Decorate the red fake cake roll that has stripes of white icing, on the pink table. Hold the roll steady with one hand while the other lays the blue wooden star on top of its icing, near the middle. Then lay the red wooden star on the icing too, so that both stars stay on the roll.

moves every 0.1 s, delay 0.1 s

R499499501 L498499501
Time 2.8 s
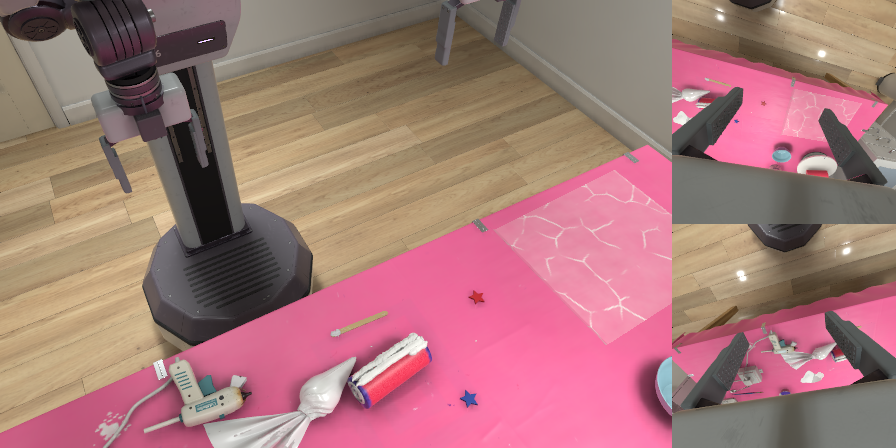C550 R439636389500600500588500547104e386529411 L555612434500600500588500547104e529541490

hold
L500499501499501500500
R498500500 L502498502498503500500
L504497503497505500500
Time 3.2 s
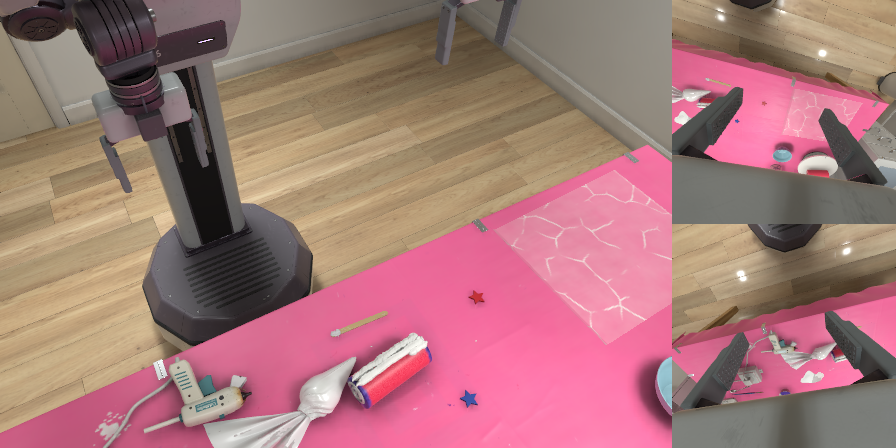C550 R439635389500600500588500547104e386529411 L556612434500600499589501545104e530541491

L506496504496506499500
L509496504495508499500
L511495505494510499500
L513494506493512499500
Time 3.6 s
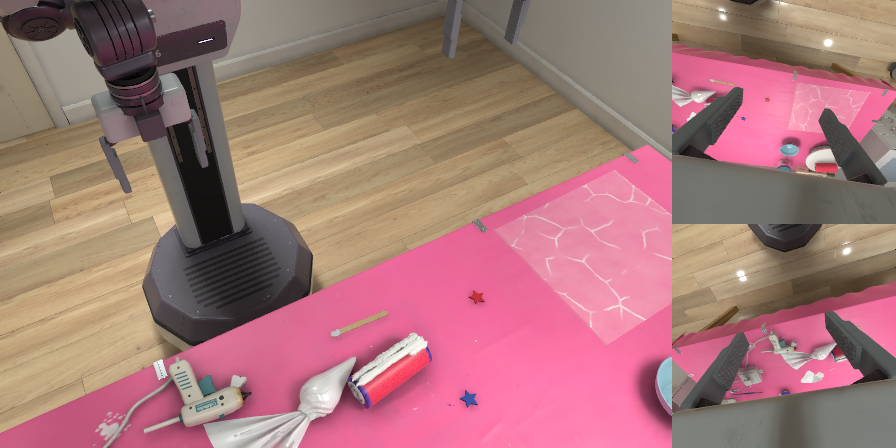C550 R439636389500600500588500547104e386529411 L560611436500600492594503534104e532542497

L514494507492514499500
L516495508491515498500
L518495508490517496500
L519494509488519495500e512513527
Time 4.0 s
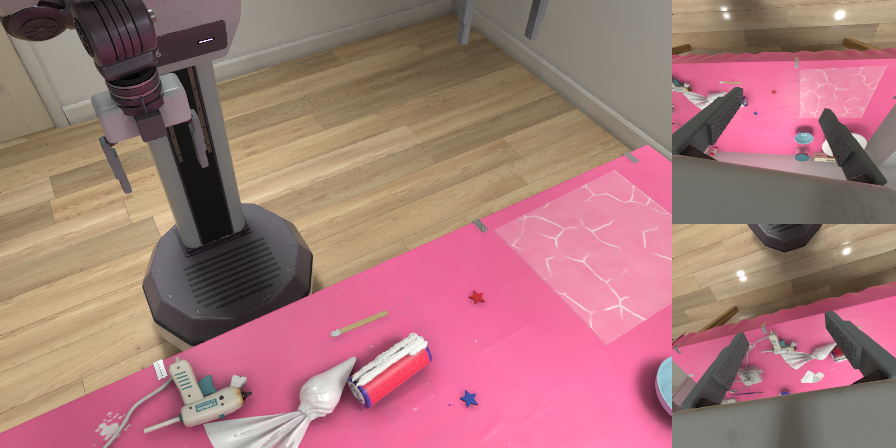C550 R439636389500600500588500547104e386529410 L567609439499598479599503512104e535544507

L519495509487520494500e513516529
L521496510487521493500e511518530
L521497509486522491500e511520529
L521498508485523489500e511523530
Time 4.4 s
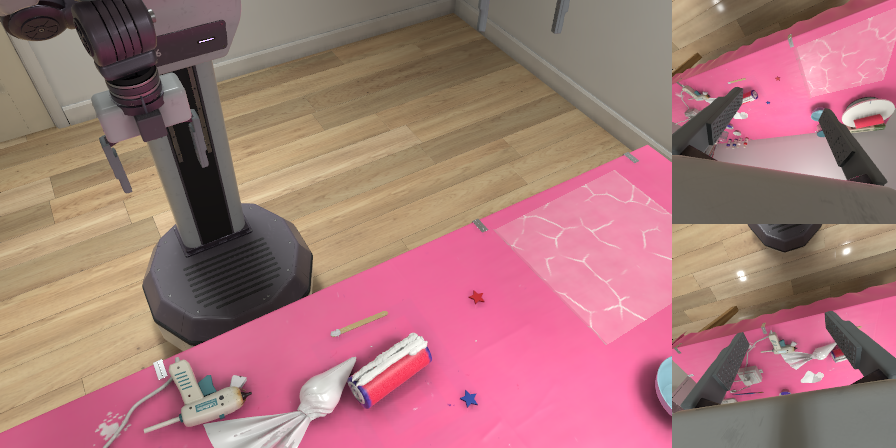C550 R439636389500600500588500547104e386529410 L576608443499592461598493482104e540552520

L521499507485523487500e511526530
L521500506484523485500
L521502505483523483500
L520503503483523481500
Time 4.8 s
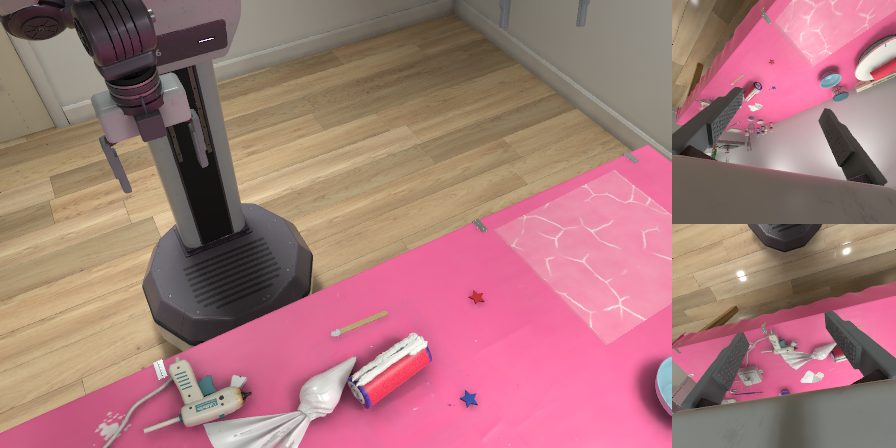C550 R439636389500600500588500547104e386529410 L586608445500580441583466455104e544564533

L519504500483523478500
L517504497482522476500
L515505493482521474500
L514505490481520472500
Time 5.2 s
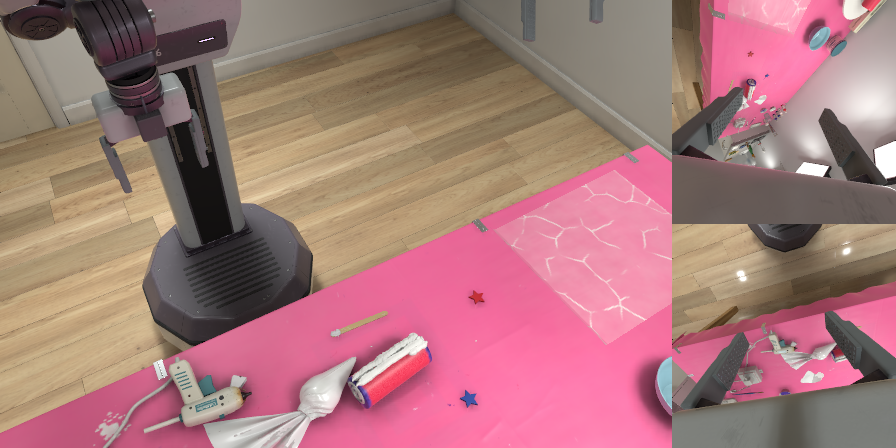C550 R439636389500600500588500547104e386529410 L594610444502562422548431446104e547581542

L513505486482518471500
L511504482481516469500
L509503478480514468500
L508501472479511468500e506557486
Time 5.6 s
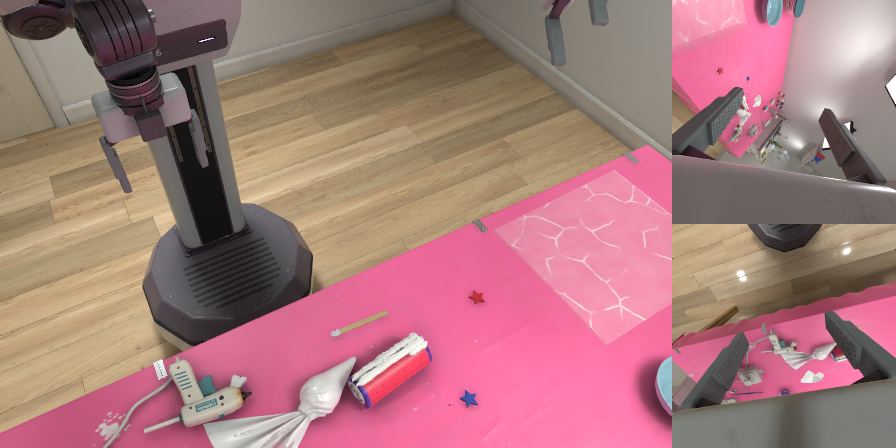C550 R439636389500600500588500547104e386529410 L599613436503537407501407463104e551603542

L507499466478507469500e505559477
L506496459477504474500e503558466
L504493452477501482500e502555454
L501491446478500490500e500548444
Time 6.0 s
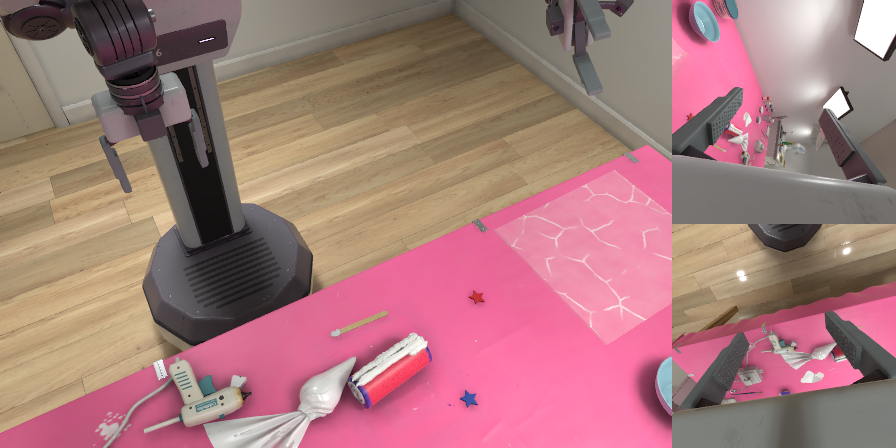C550 R439635389500600500588500547104e386529410 L603612419504504400464407495104e552626529

L497488442480499497500e498540437
L494485436481499502500e495530431
L492482433484498504500e492520428
L493482430488495505500e488513426
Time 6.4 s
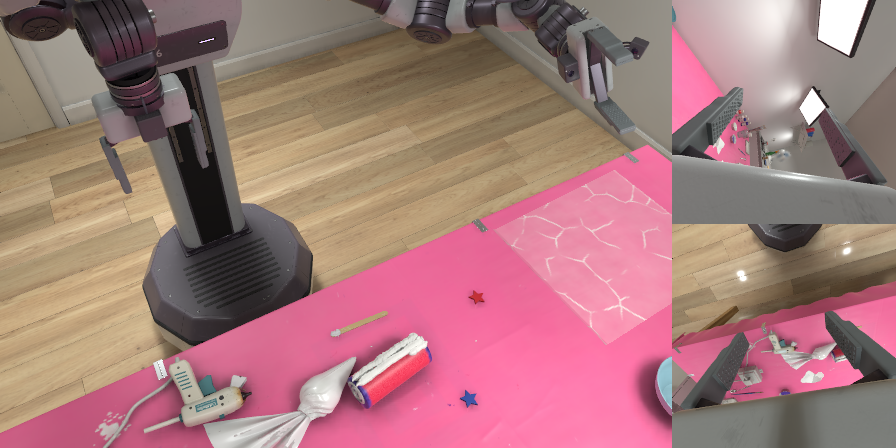C550 R439636389500600500588500547104e386529410 L601606393505478403463409519104e550639501

L497486433493492507500e484507430
L501494434497489508500e480502432
L504504438502486510500e477499438
L504517442507485512500e474497443
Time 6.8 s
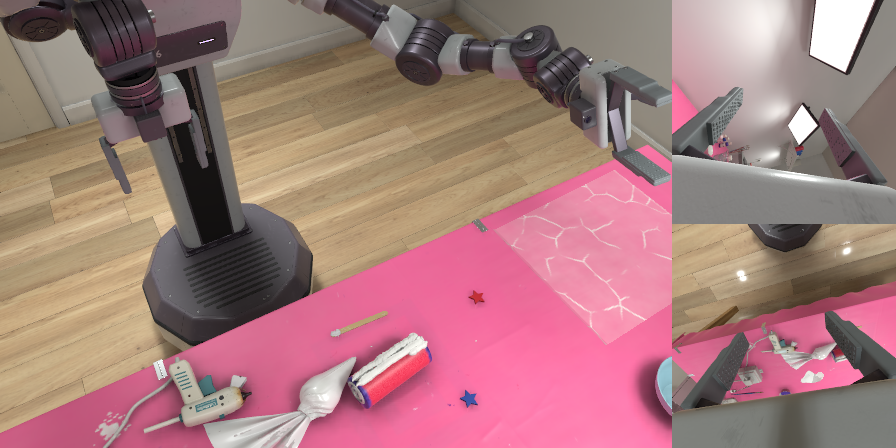C550 R439636389500600500588500547104e386529411 L602604364521474406470407519104e543641474

L501527448512485513500e472497448
L495535454515488514500e472495453
L487540459517491514500e473493459
L480542465517494514500e473492464
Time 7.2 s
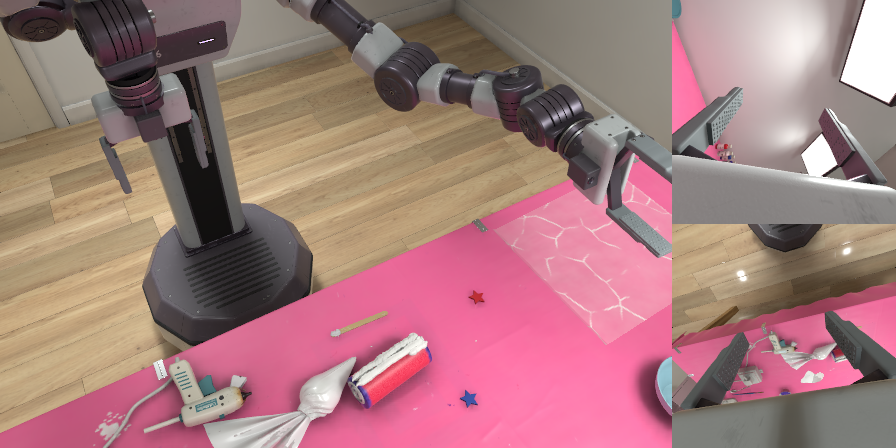C550 R439636389500600500588500547104e386529411 L600617344539498408486401497104e532639454

L472542468517496513500e473492467
L465539472517499512500e475491471
L461536475517501511500e477489474
L458532478516503510500e478488476
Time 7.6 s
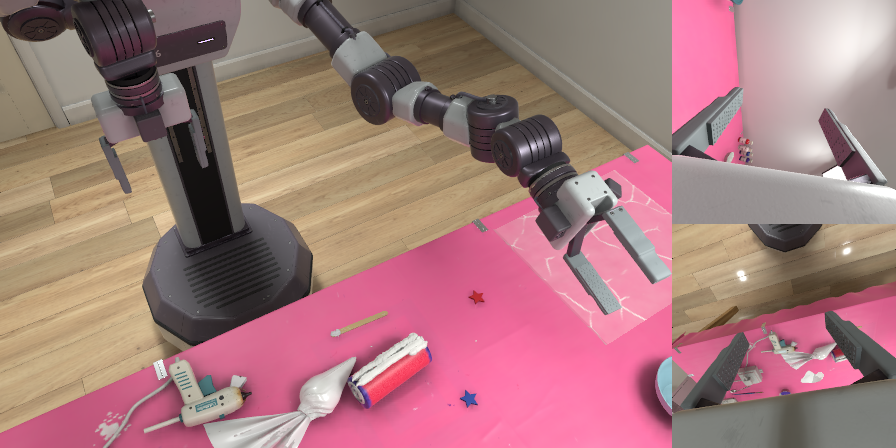C550 R438636389500600500588500547104e386529411 L587634331539527412503404473104e521636442

L458528482514504509500e480488480
L460524486512504508500e483489483
L463519489511504507500e484489487
L466516492510504506500e487489488
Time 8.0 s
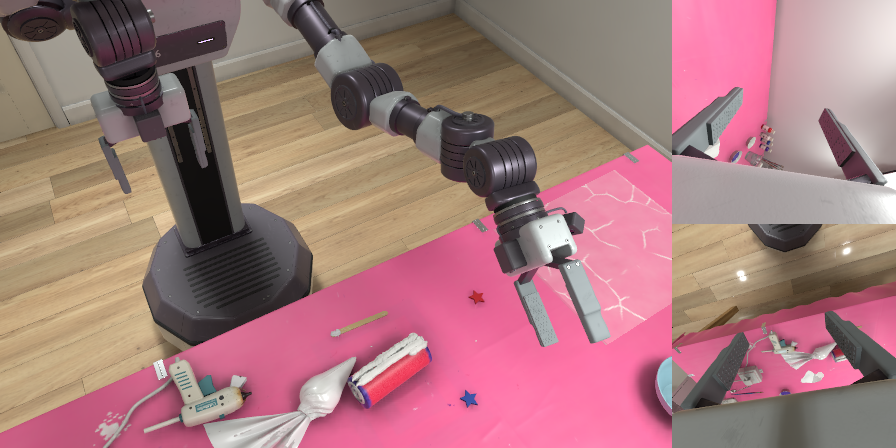C550 R438636389500600500588500547104e386529411 L571645324529546416512411455104e513634435

L471512495508504505500e490490490
L476508497506503504500
L484505499504502502500
L491502500
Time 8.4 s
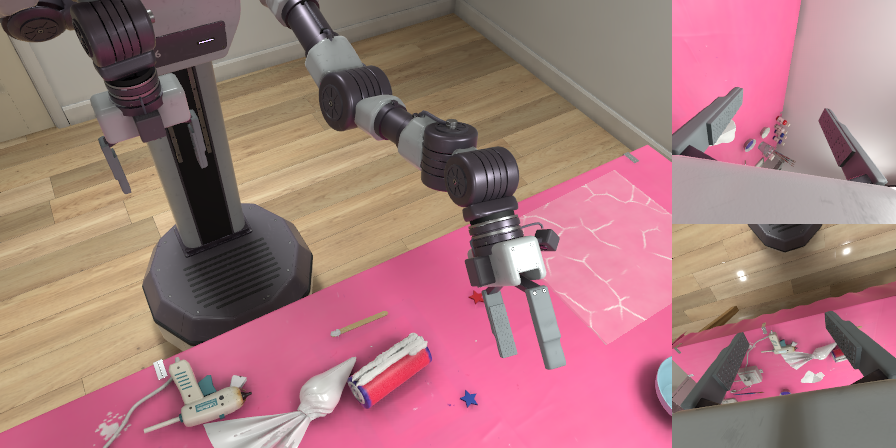C550 R438636389500600500588500547104e386529411 L561649321523555420515417446104e509632432

hold
L499499502500500501500
L499499502
hold
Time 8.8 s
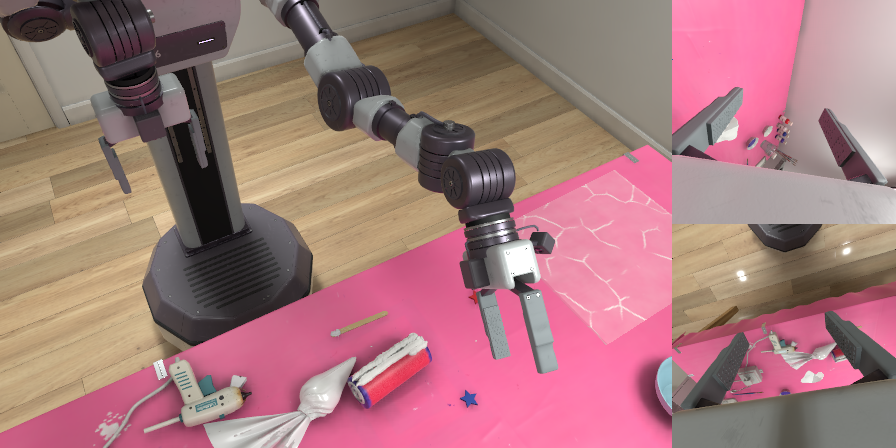C550 R438636389500600500588500547104e386529411 L560650321522556420515417446104e509632432

hold
hold
hold
L498498504
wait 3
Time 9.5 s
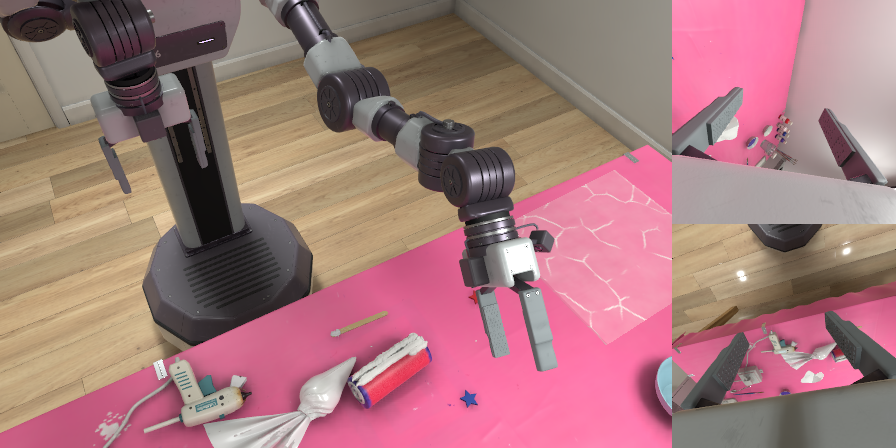C550 R438636389500600500588500547104e386529411 L560650322522556420515417446104e508633433

hold
R499502501 L499501502
R499508501e502510498 L499507502e500504499
R500514501e502518499 L499514502e500512499
R500520501e502523499 L499520501e501518499
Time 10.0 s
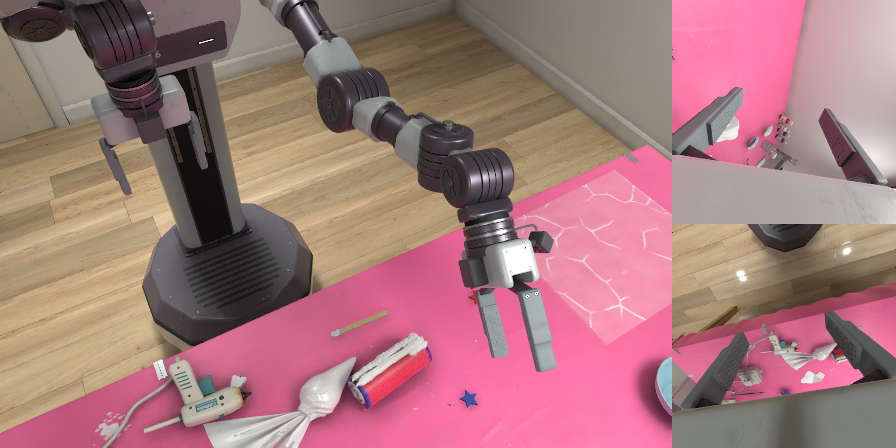C550 R438638389500600500588500547104e386532410 L560652322522556420515417446104e508636432

R500524501e503525497 L499523501e502519500
R499527501e504526495 L499526502e501521500
R499525501e503525496 L499525502e501520500
R499523501e502524497 L499521501e501518499
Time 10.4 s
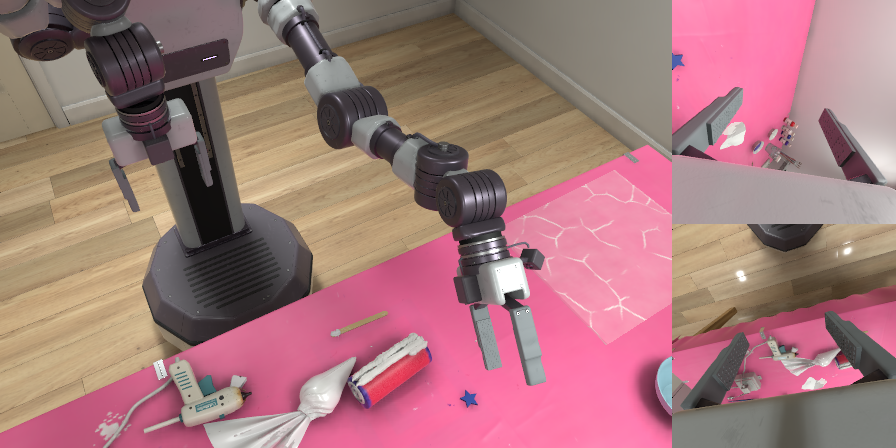C550 R438649389500600500588500547104e386542410 L560663322522556420515417446104e508646433

R499521501e502523498 L499520501e502518499
R499521501e502524498 L499520502e501519499
R500521501e502523499 L499520502e501519500
R500521501e502523499 L499520501e502519499
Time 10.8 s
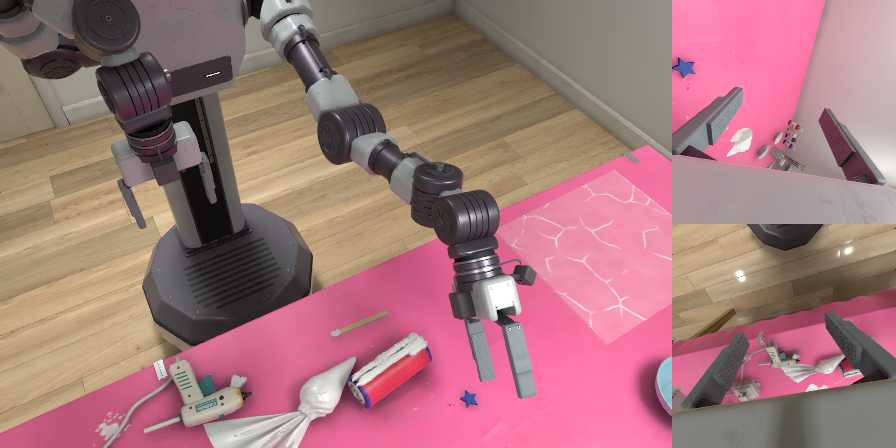C550 R438658389500600500588500547104e386552410 L560672322522556420515417446104e508655433

R499522501e502524498 L499522501e502519500
R499522501e502524497 L499522502e501520500
R499521501e502523498 L499521502e501519500
R500520501e502523498 L499519501e501518499
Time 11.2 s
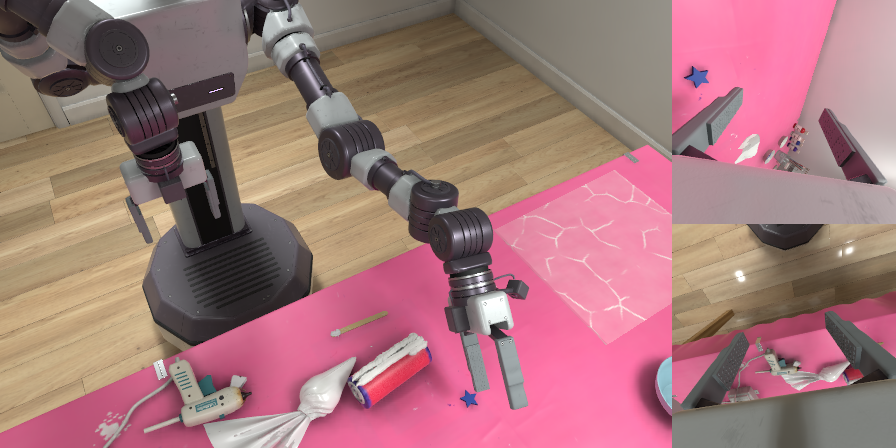C550 R438667389500600500588500547104e386561410 L560681322522556420515417446104e508665433

R500520501e502523499 L499519501e501518499
R500516501e500521501 L499515502e501517499
R499510501e500515501 L499509502e502511499
hold
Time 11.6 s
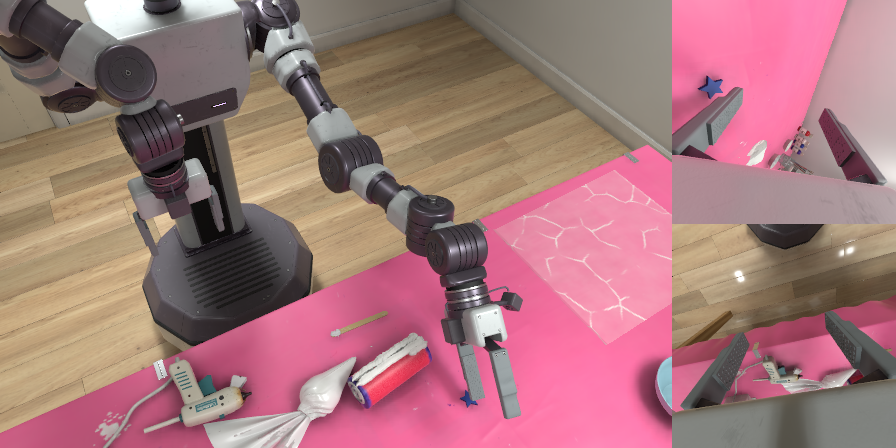C550 R438675389500600500588500547104e386569411 L560689322522556420515417446104e508672432

hold
hold
hold
hold
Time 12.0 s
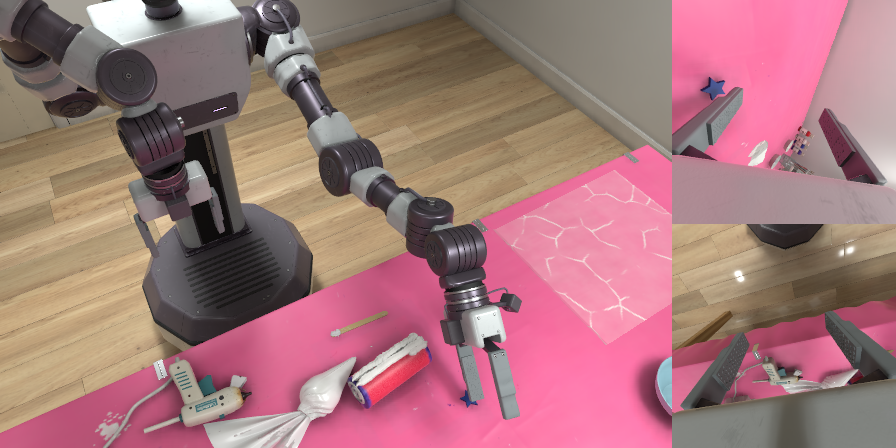C550 R438675389500600500588500547104e386569411 L560689322522556420515417446104e508672432

R501500500500502500500 L498503500500500499460
R502500499500505500500e502506492 L497507498500499499460
R504501497500509500500e501509486 L497512498500499500460
R506501495500514500500e502513482 L499515499500500500460
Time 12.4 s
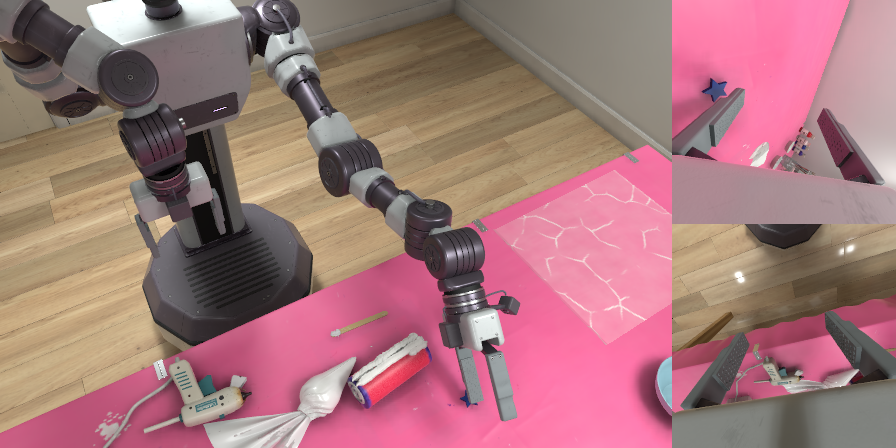C550 R439676389500600500591500542104e385571408 L560692321523556420515417446091e508673432

R510502494500519500500e504516479 L499517500500500500460
R512502493500524500500e506519477 L500516501499500500466
R515503490500530498500e508519478 L499514501
R518504488500534497493e508521477 L500513501500500500500
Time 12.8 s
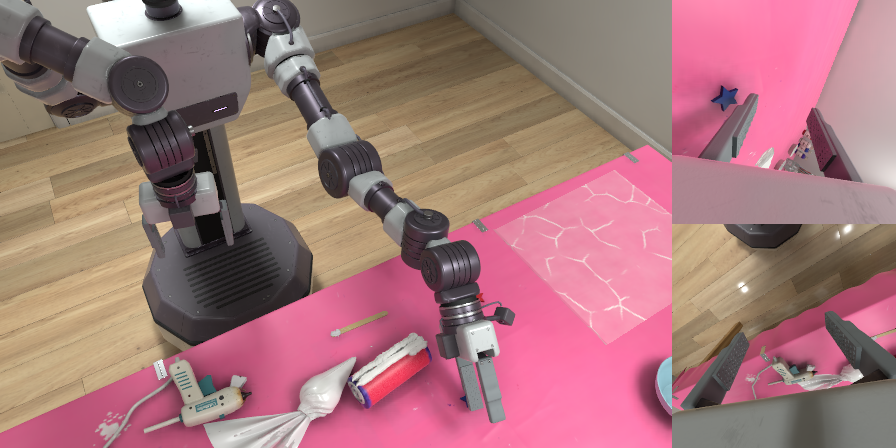C550 R444676385500600500599500514104e387577400 L560699320523556420515417446055e508674433

R521504486501538495500e507522478 L499510502
R523504485502541493489 L499508503
R524503485503542492500 L498507504501500500500
R524503486504542492496 L498504505502500500500
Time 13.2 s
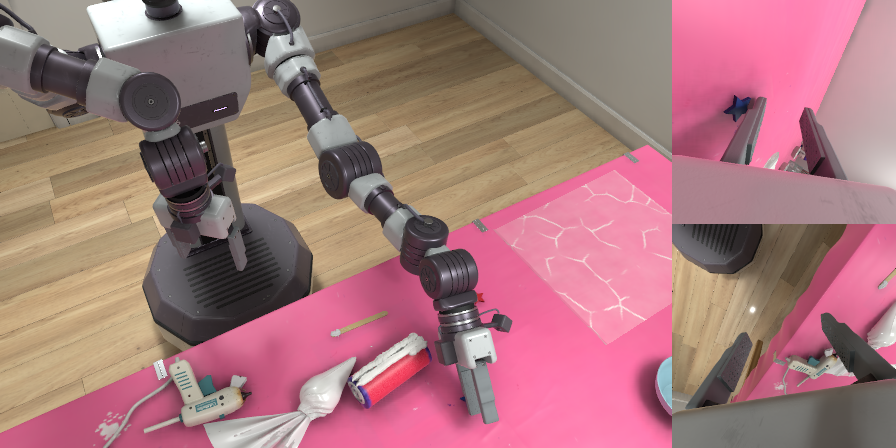C550 R453678379508600501591493458093e388585392 L560703320523556420515417446044e508675433

R524503485505543492500 L497502508503500501500
R525504485507543492495 L497502510504500502500
R525504485508542492500 L495503514507500502500
R524504485509542492495 L494504520510500503500
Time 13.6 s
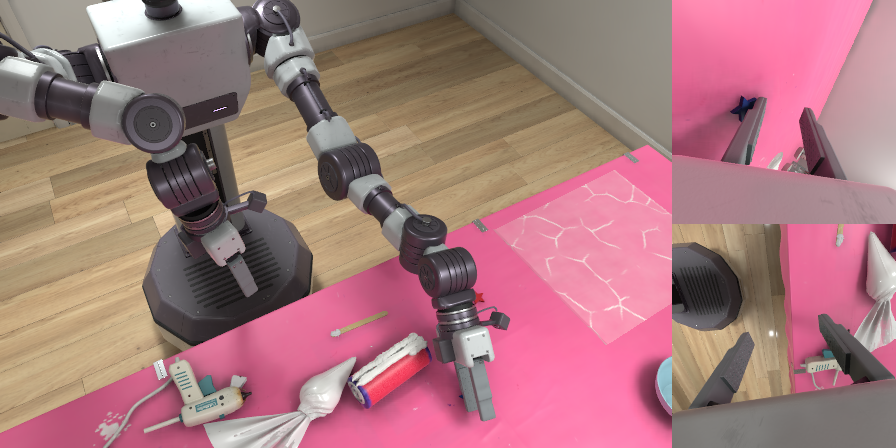C550 R463680373519598501548491413084e390593386 L559704323522560423516420442043e508677434

R524503485510541493500 L492505525513500504500
R524503485511541493495 L491505528515500504500
R525503486512541492500 L491506529516500504500
R524503485514541492496 L491506530516500505500
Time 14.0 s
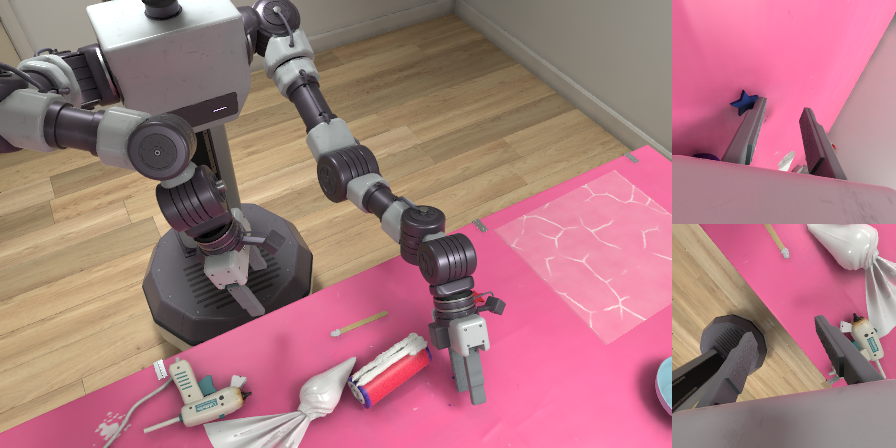C550 R473682366530595501490504401074e393602381 L556705333519574435520433429043e507679435

R524503485515540492500e508522491 L491506531516500505500
R524504485516539492500e510521492 L491506531515500505500
R525504486517539492500 L491506531516501505500
R525504486518539492500 L491506531516501505500
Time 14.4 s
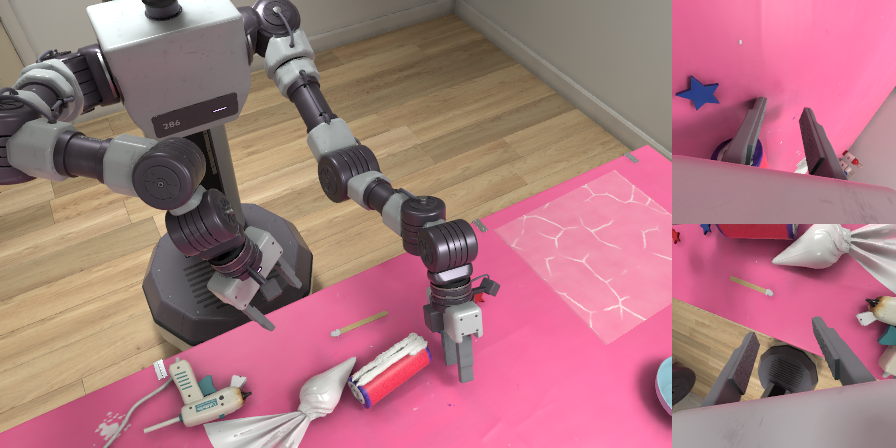C550 R484683359541591502439529426071e396611377 L553707345514587452524450417043e508678435

R525504486519539493500 L491505529515500504500
R525504486521538493500 L492504525513500503500
R524504487521537493500 L494503518509500503500
R524505487522537492500 L496502512506500502500
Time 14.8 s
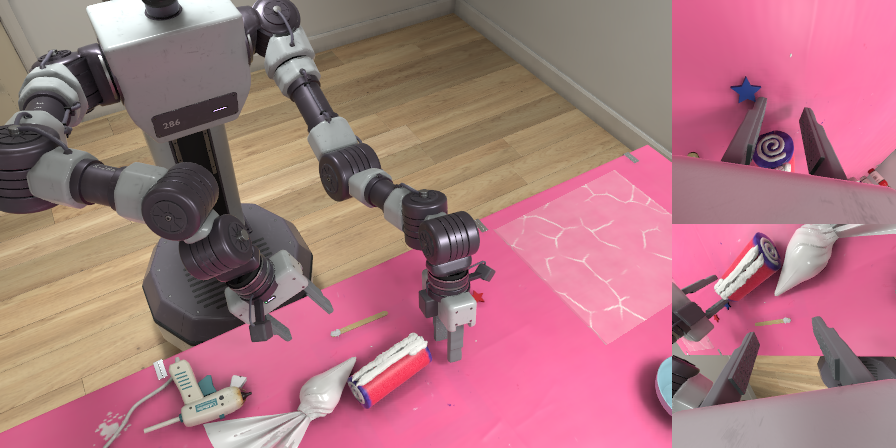C550 R494685353551586502416550479071e401621375 L550709355509595470526468409043e508677434

R524505487523536492500 L497498506505500502500
R523506487524535493500 L498493503505500502500
R522505488524532495500 L498490504505501502500
R520505490522529496500 L497491508506501503500
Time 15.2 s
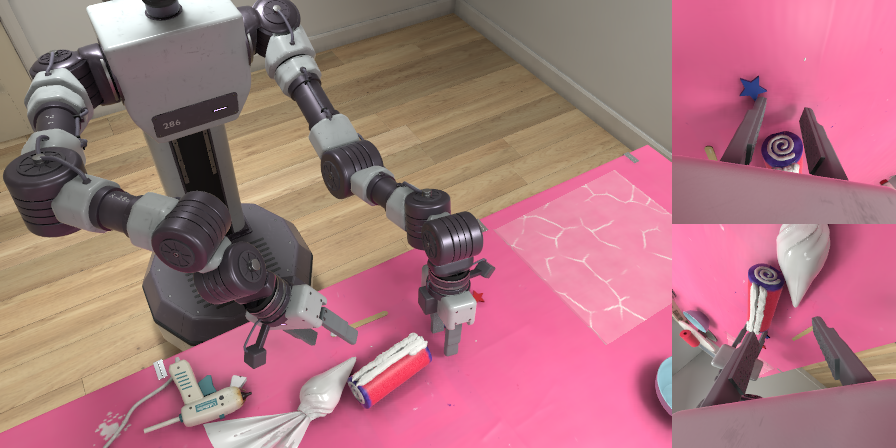C550 R504688347560580502426554540071e408630376 L549708357506597477527476407044e510672433

R517504492519525498500 L495494514507500505500
R514505494516521499500 L494496518508500507500
R510504496509513500500 L494499519508501507500
R507503496504506500500 L493500519508501507500
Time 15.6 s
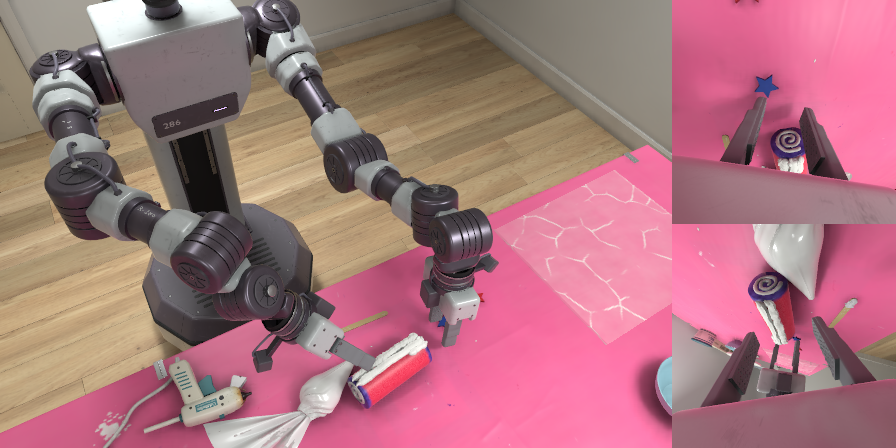C550 R512691343562578502447540575071e418634380 L548706362499599487528488405044e511668432

R505500498 L494500517508500506500
R502500499 L495500514506500505500
L496500509
L497499504501500501500
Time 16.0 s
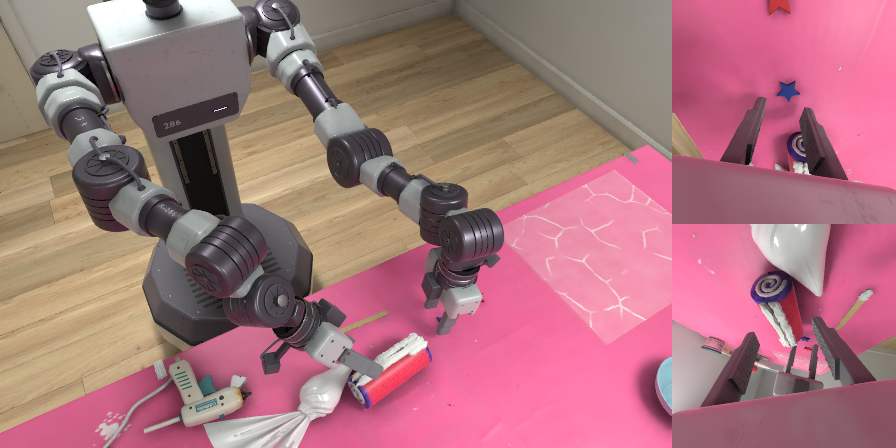C550 R514691342562578502449539577071e423633383 L546707368490599496528499404044e512666432

hold
hold
hold
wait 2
R497499504
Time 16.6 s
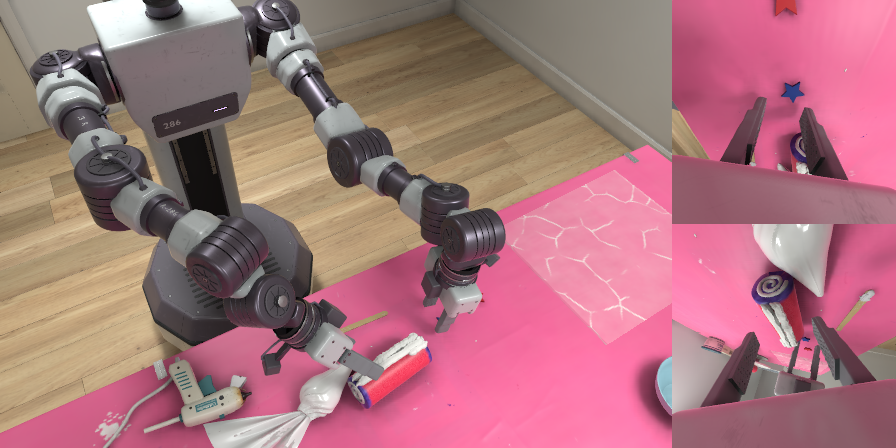C550 R514691342562578502449539577071e423633383 L546706368490599497528500404044e512665432

R496499505
hold
hold
hold
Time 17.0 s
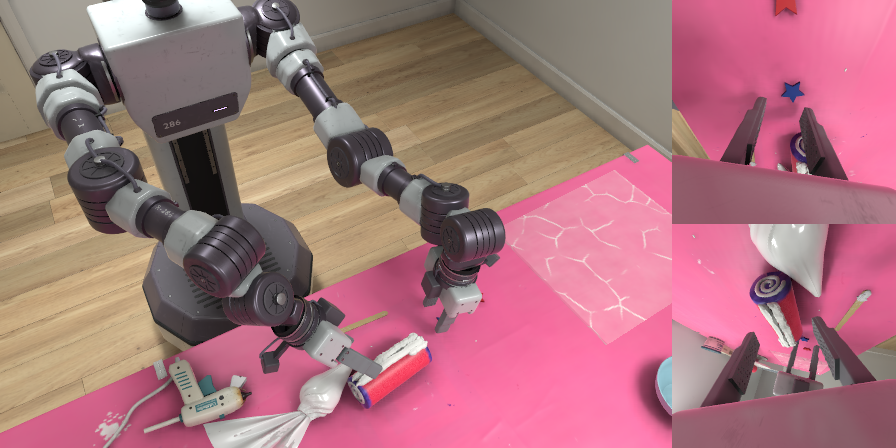C550 R513691342562578502449539577071e421634381 L546706368490599497528500404044e512665432

R500504501500499500500 L504501501
R503508499500498500500 L509503500500499500500
R507514499 L511506500
R509518500 L508508501500499500500
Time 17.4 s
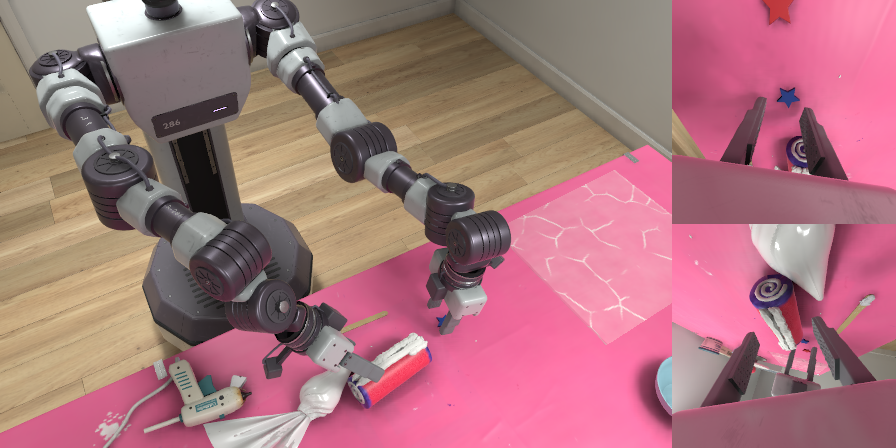C550 R515695341562578503448539576071e427635386 L549708367490599497529500404044e515661433

R508519499 L504507502
R506517498499500499496 L500506502500499499500
R503513499
R500510500500500500495 L497501502500500500489
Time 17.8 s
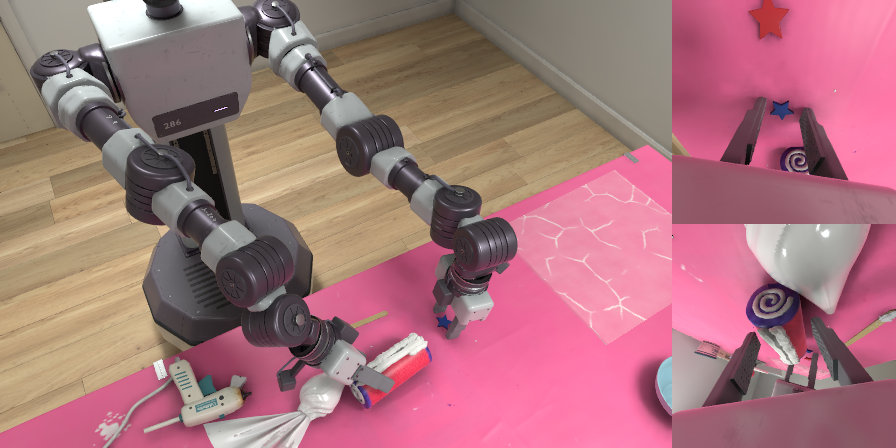C550 R519702340562578503447539575067e435641391 L551711367490599497530500405044e516659433

R500506501500500500500 L496502502
R500504502 L497504503
L497504503
hold
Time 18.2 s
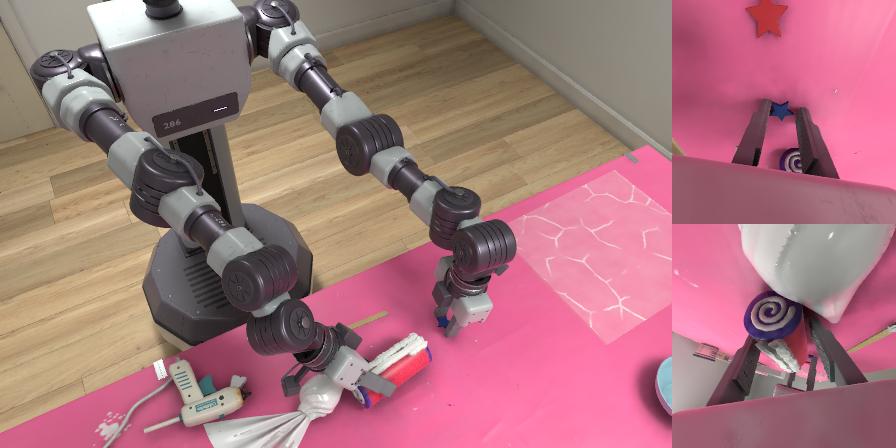C550 R520704339562578503447539575063e436643392 L551712367490599497529500404032e516658433

L497503503500500500500
R498500502500500500486 L497503503500500500490
hold
hold
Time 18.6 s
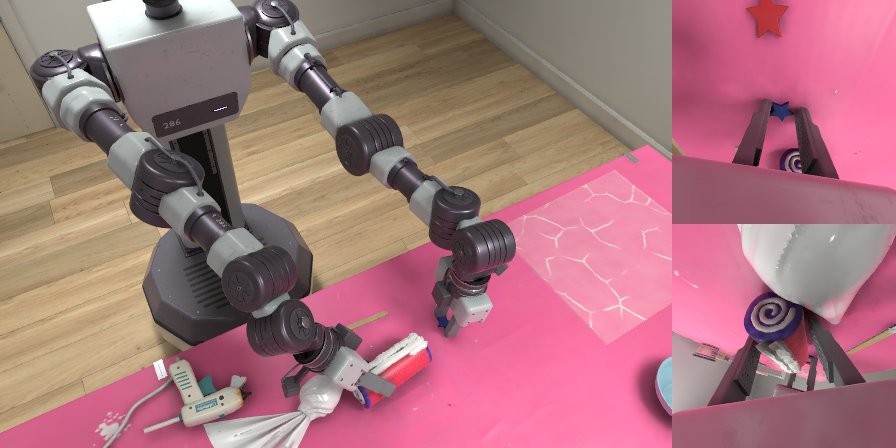C550 R520704339562578503447539575056e436644392 L551712367490599497529500404028e516659433

hold
hold
hold
hold
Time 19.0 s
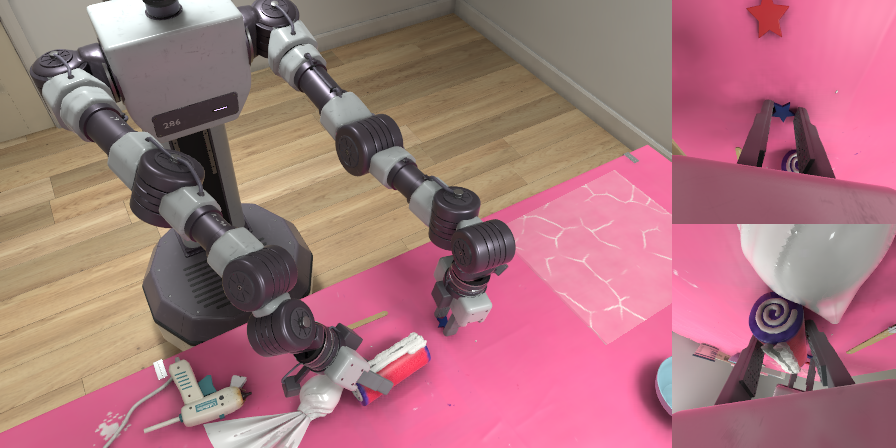C550 R520704339562578503447539575050e436644392 L551712367490599497529500404027e516659433

hold
R497499502500500500497
R497499502500500500496
R497499503500500499509 L497498502
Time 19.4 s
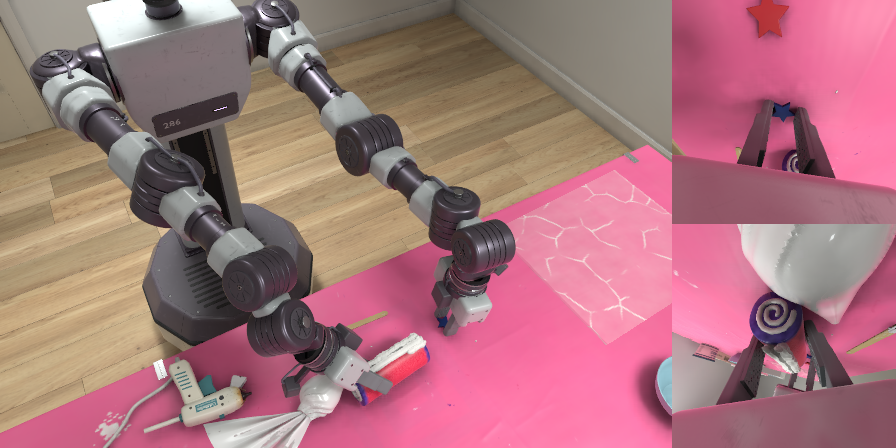C550 R520704339562578503447539575048e436644392 L551712367490599497529500404027e516659433

L496491501
L495477497498499499500
L494462494496497498500
L487457488493494497500
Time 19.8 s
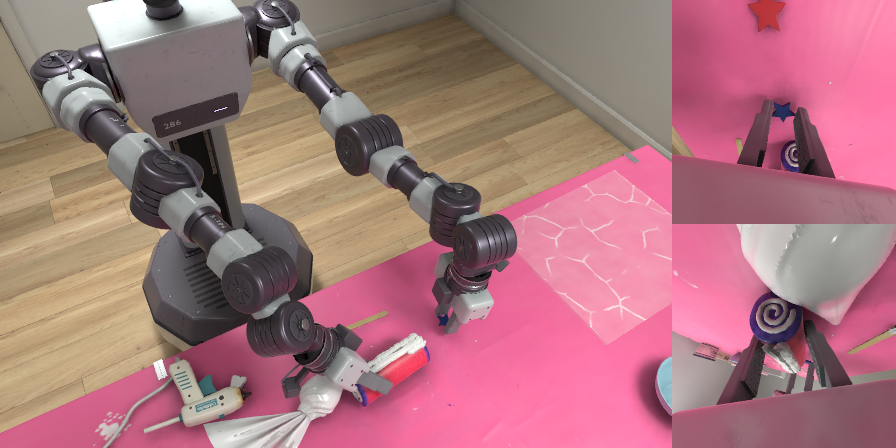C550 R520704339563578503447539575049e435644391 L550704365492599494531497405027e515658432

L478461481490491495500
L468471474488489494500
L461484469488488494500
L457494468488488494500
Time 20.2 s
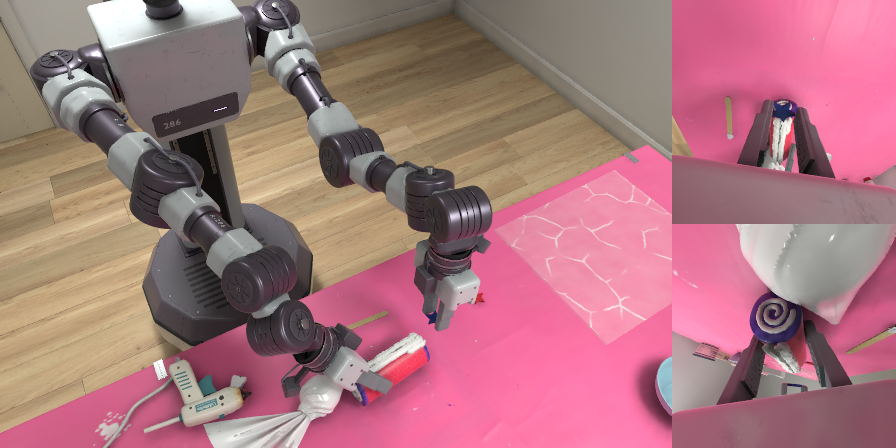C550 R520704339563578503447539575049e435644391 L539691355501598478544480413027e505665428

L459500471488489494500
L466503478490492496500
L476506487494496498500
L486506494497498499500
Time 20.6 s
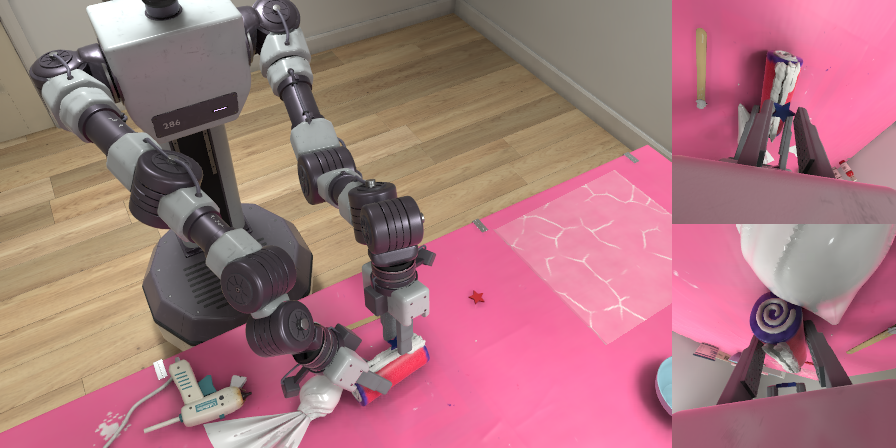C550 R520704339563578503447539575049e436644391 L525693345511593466552465422027e496674428

L494503499
hold
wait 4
L499499500
hold
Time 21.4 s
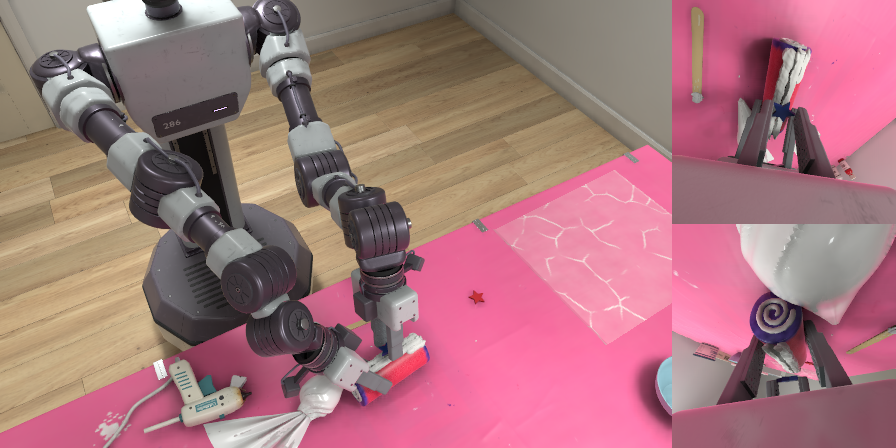C550 R520704339563578503447539575049e435644391 L523694344511593465553465423027e495675428

hold
hold
L500503500502500501500
L500507499503500502500
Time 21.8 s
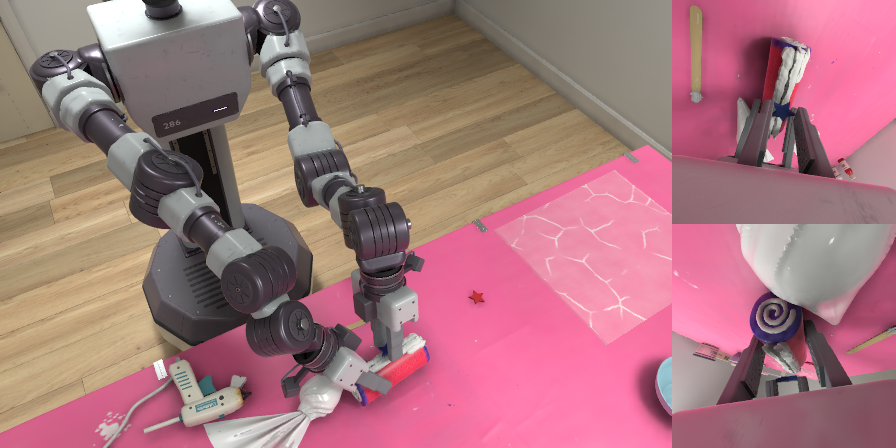C550 R520704339563578503447539575049e435644391 L523694344511593466553466422027e495674427

L500507499
L499505500501500501516
hold
L499499500
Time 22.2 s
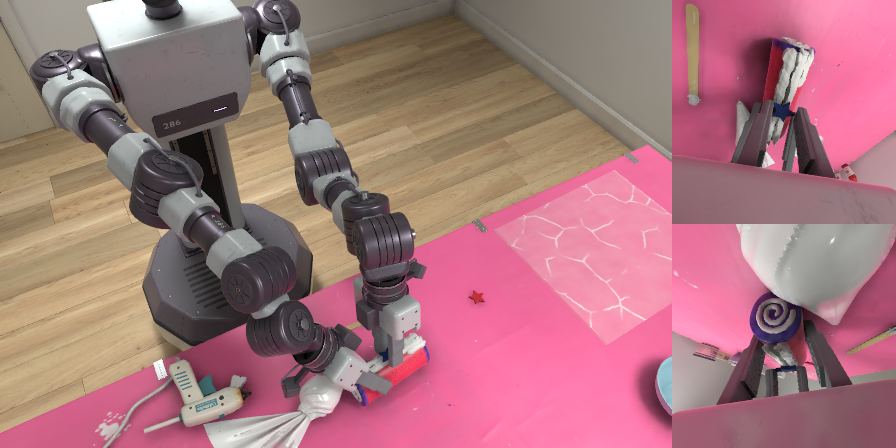C550 R520704339563578503447539575049e436644391 L523697343509594468554469422033e495673427

hold
hold
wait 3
L498493503
R497499503500500500515 L498487505
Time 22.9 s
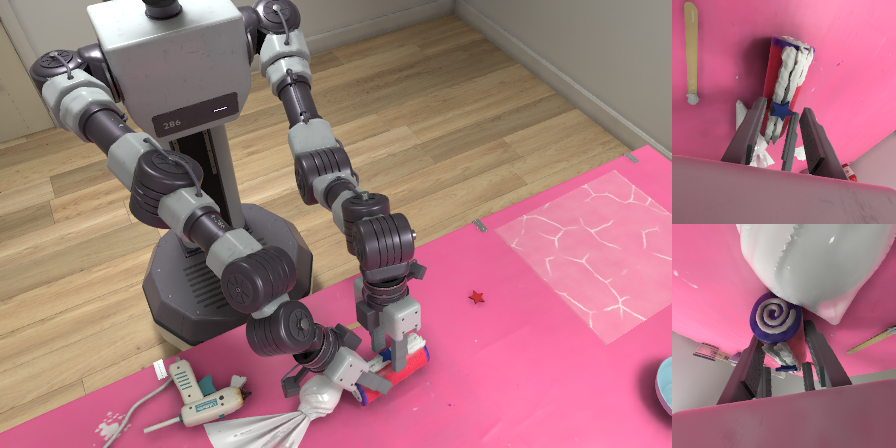C550 R520704339563578503447539575049e435644391 L523697343509594468554469422043e495672427

L501485505
R497498503500500500516e498501498 L506487505
R497497502e495499496 L518490511502499500500
R495496502500501500504e492496494 L528494520504497501500
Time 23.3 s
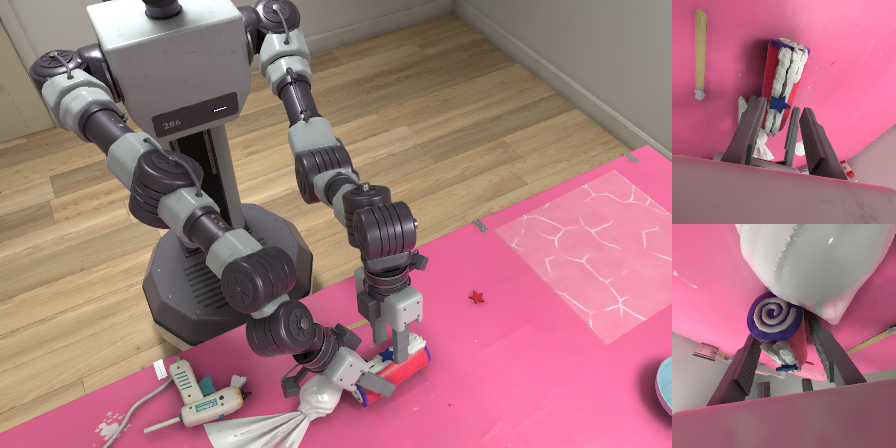C550 R520704339563578503447539575067e434643391 L525691345509594468554469422043e497670427

R494492504 L536498527505494503500
R492487506 L538501530507493504500
R488480508 L540503532508492504500
R483474508 L538505532508492503500
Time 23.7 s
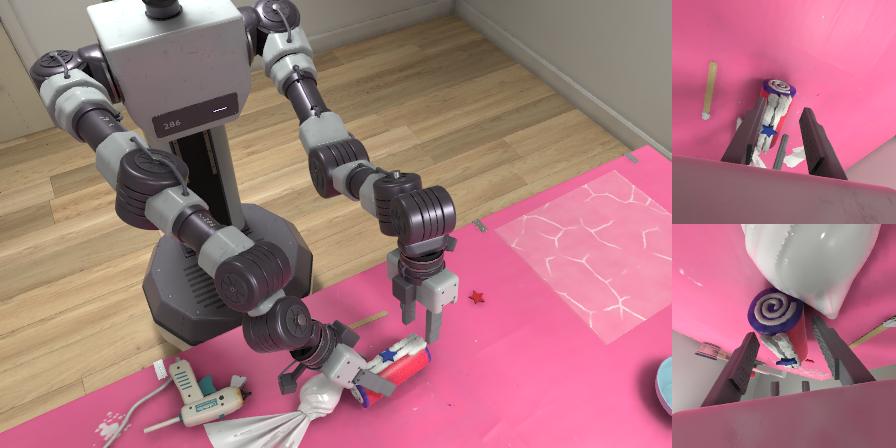C550 R518700340563578503448539576070e428637386 L541691356507597477561478424043e507667430

R474472505 L536507533509492503500
R465473502500499500500 L535510534509492503500
R459481498 L534513534508492504500
R457489494 L532515534508492503500
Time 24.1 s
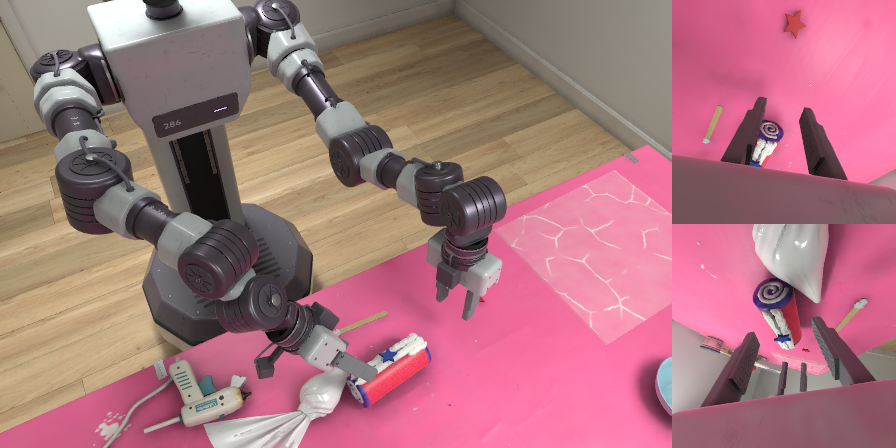C550 R507689341563578502448540575070e409630376 L556695369504599490571490430043e517664434

R460494493 L528518531507493503500
R466495494 L523520525506494502500
R474496496 L515519516
R481497498 L506514508
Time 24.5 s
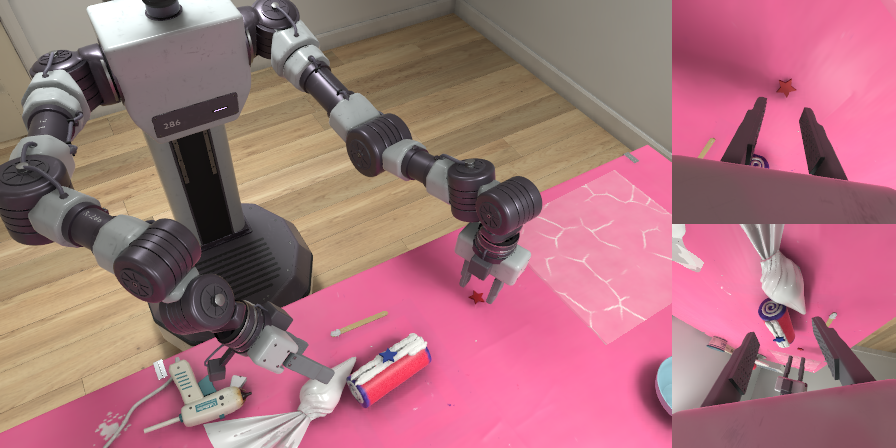C550 R492687338563578503448540575070e395629372 L568703380500600500577500437043e523662439

R490499500 L501508504
R496499500
hold
hold
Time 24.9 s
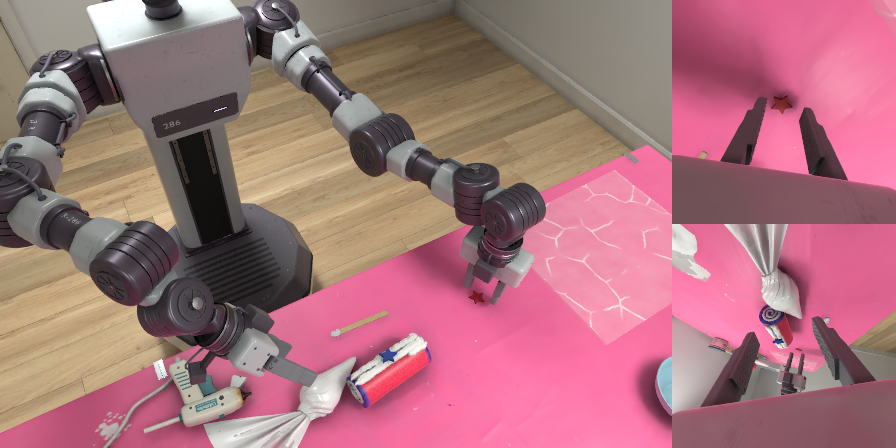C550 R489686337563578503447539575070e393629372 L569706381500600500577500437043e523664439

L498499502
hold
hold
hold
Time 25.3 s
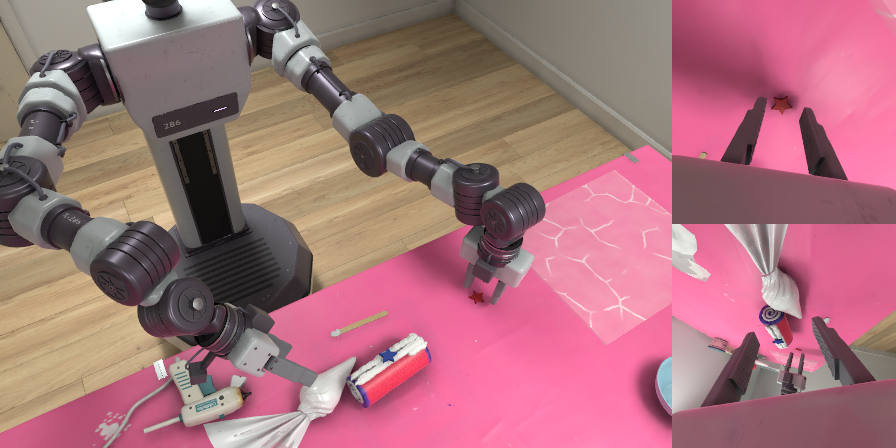C550 R489686337563578503447539575070e393629372 L569706381500600500577500437043e523665439

hold
R500499500
L498499502
R500499501
hold
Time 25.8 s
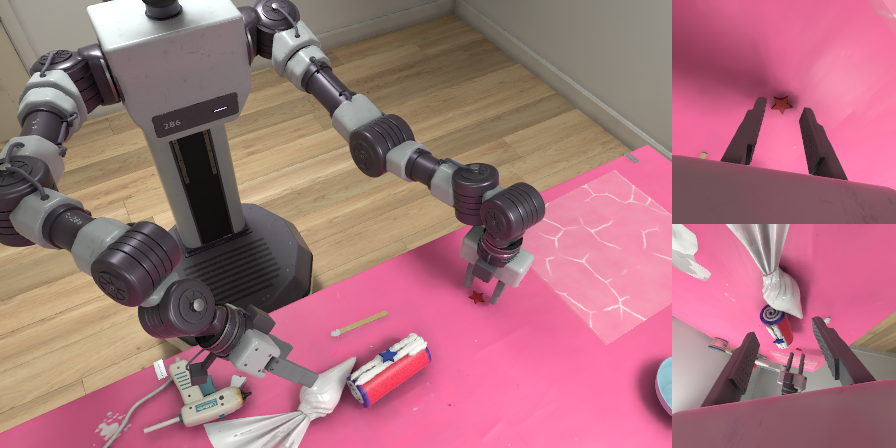C550 R489686336563578503447539575070e394629372 L569706381500600500577500437043e523665439

hold
hold
L497504501
L496510500
L496512500
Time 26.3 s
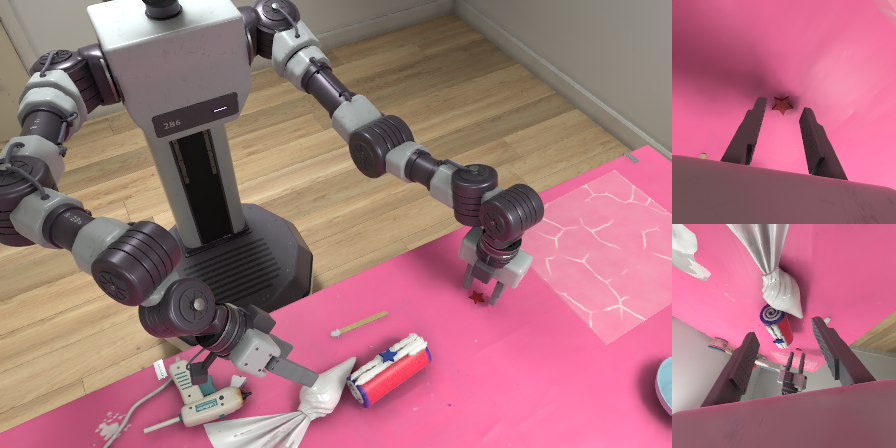C550 R489686337563578503447539575070e394629372 L568708381500600500577500437043e523666439

L497510501500500500489
L498506502
L499504502
hold
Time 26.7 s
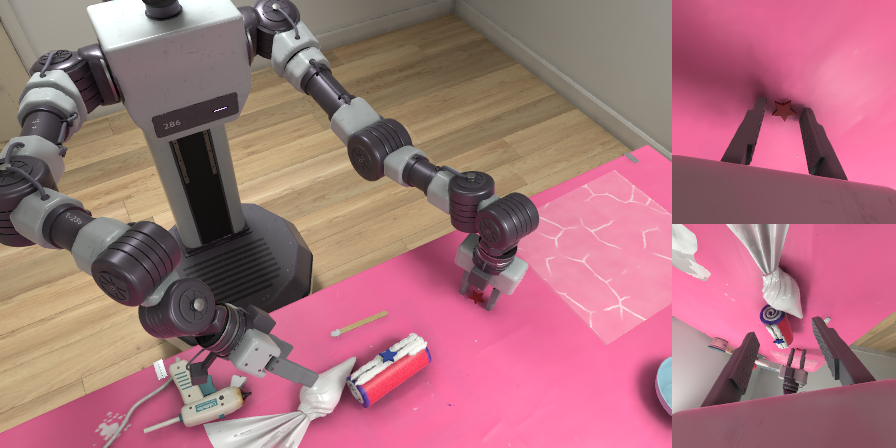C550 R489686337563578503447539575070e394629372 L568711381500600500577500437043e522667440

hold
hold
L499502501500500500481
hold
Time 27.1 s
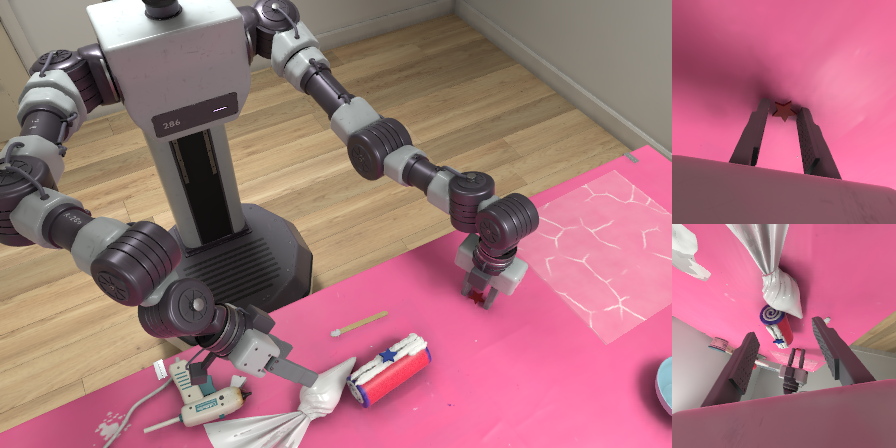C550 R489686337563578503447539575070e394629372 L568712381500600500577500437028e522667440

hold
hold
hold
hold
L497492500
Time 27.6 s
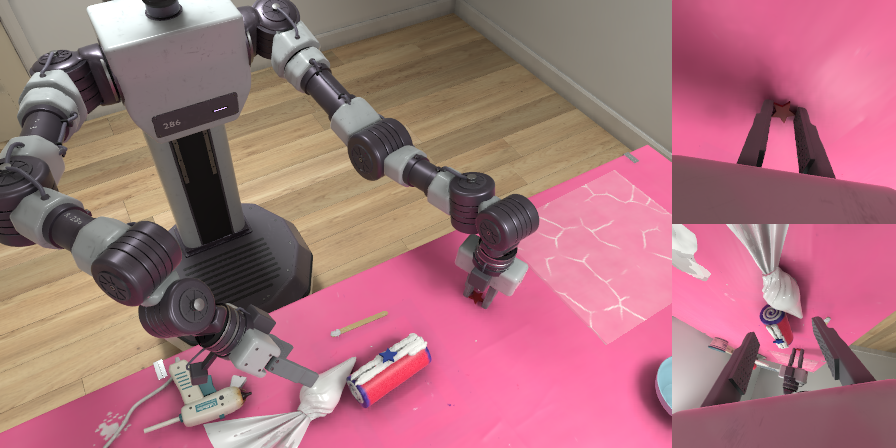C550 R489686337563578503447539575070e394629372 L568712381500600500577500437027e522667440

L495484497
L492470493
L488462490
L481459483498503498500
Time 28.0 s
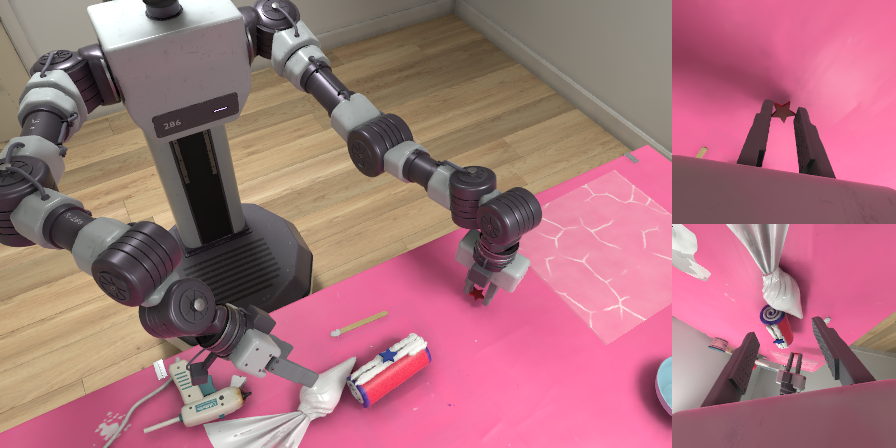C550 R489686337563578503447539575070e394629372 L566702378500600500577500437028e522660437

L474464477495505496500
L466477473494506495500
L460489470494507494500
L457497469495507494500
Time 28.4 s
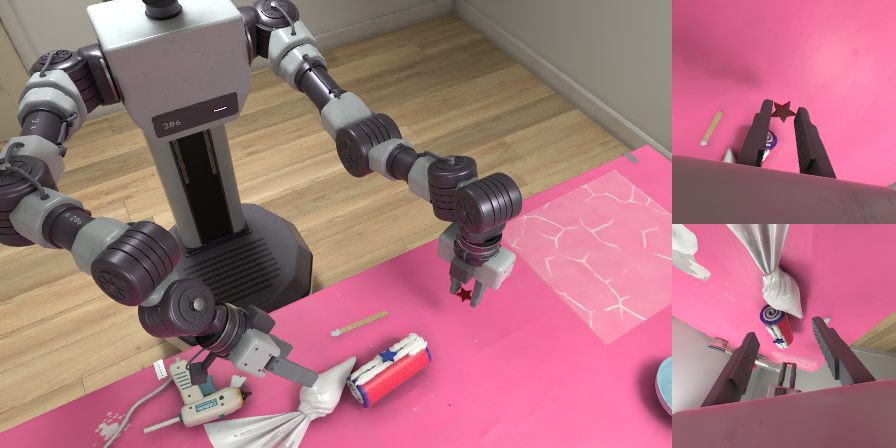C550 R489686337563578503447539575070e394629372 L553692366507599493571490431029e514660432

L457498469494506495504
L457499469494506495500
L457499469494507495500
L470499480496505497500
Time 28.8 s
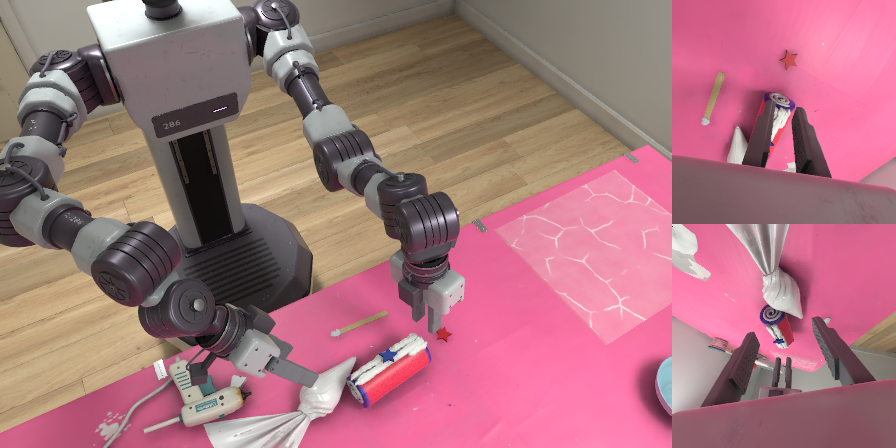C550 R489686337563578503447539575070e394629372 L535691353514598484563479426023e503664427

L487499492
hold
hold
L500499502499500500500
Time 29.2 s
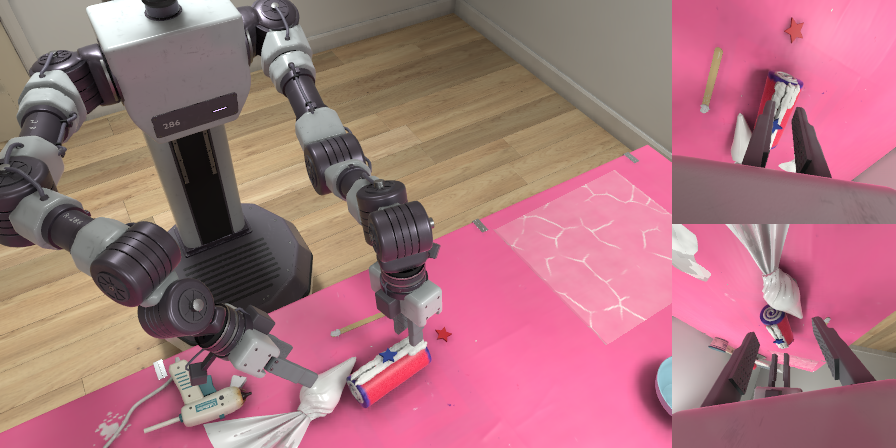C550 R489686337563578503447539575070e394629372 L532691350514597482562477425023e501664426

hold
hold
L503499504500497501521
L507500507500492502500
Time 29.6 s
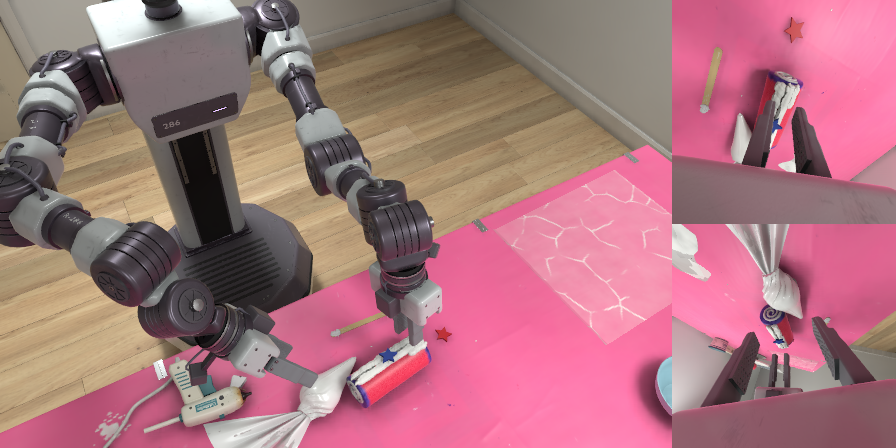C550 R489686336563578503447539575070e394629372 L532691350514597482563477426025e501665427

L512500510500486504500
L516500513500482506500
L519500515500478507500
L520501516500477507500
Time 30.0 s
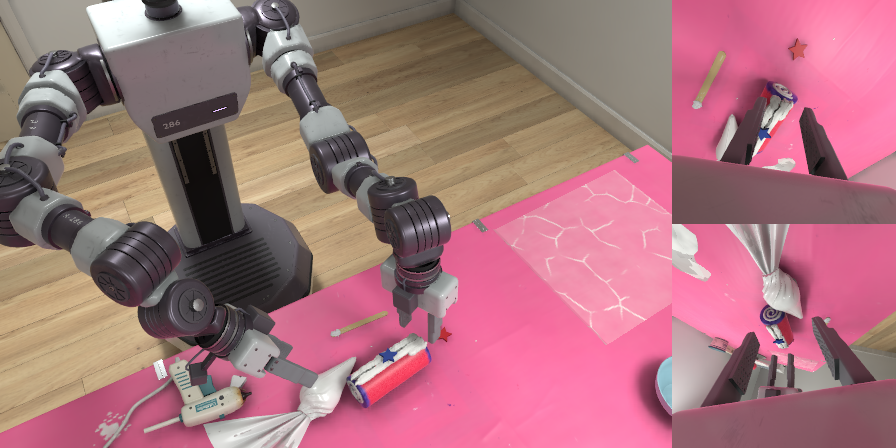C550 R489686336563578503447539575070e394629372 L539692355511598485581483444044e505663428

L520504515500477506500
L520507514500476506500
L516513512501476507500
L513517511501476507500
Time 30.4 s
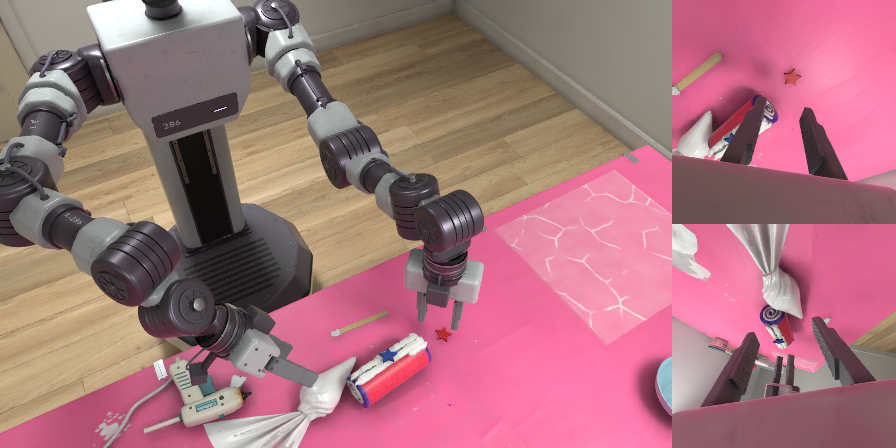C550 R489686337563578503447539575070e394629372 L547695360505599488596492475044e509662430

L508519508500478506500
L505520505500480505500
L503519503500486504500
L502516503
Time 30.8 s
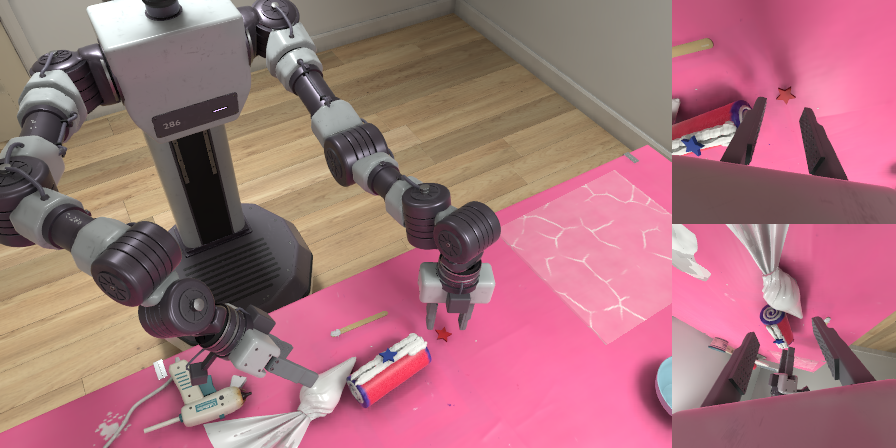C550 R489686337563578503447539575070e394629372 L550704361500599490600500502044e511662430

L500509503
hold
L499499502500500500500
hold
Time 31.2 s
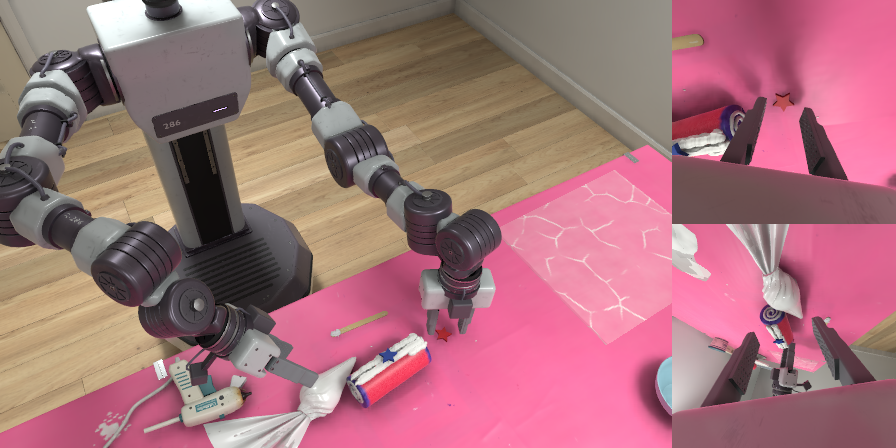C550 R489686337563578503447539575070e394629372 L550706362500599490600500503044e511663431

hold
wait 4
L499499503
hold
hold
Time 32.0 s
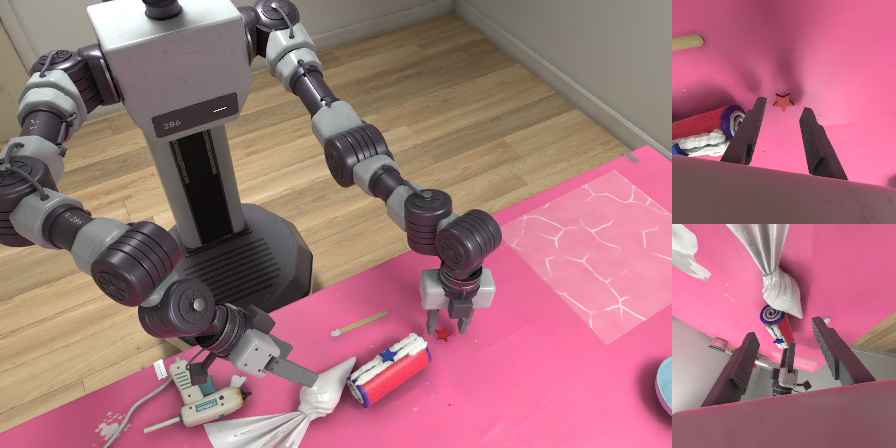C550 R489686337563578503447539575070e394629372 L550706362500599490600500503044e511663431

hold
L499504502
L499509502
L498511502
L498509502499500500489
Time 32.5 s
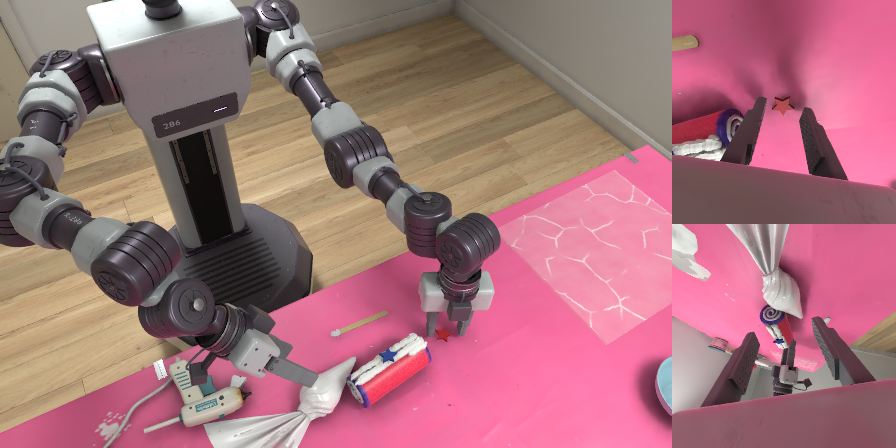C550 R489686337563578503447539575070e394629372 L550710362500599490600500503044e510664431

L499506502
L499504502
L499502502
hold
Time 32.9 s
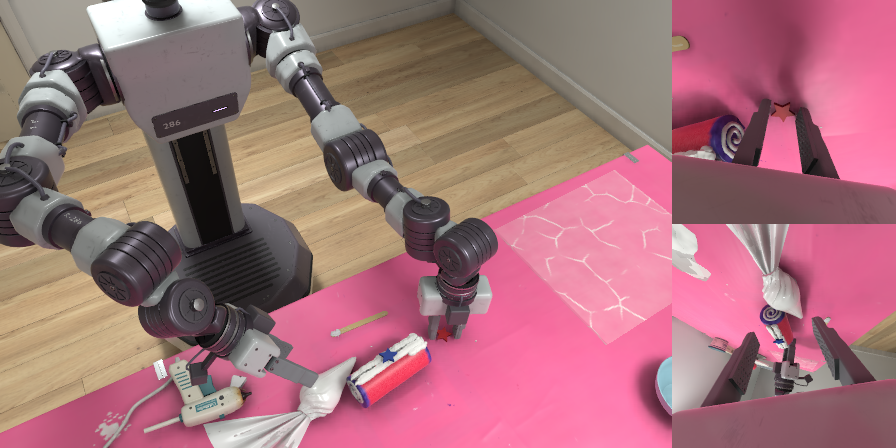C550 R489686337563578503447539575070e394629372 L550712362500599489600500503033e510666431

hold
L499500502500500500490
hold
hold
hold
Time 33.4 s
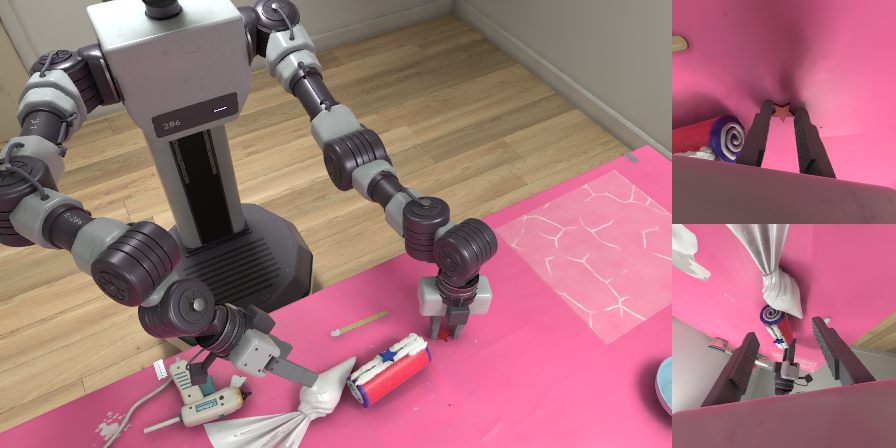C550 R489686337563578503447539575070e394629372 L550712362500599489600500503028e510666431

hold
hold
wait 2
L499492502
L499484501500501499500
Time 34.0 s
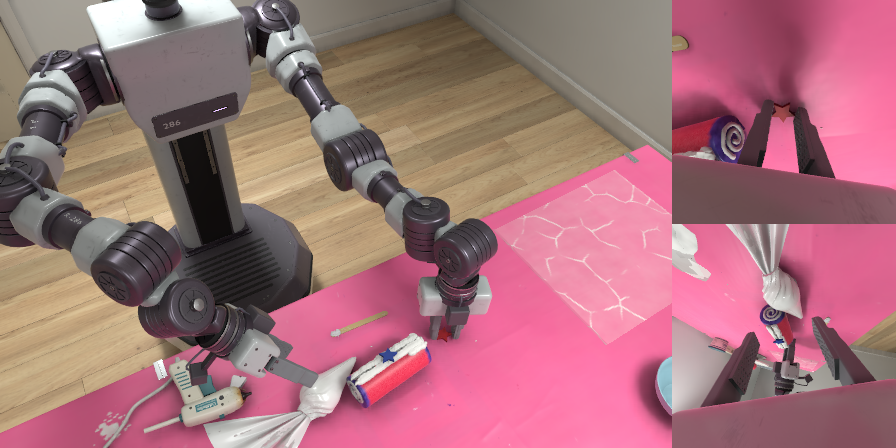C550 R489686337563578503447539575070e394629372 L550711362500599489600500503027e510666431

L499476501499506498500
L498473500498512496500
L497469499498516495500
L495469496498517495500
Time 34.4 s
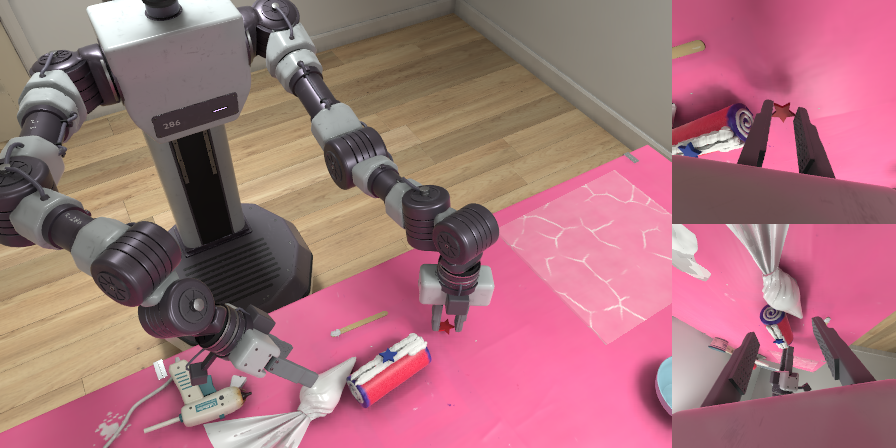C550 R489686337563578503447539575070e394629372 L549701361503599487599495488027e510664431

L488472492497517495500
L481478489497517495500
L476486486497517494500
L473493484497517494500
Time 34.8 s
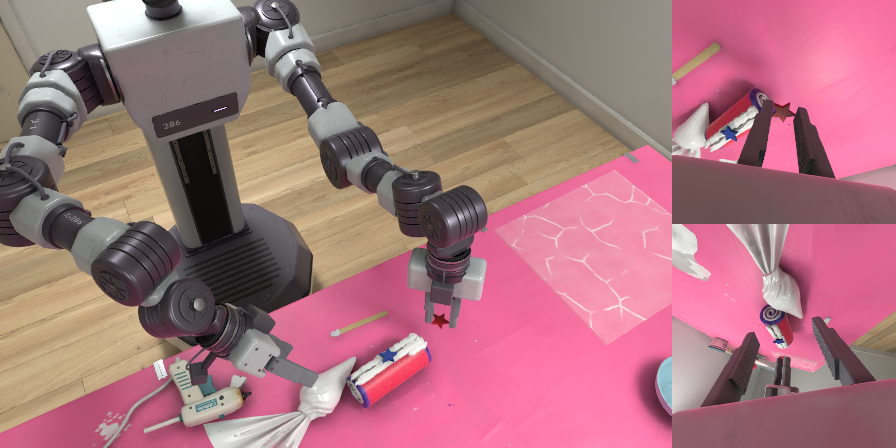C550 R489686337563578503447539575070e394629372 L543691356507598482593487465027e507663429

L471498483497518495500
L472499483497518495500
L472498483497517495500
L471498483497517495500
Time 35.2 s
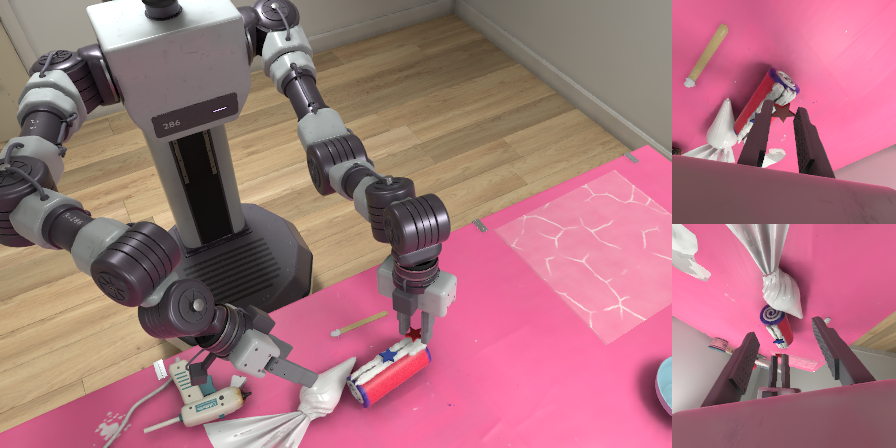C550 R489686336563578503447539575070e394629372 L531691348510597476579478443027e500666427

L472499484497517495500
L472500484497517495500
L473501485497516495500
L475502486497515495500
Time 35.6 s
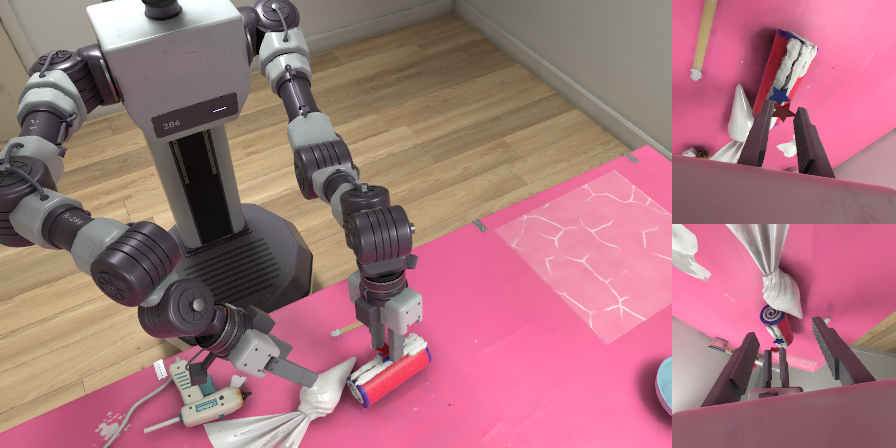C550 R489686336563578503447539575070e394629372 L520691341510595470561470427027e494667425

L481504491498509497500
L485506495499504499500
L493505499500501500500
hold
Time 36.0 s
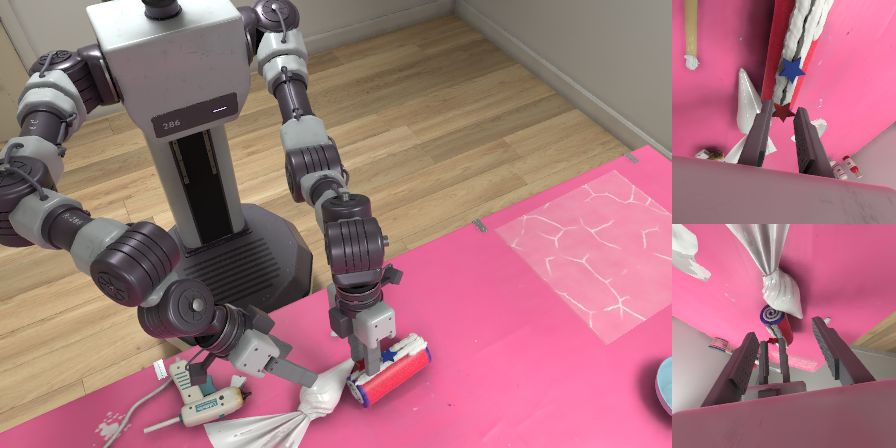C550 R489686336563578503447539575070e394629372 L513693337510594467554467422027e491668424

hold
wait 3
L501499501
hold
hold
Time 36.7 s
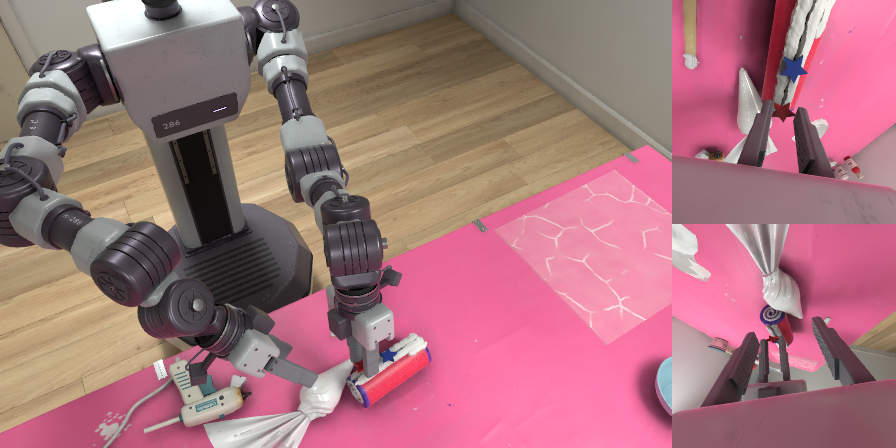C550 R489686336563578503447539575070e394629372 L514693337510594468554467422027e491668424

hold
L501502501
L501505500
L501506500
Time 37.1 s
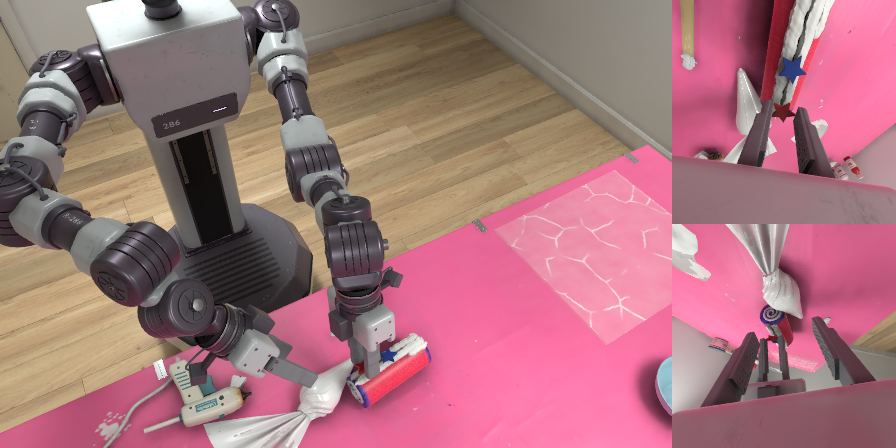C550 R489686336563578503447539575070e394629372 L514694337510594467554467422027e491668424

L501505500
L501504500
L501502501500500500516
hold
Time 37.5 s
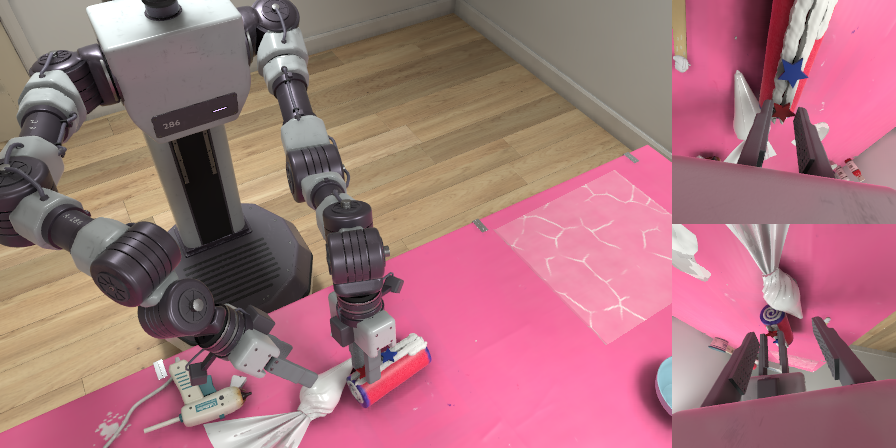C550 R489686336563578503447539575070e394629372 L514697336510594468554468422028e492668424

L500500502
hold
hold
hold
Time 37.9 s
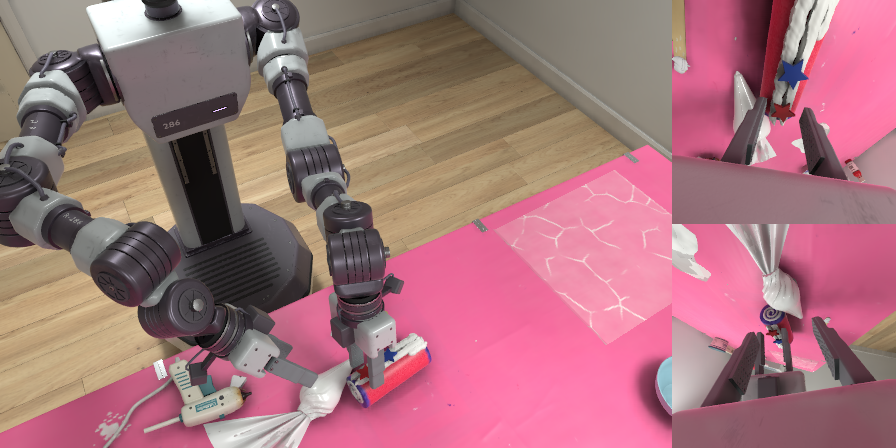C550 R489686336563578503447539575070e394629372 L514697336510594468554468422043e492668424

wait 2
R497497502 L499491504
R494493503 L498480507499500500500
R490489505 L499465509498500499500
R487486506 L501455511496500498500
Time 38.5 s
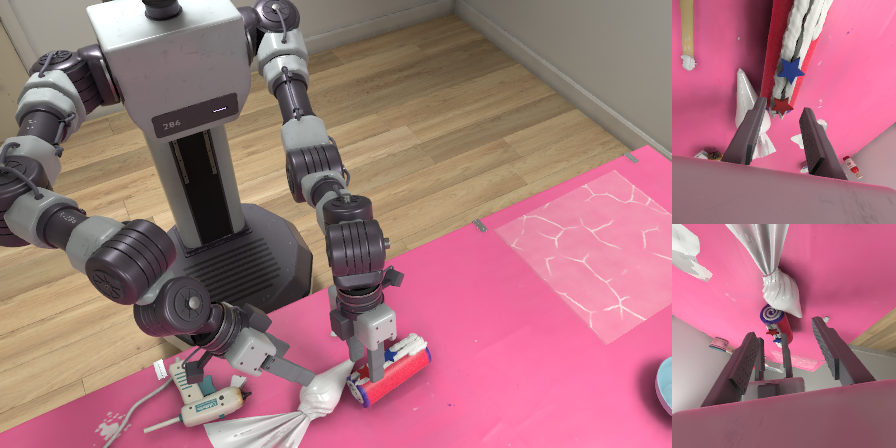C550 R487684337563578503447539575070e391628371 L514689338510594467554466423043e491667424

R486485506 L504449509494500496500
R487485506 L506450506493500495500
R489488505 L506460504495500496500
R492492504 L504472503496500497500
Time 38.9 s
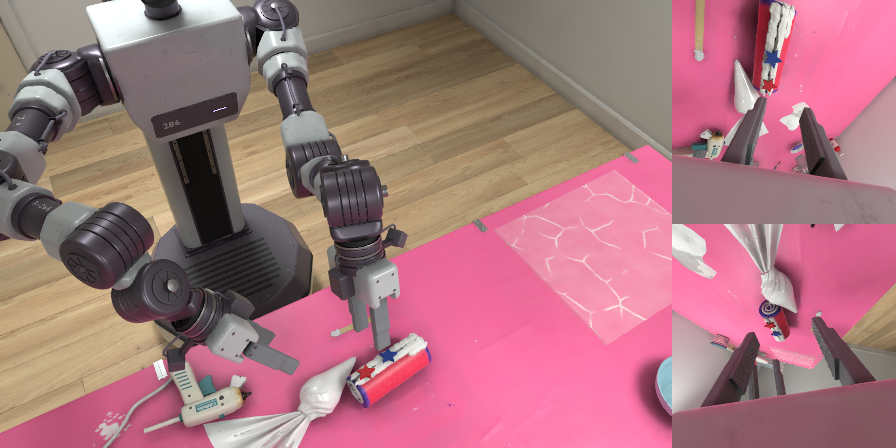C550 R482678339563578503448539575070e385625371 L516670341516590459551457426043e492663423

R496495503 L502486502
L501494502
hold
hold
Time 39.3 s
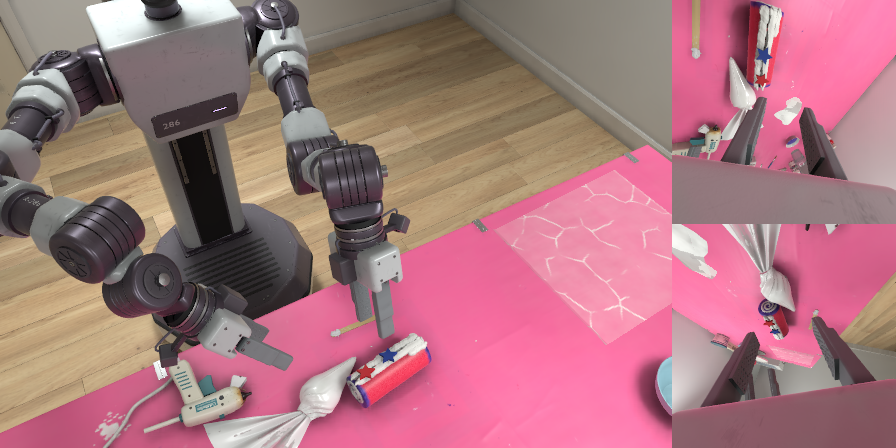C550 R480677339563578503447539575070e383624371 L516666341517589457551455427043e493661423

hold
hold
hold
R501499502
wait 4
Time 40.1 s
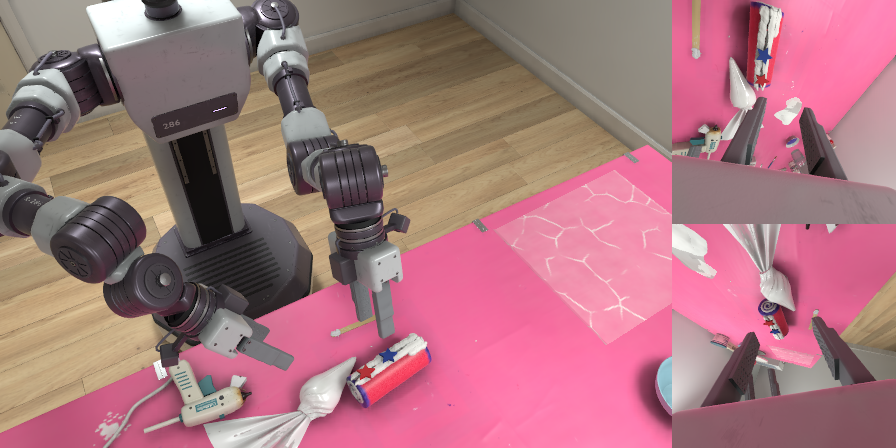C550 R481677339563578503447539575070e384624371 L517666341517589457551455427043e493661423

hold
hold
hold
hold
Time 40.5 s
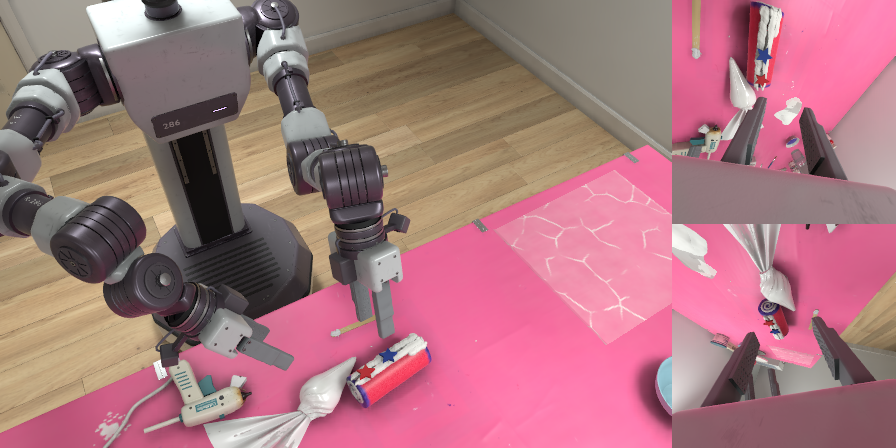C550 R481677339563578503447539575070e384624371 L516666341517589457551455427043e493661423

hold
hold
hold
hold
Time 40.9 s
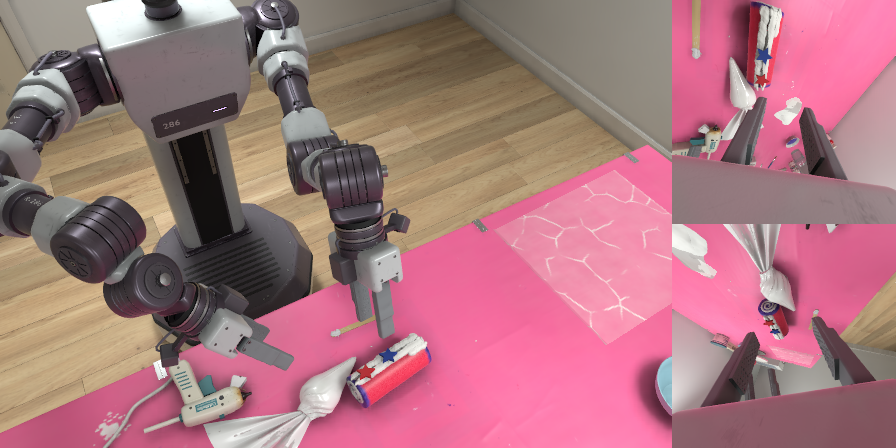C550 R481677339563578503447539575070e384624371 L516666341517589457551455427043e493661423

done
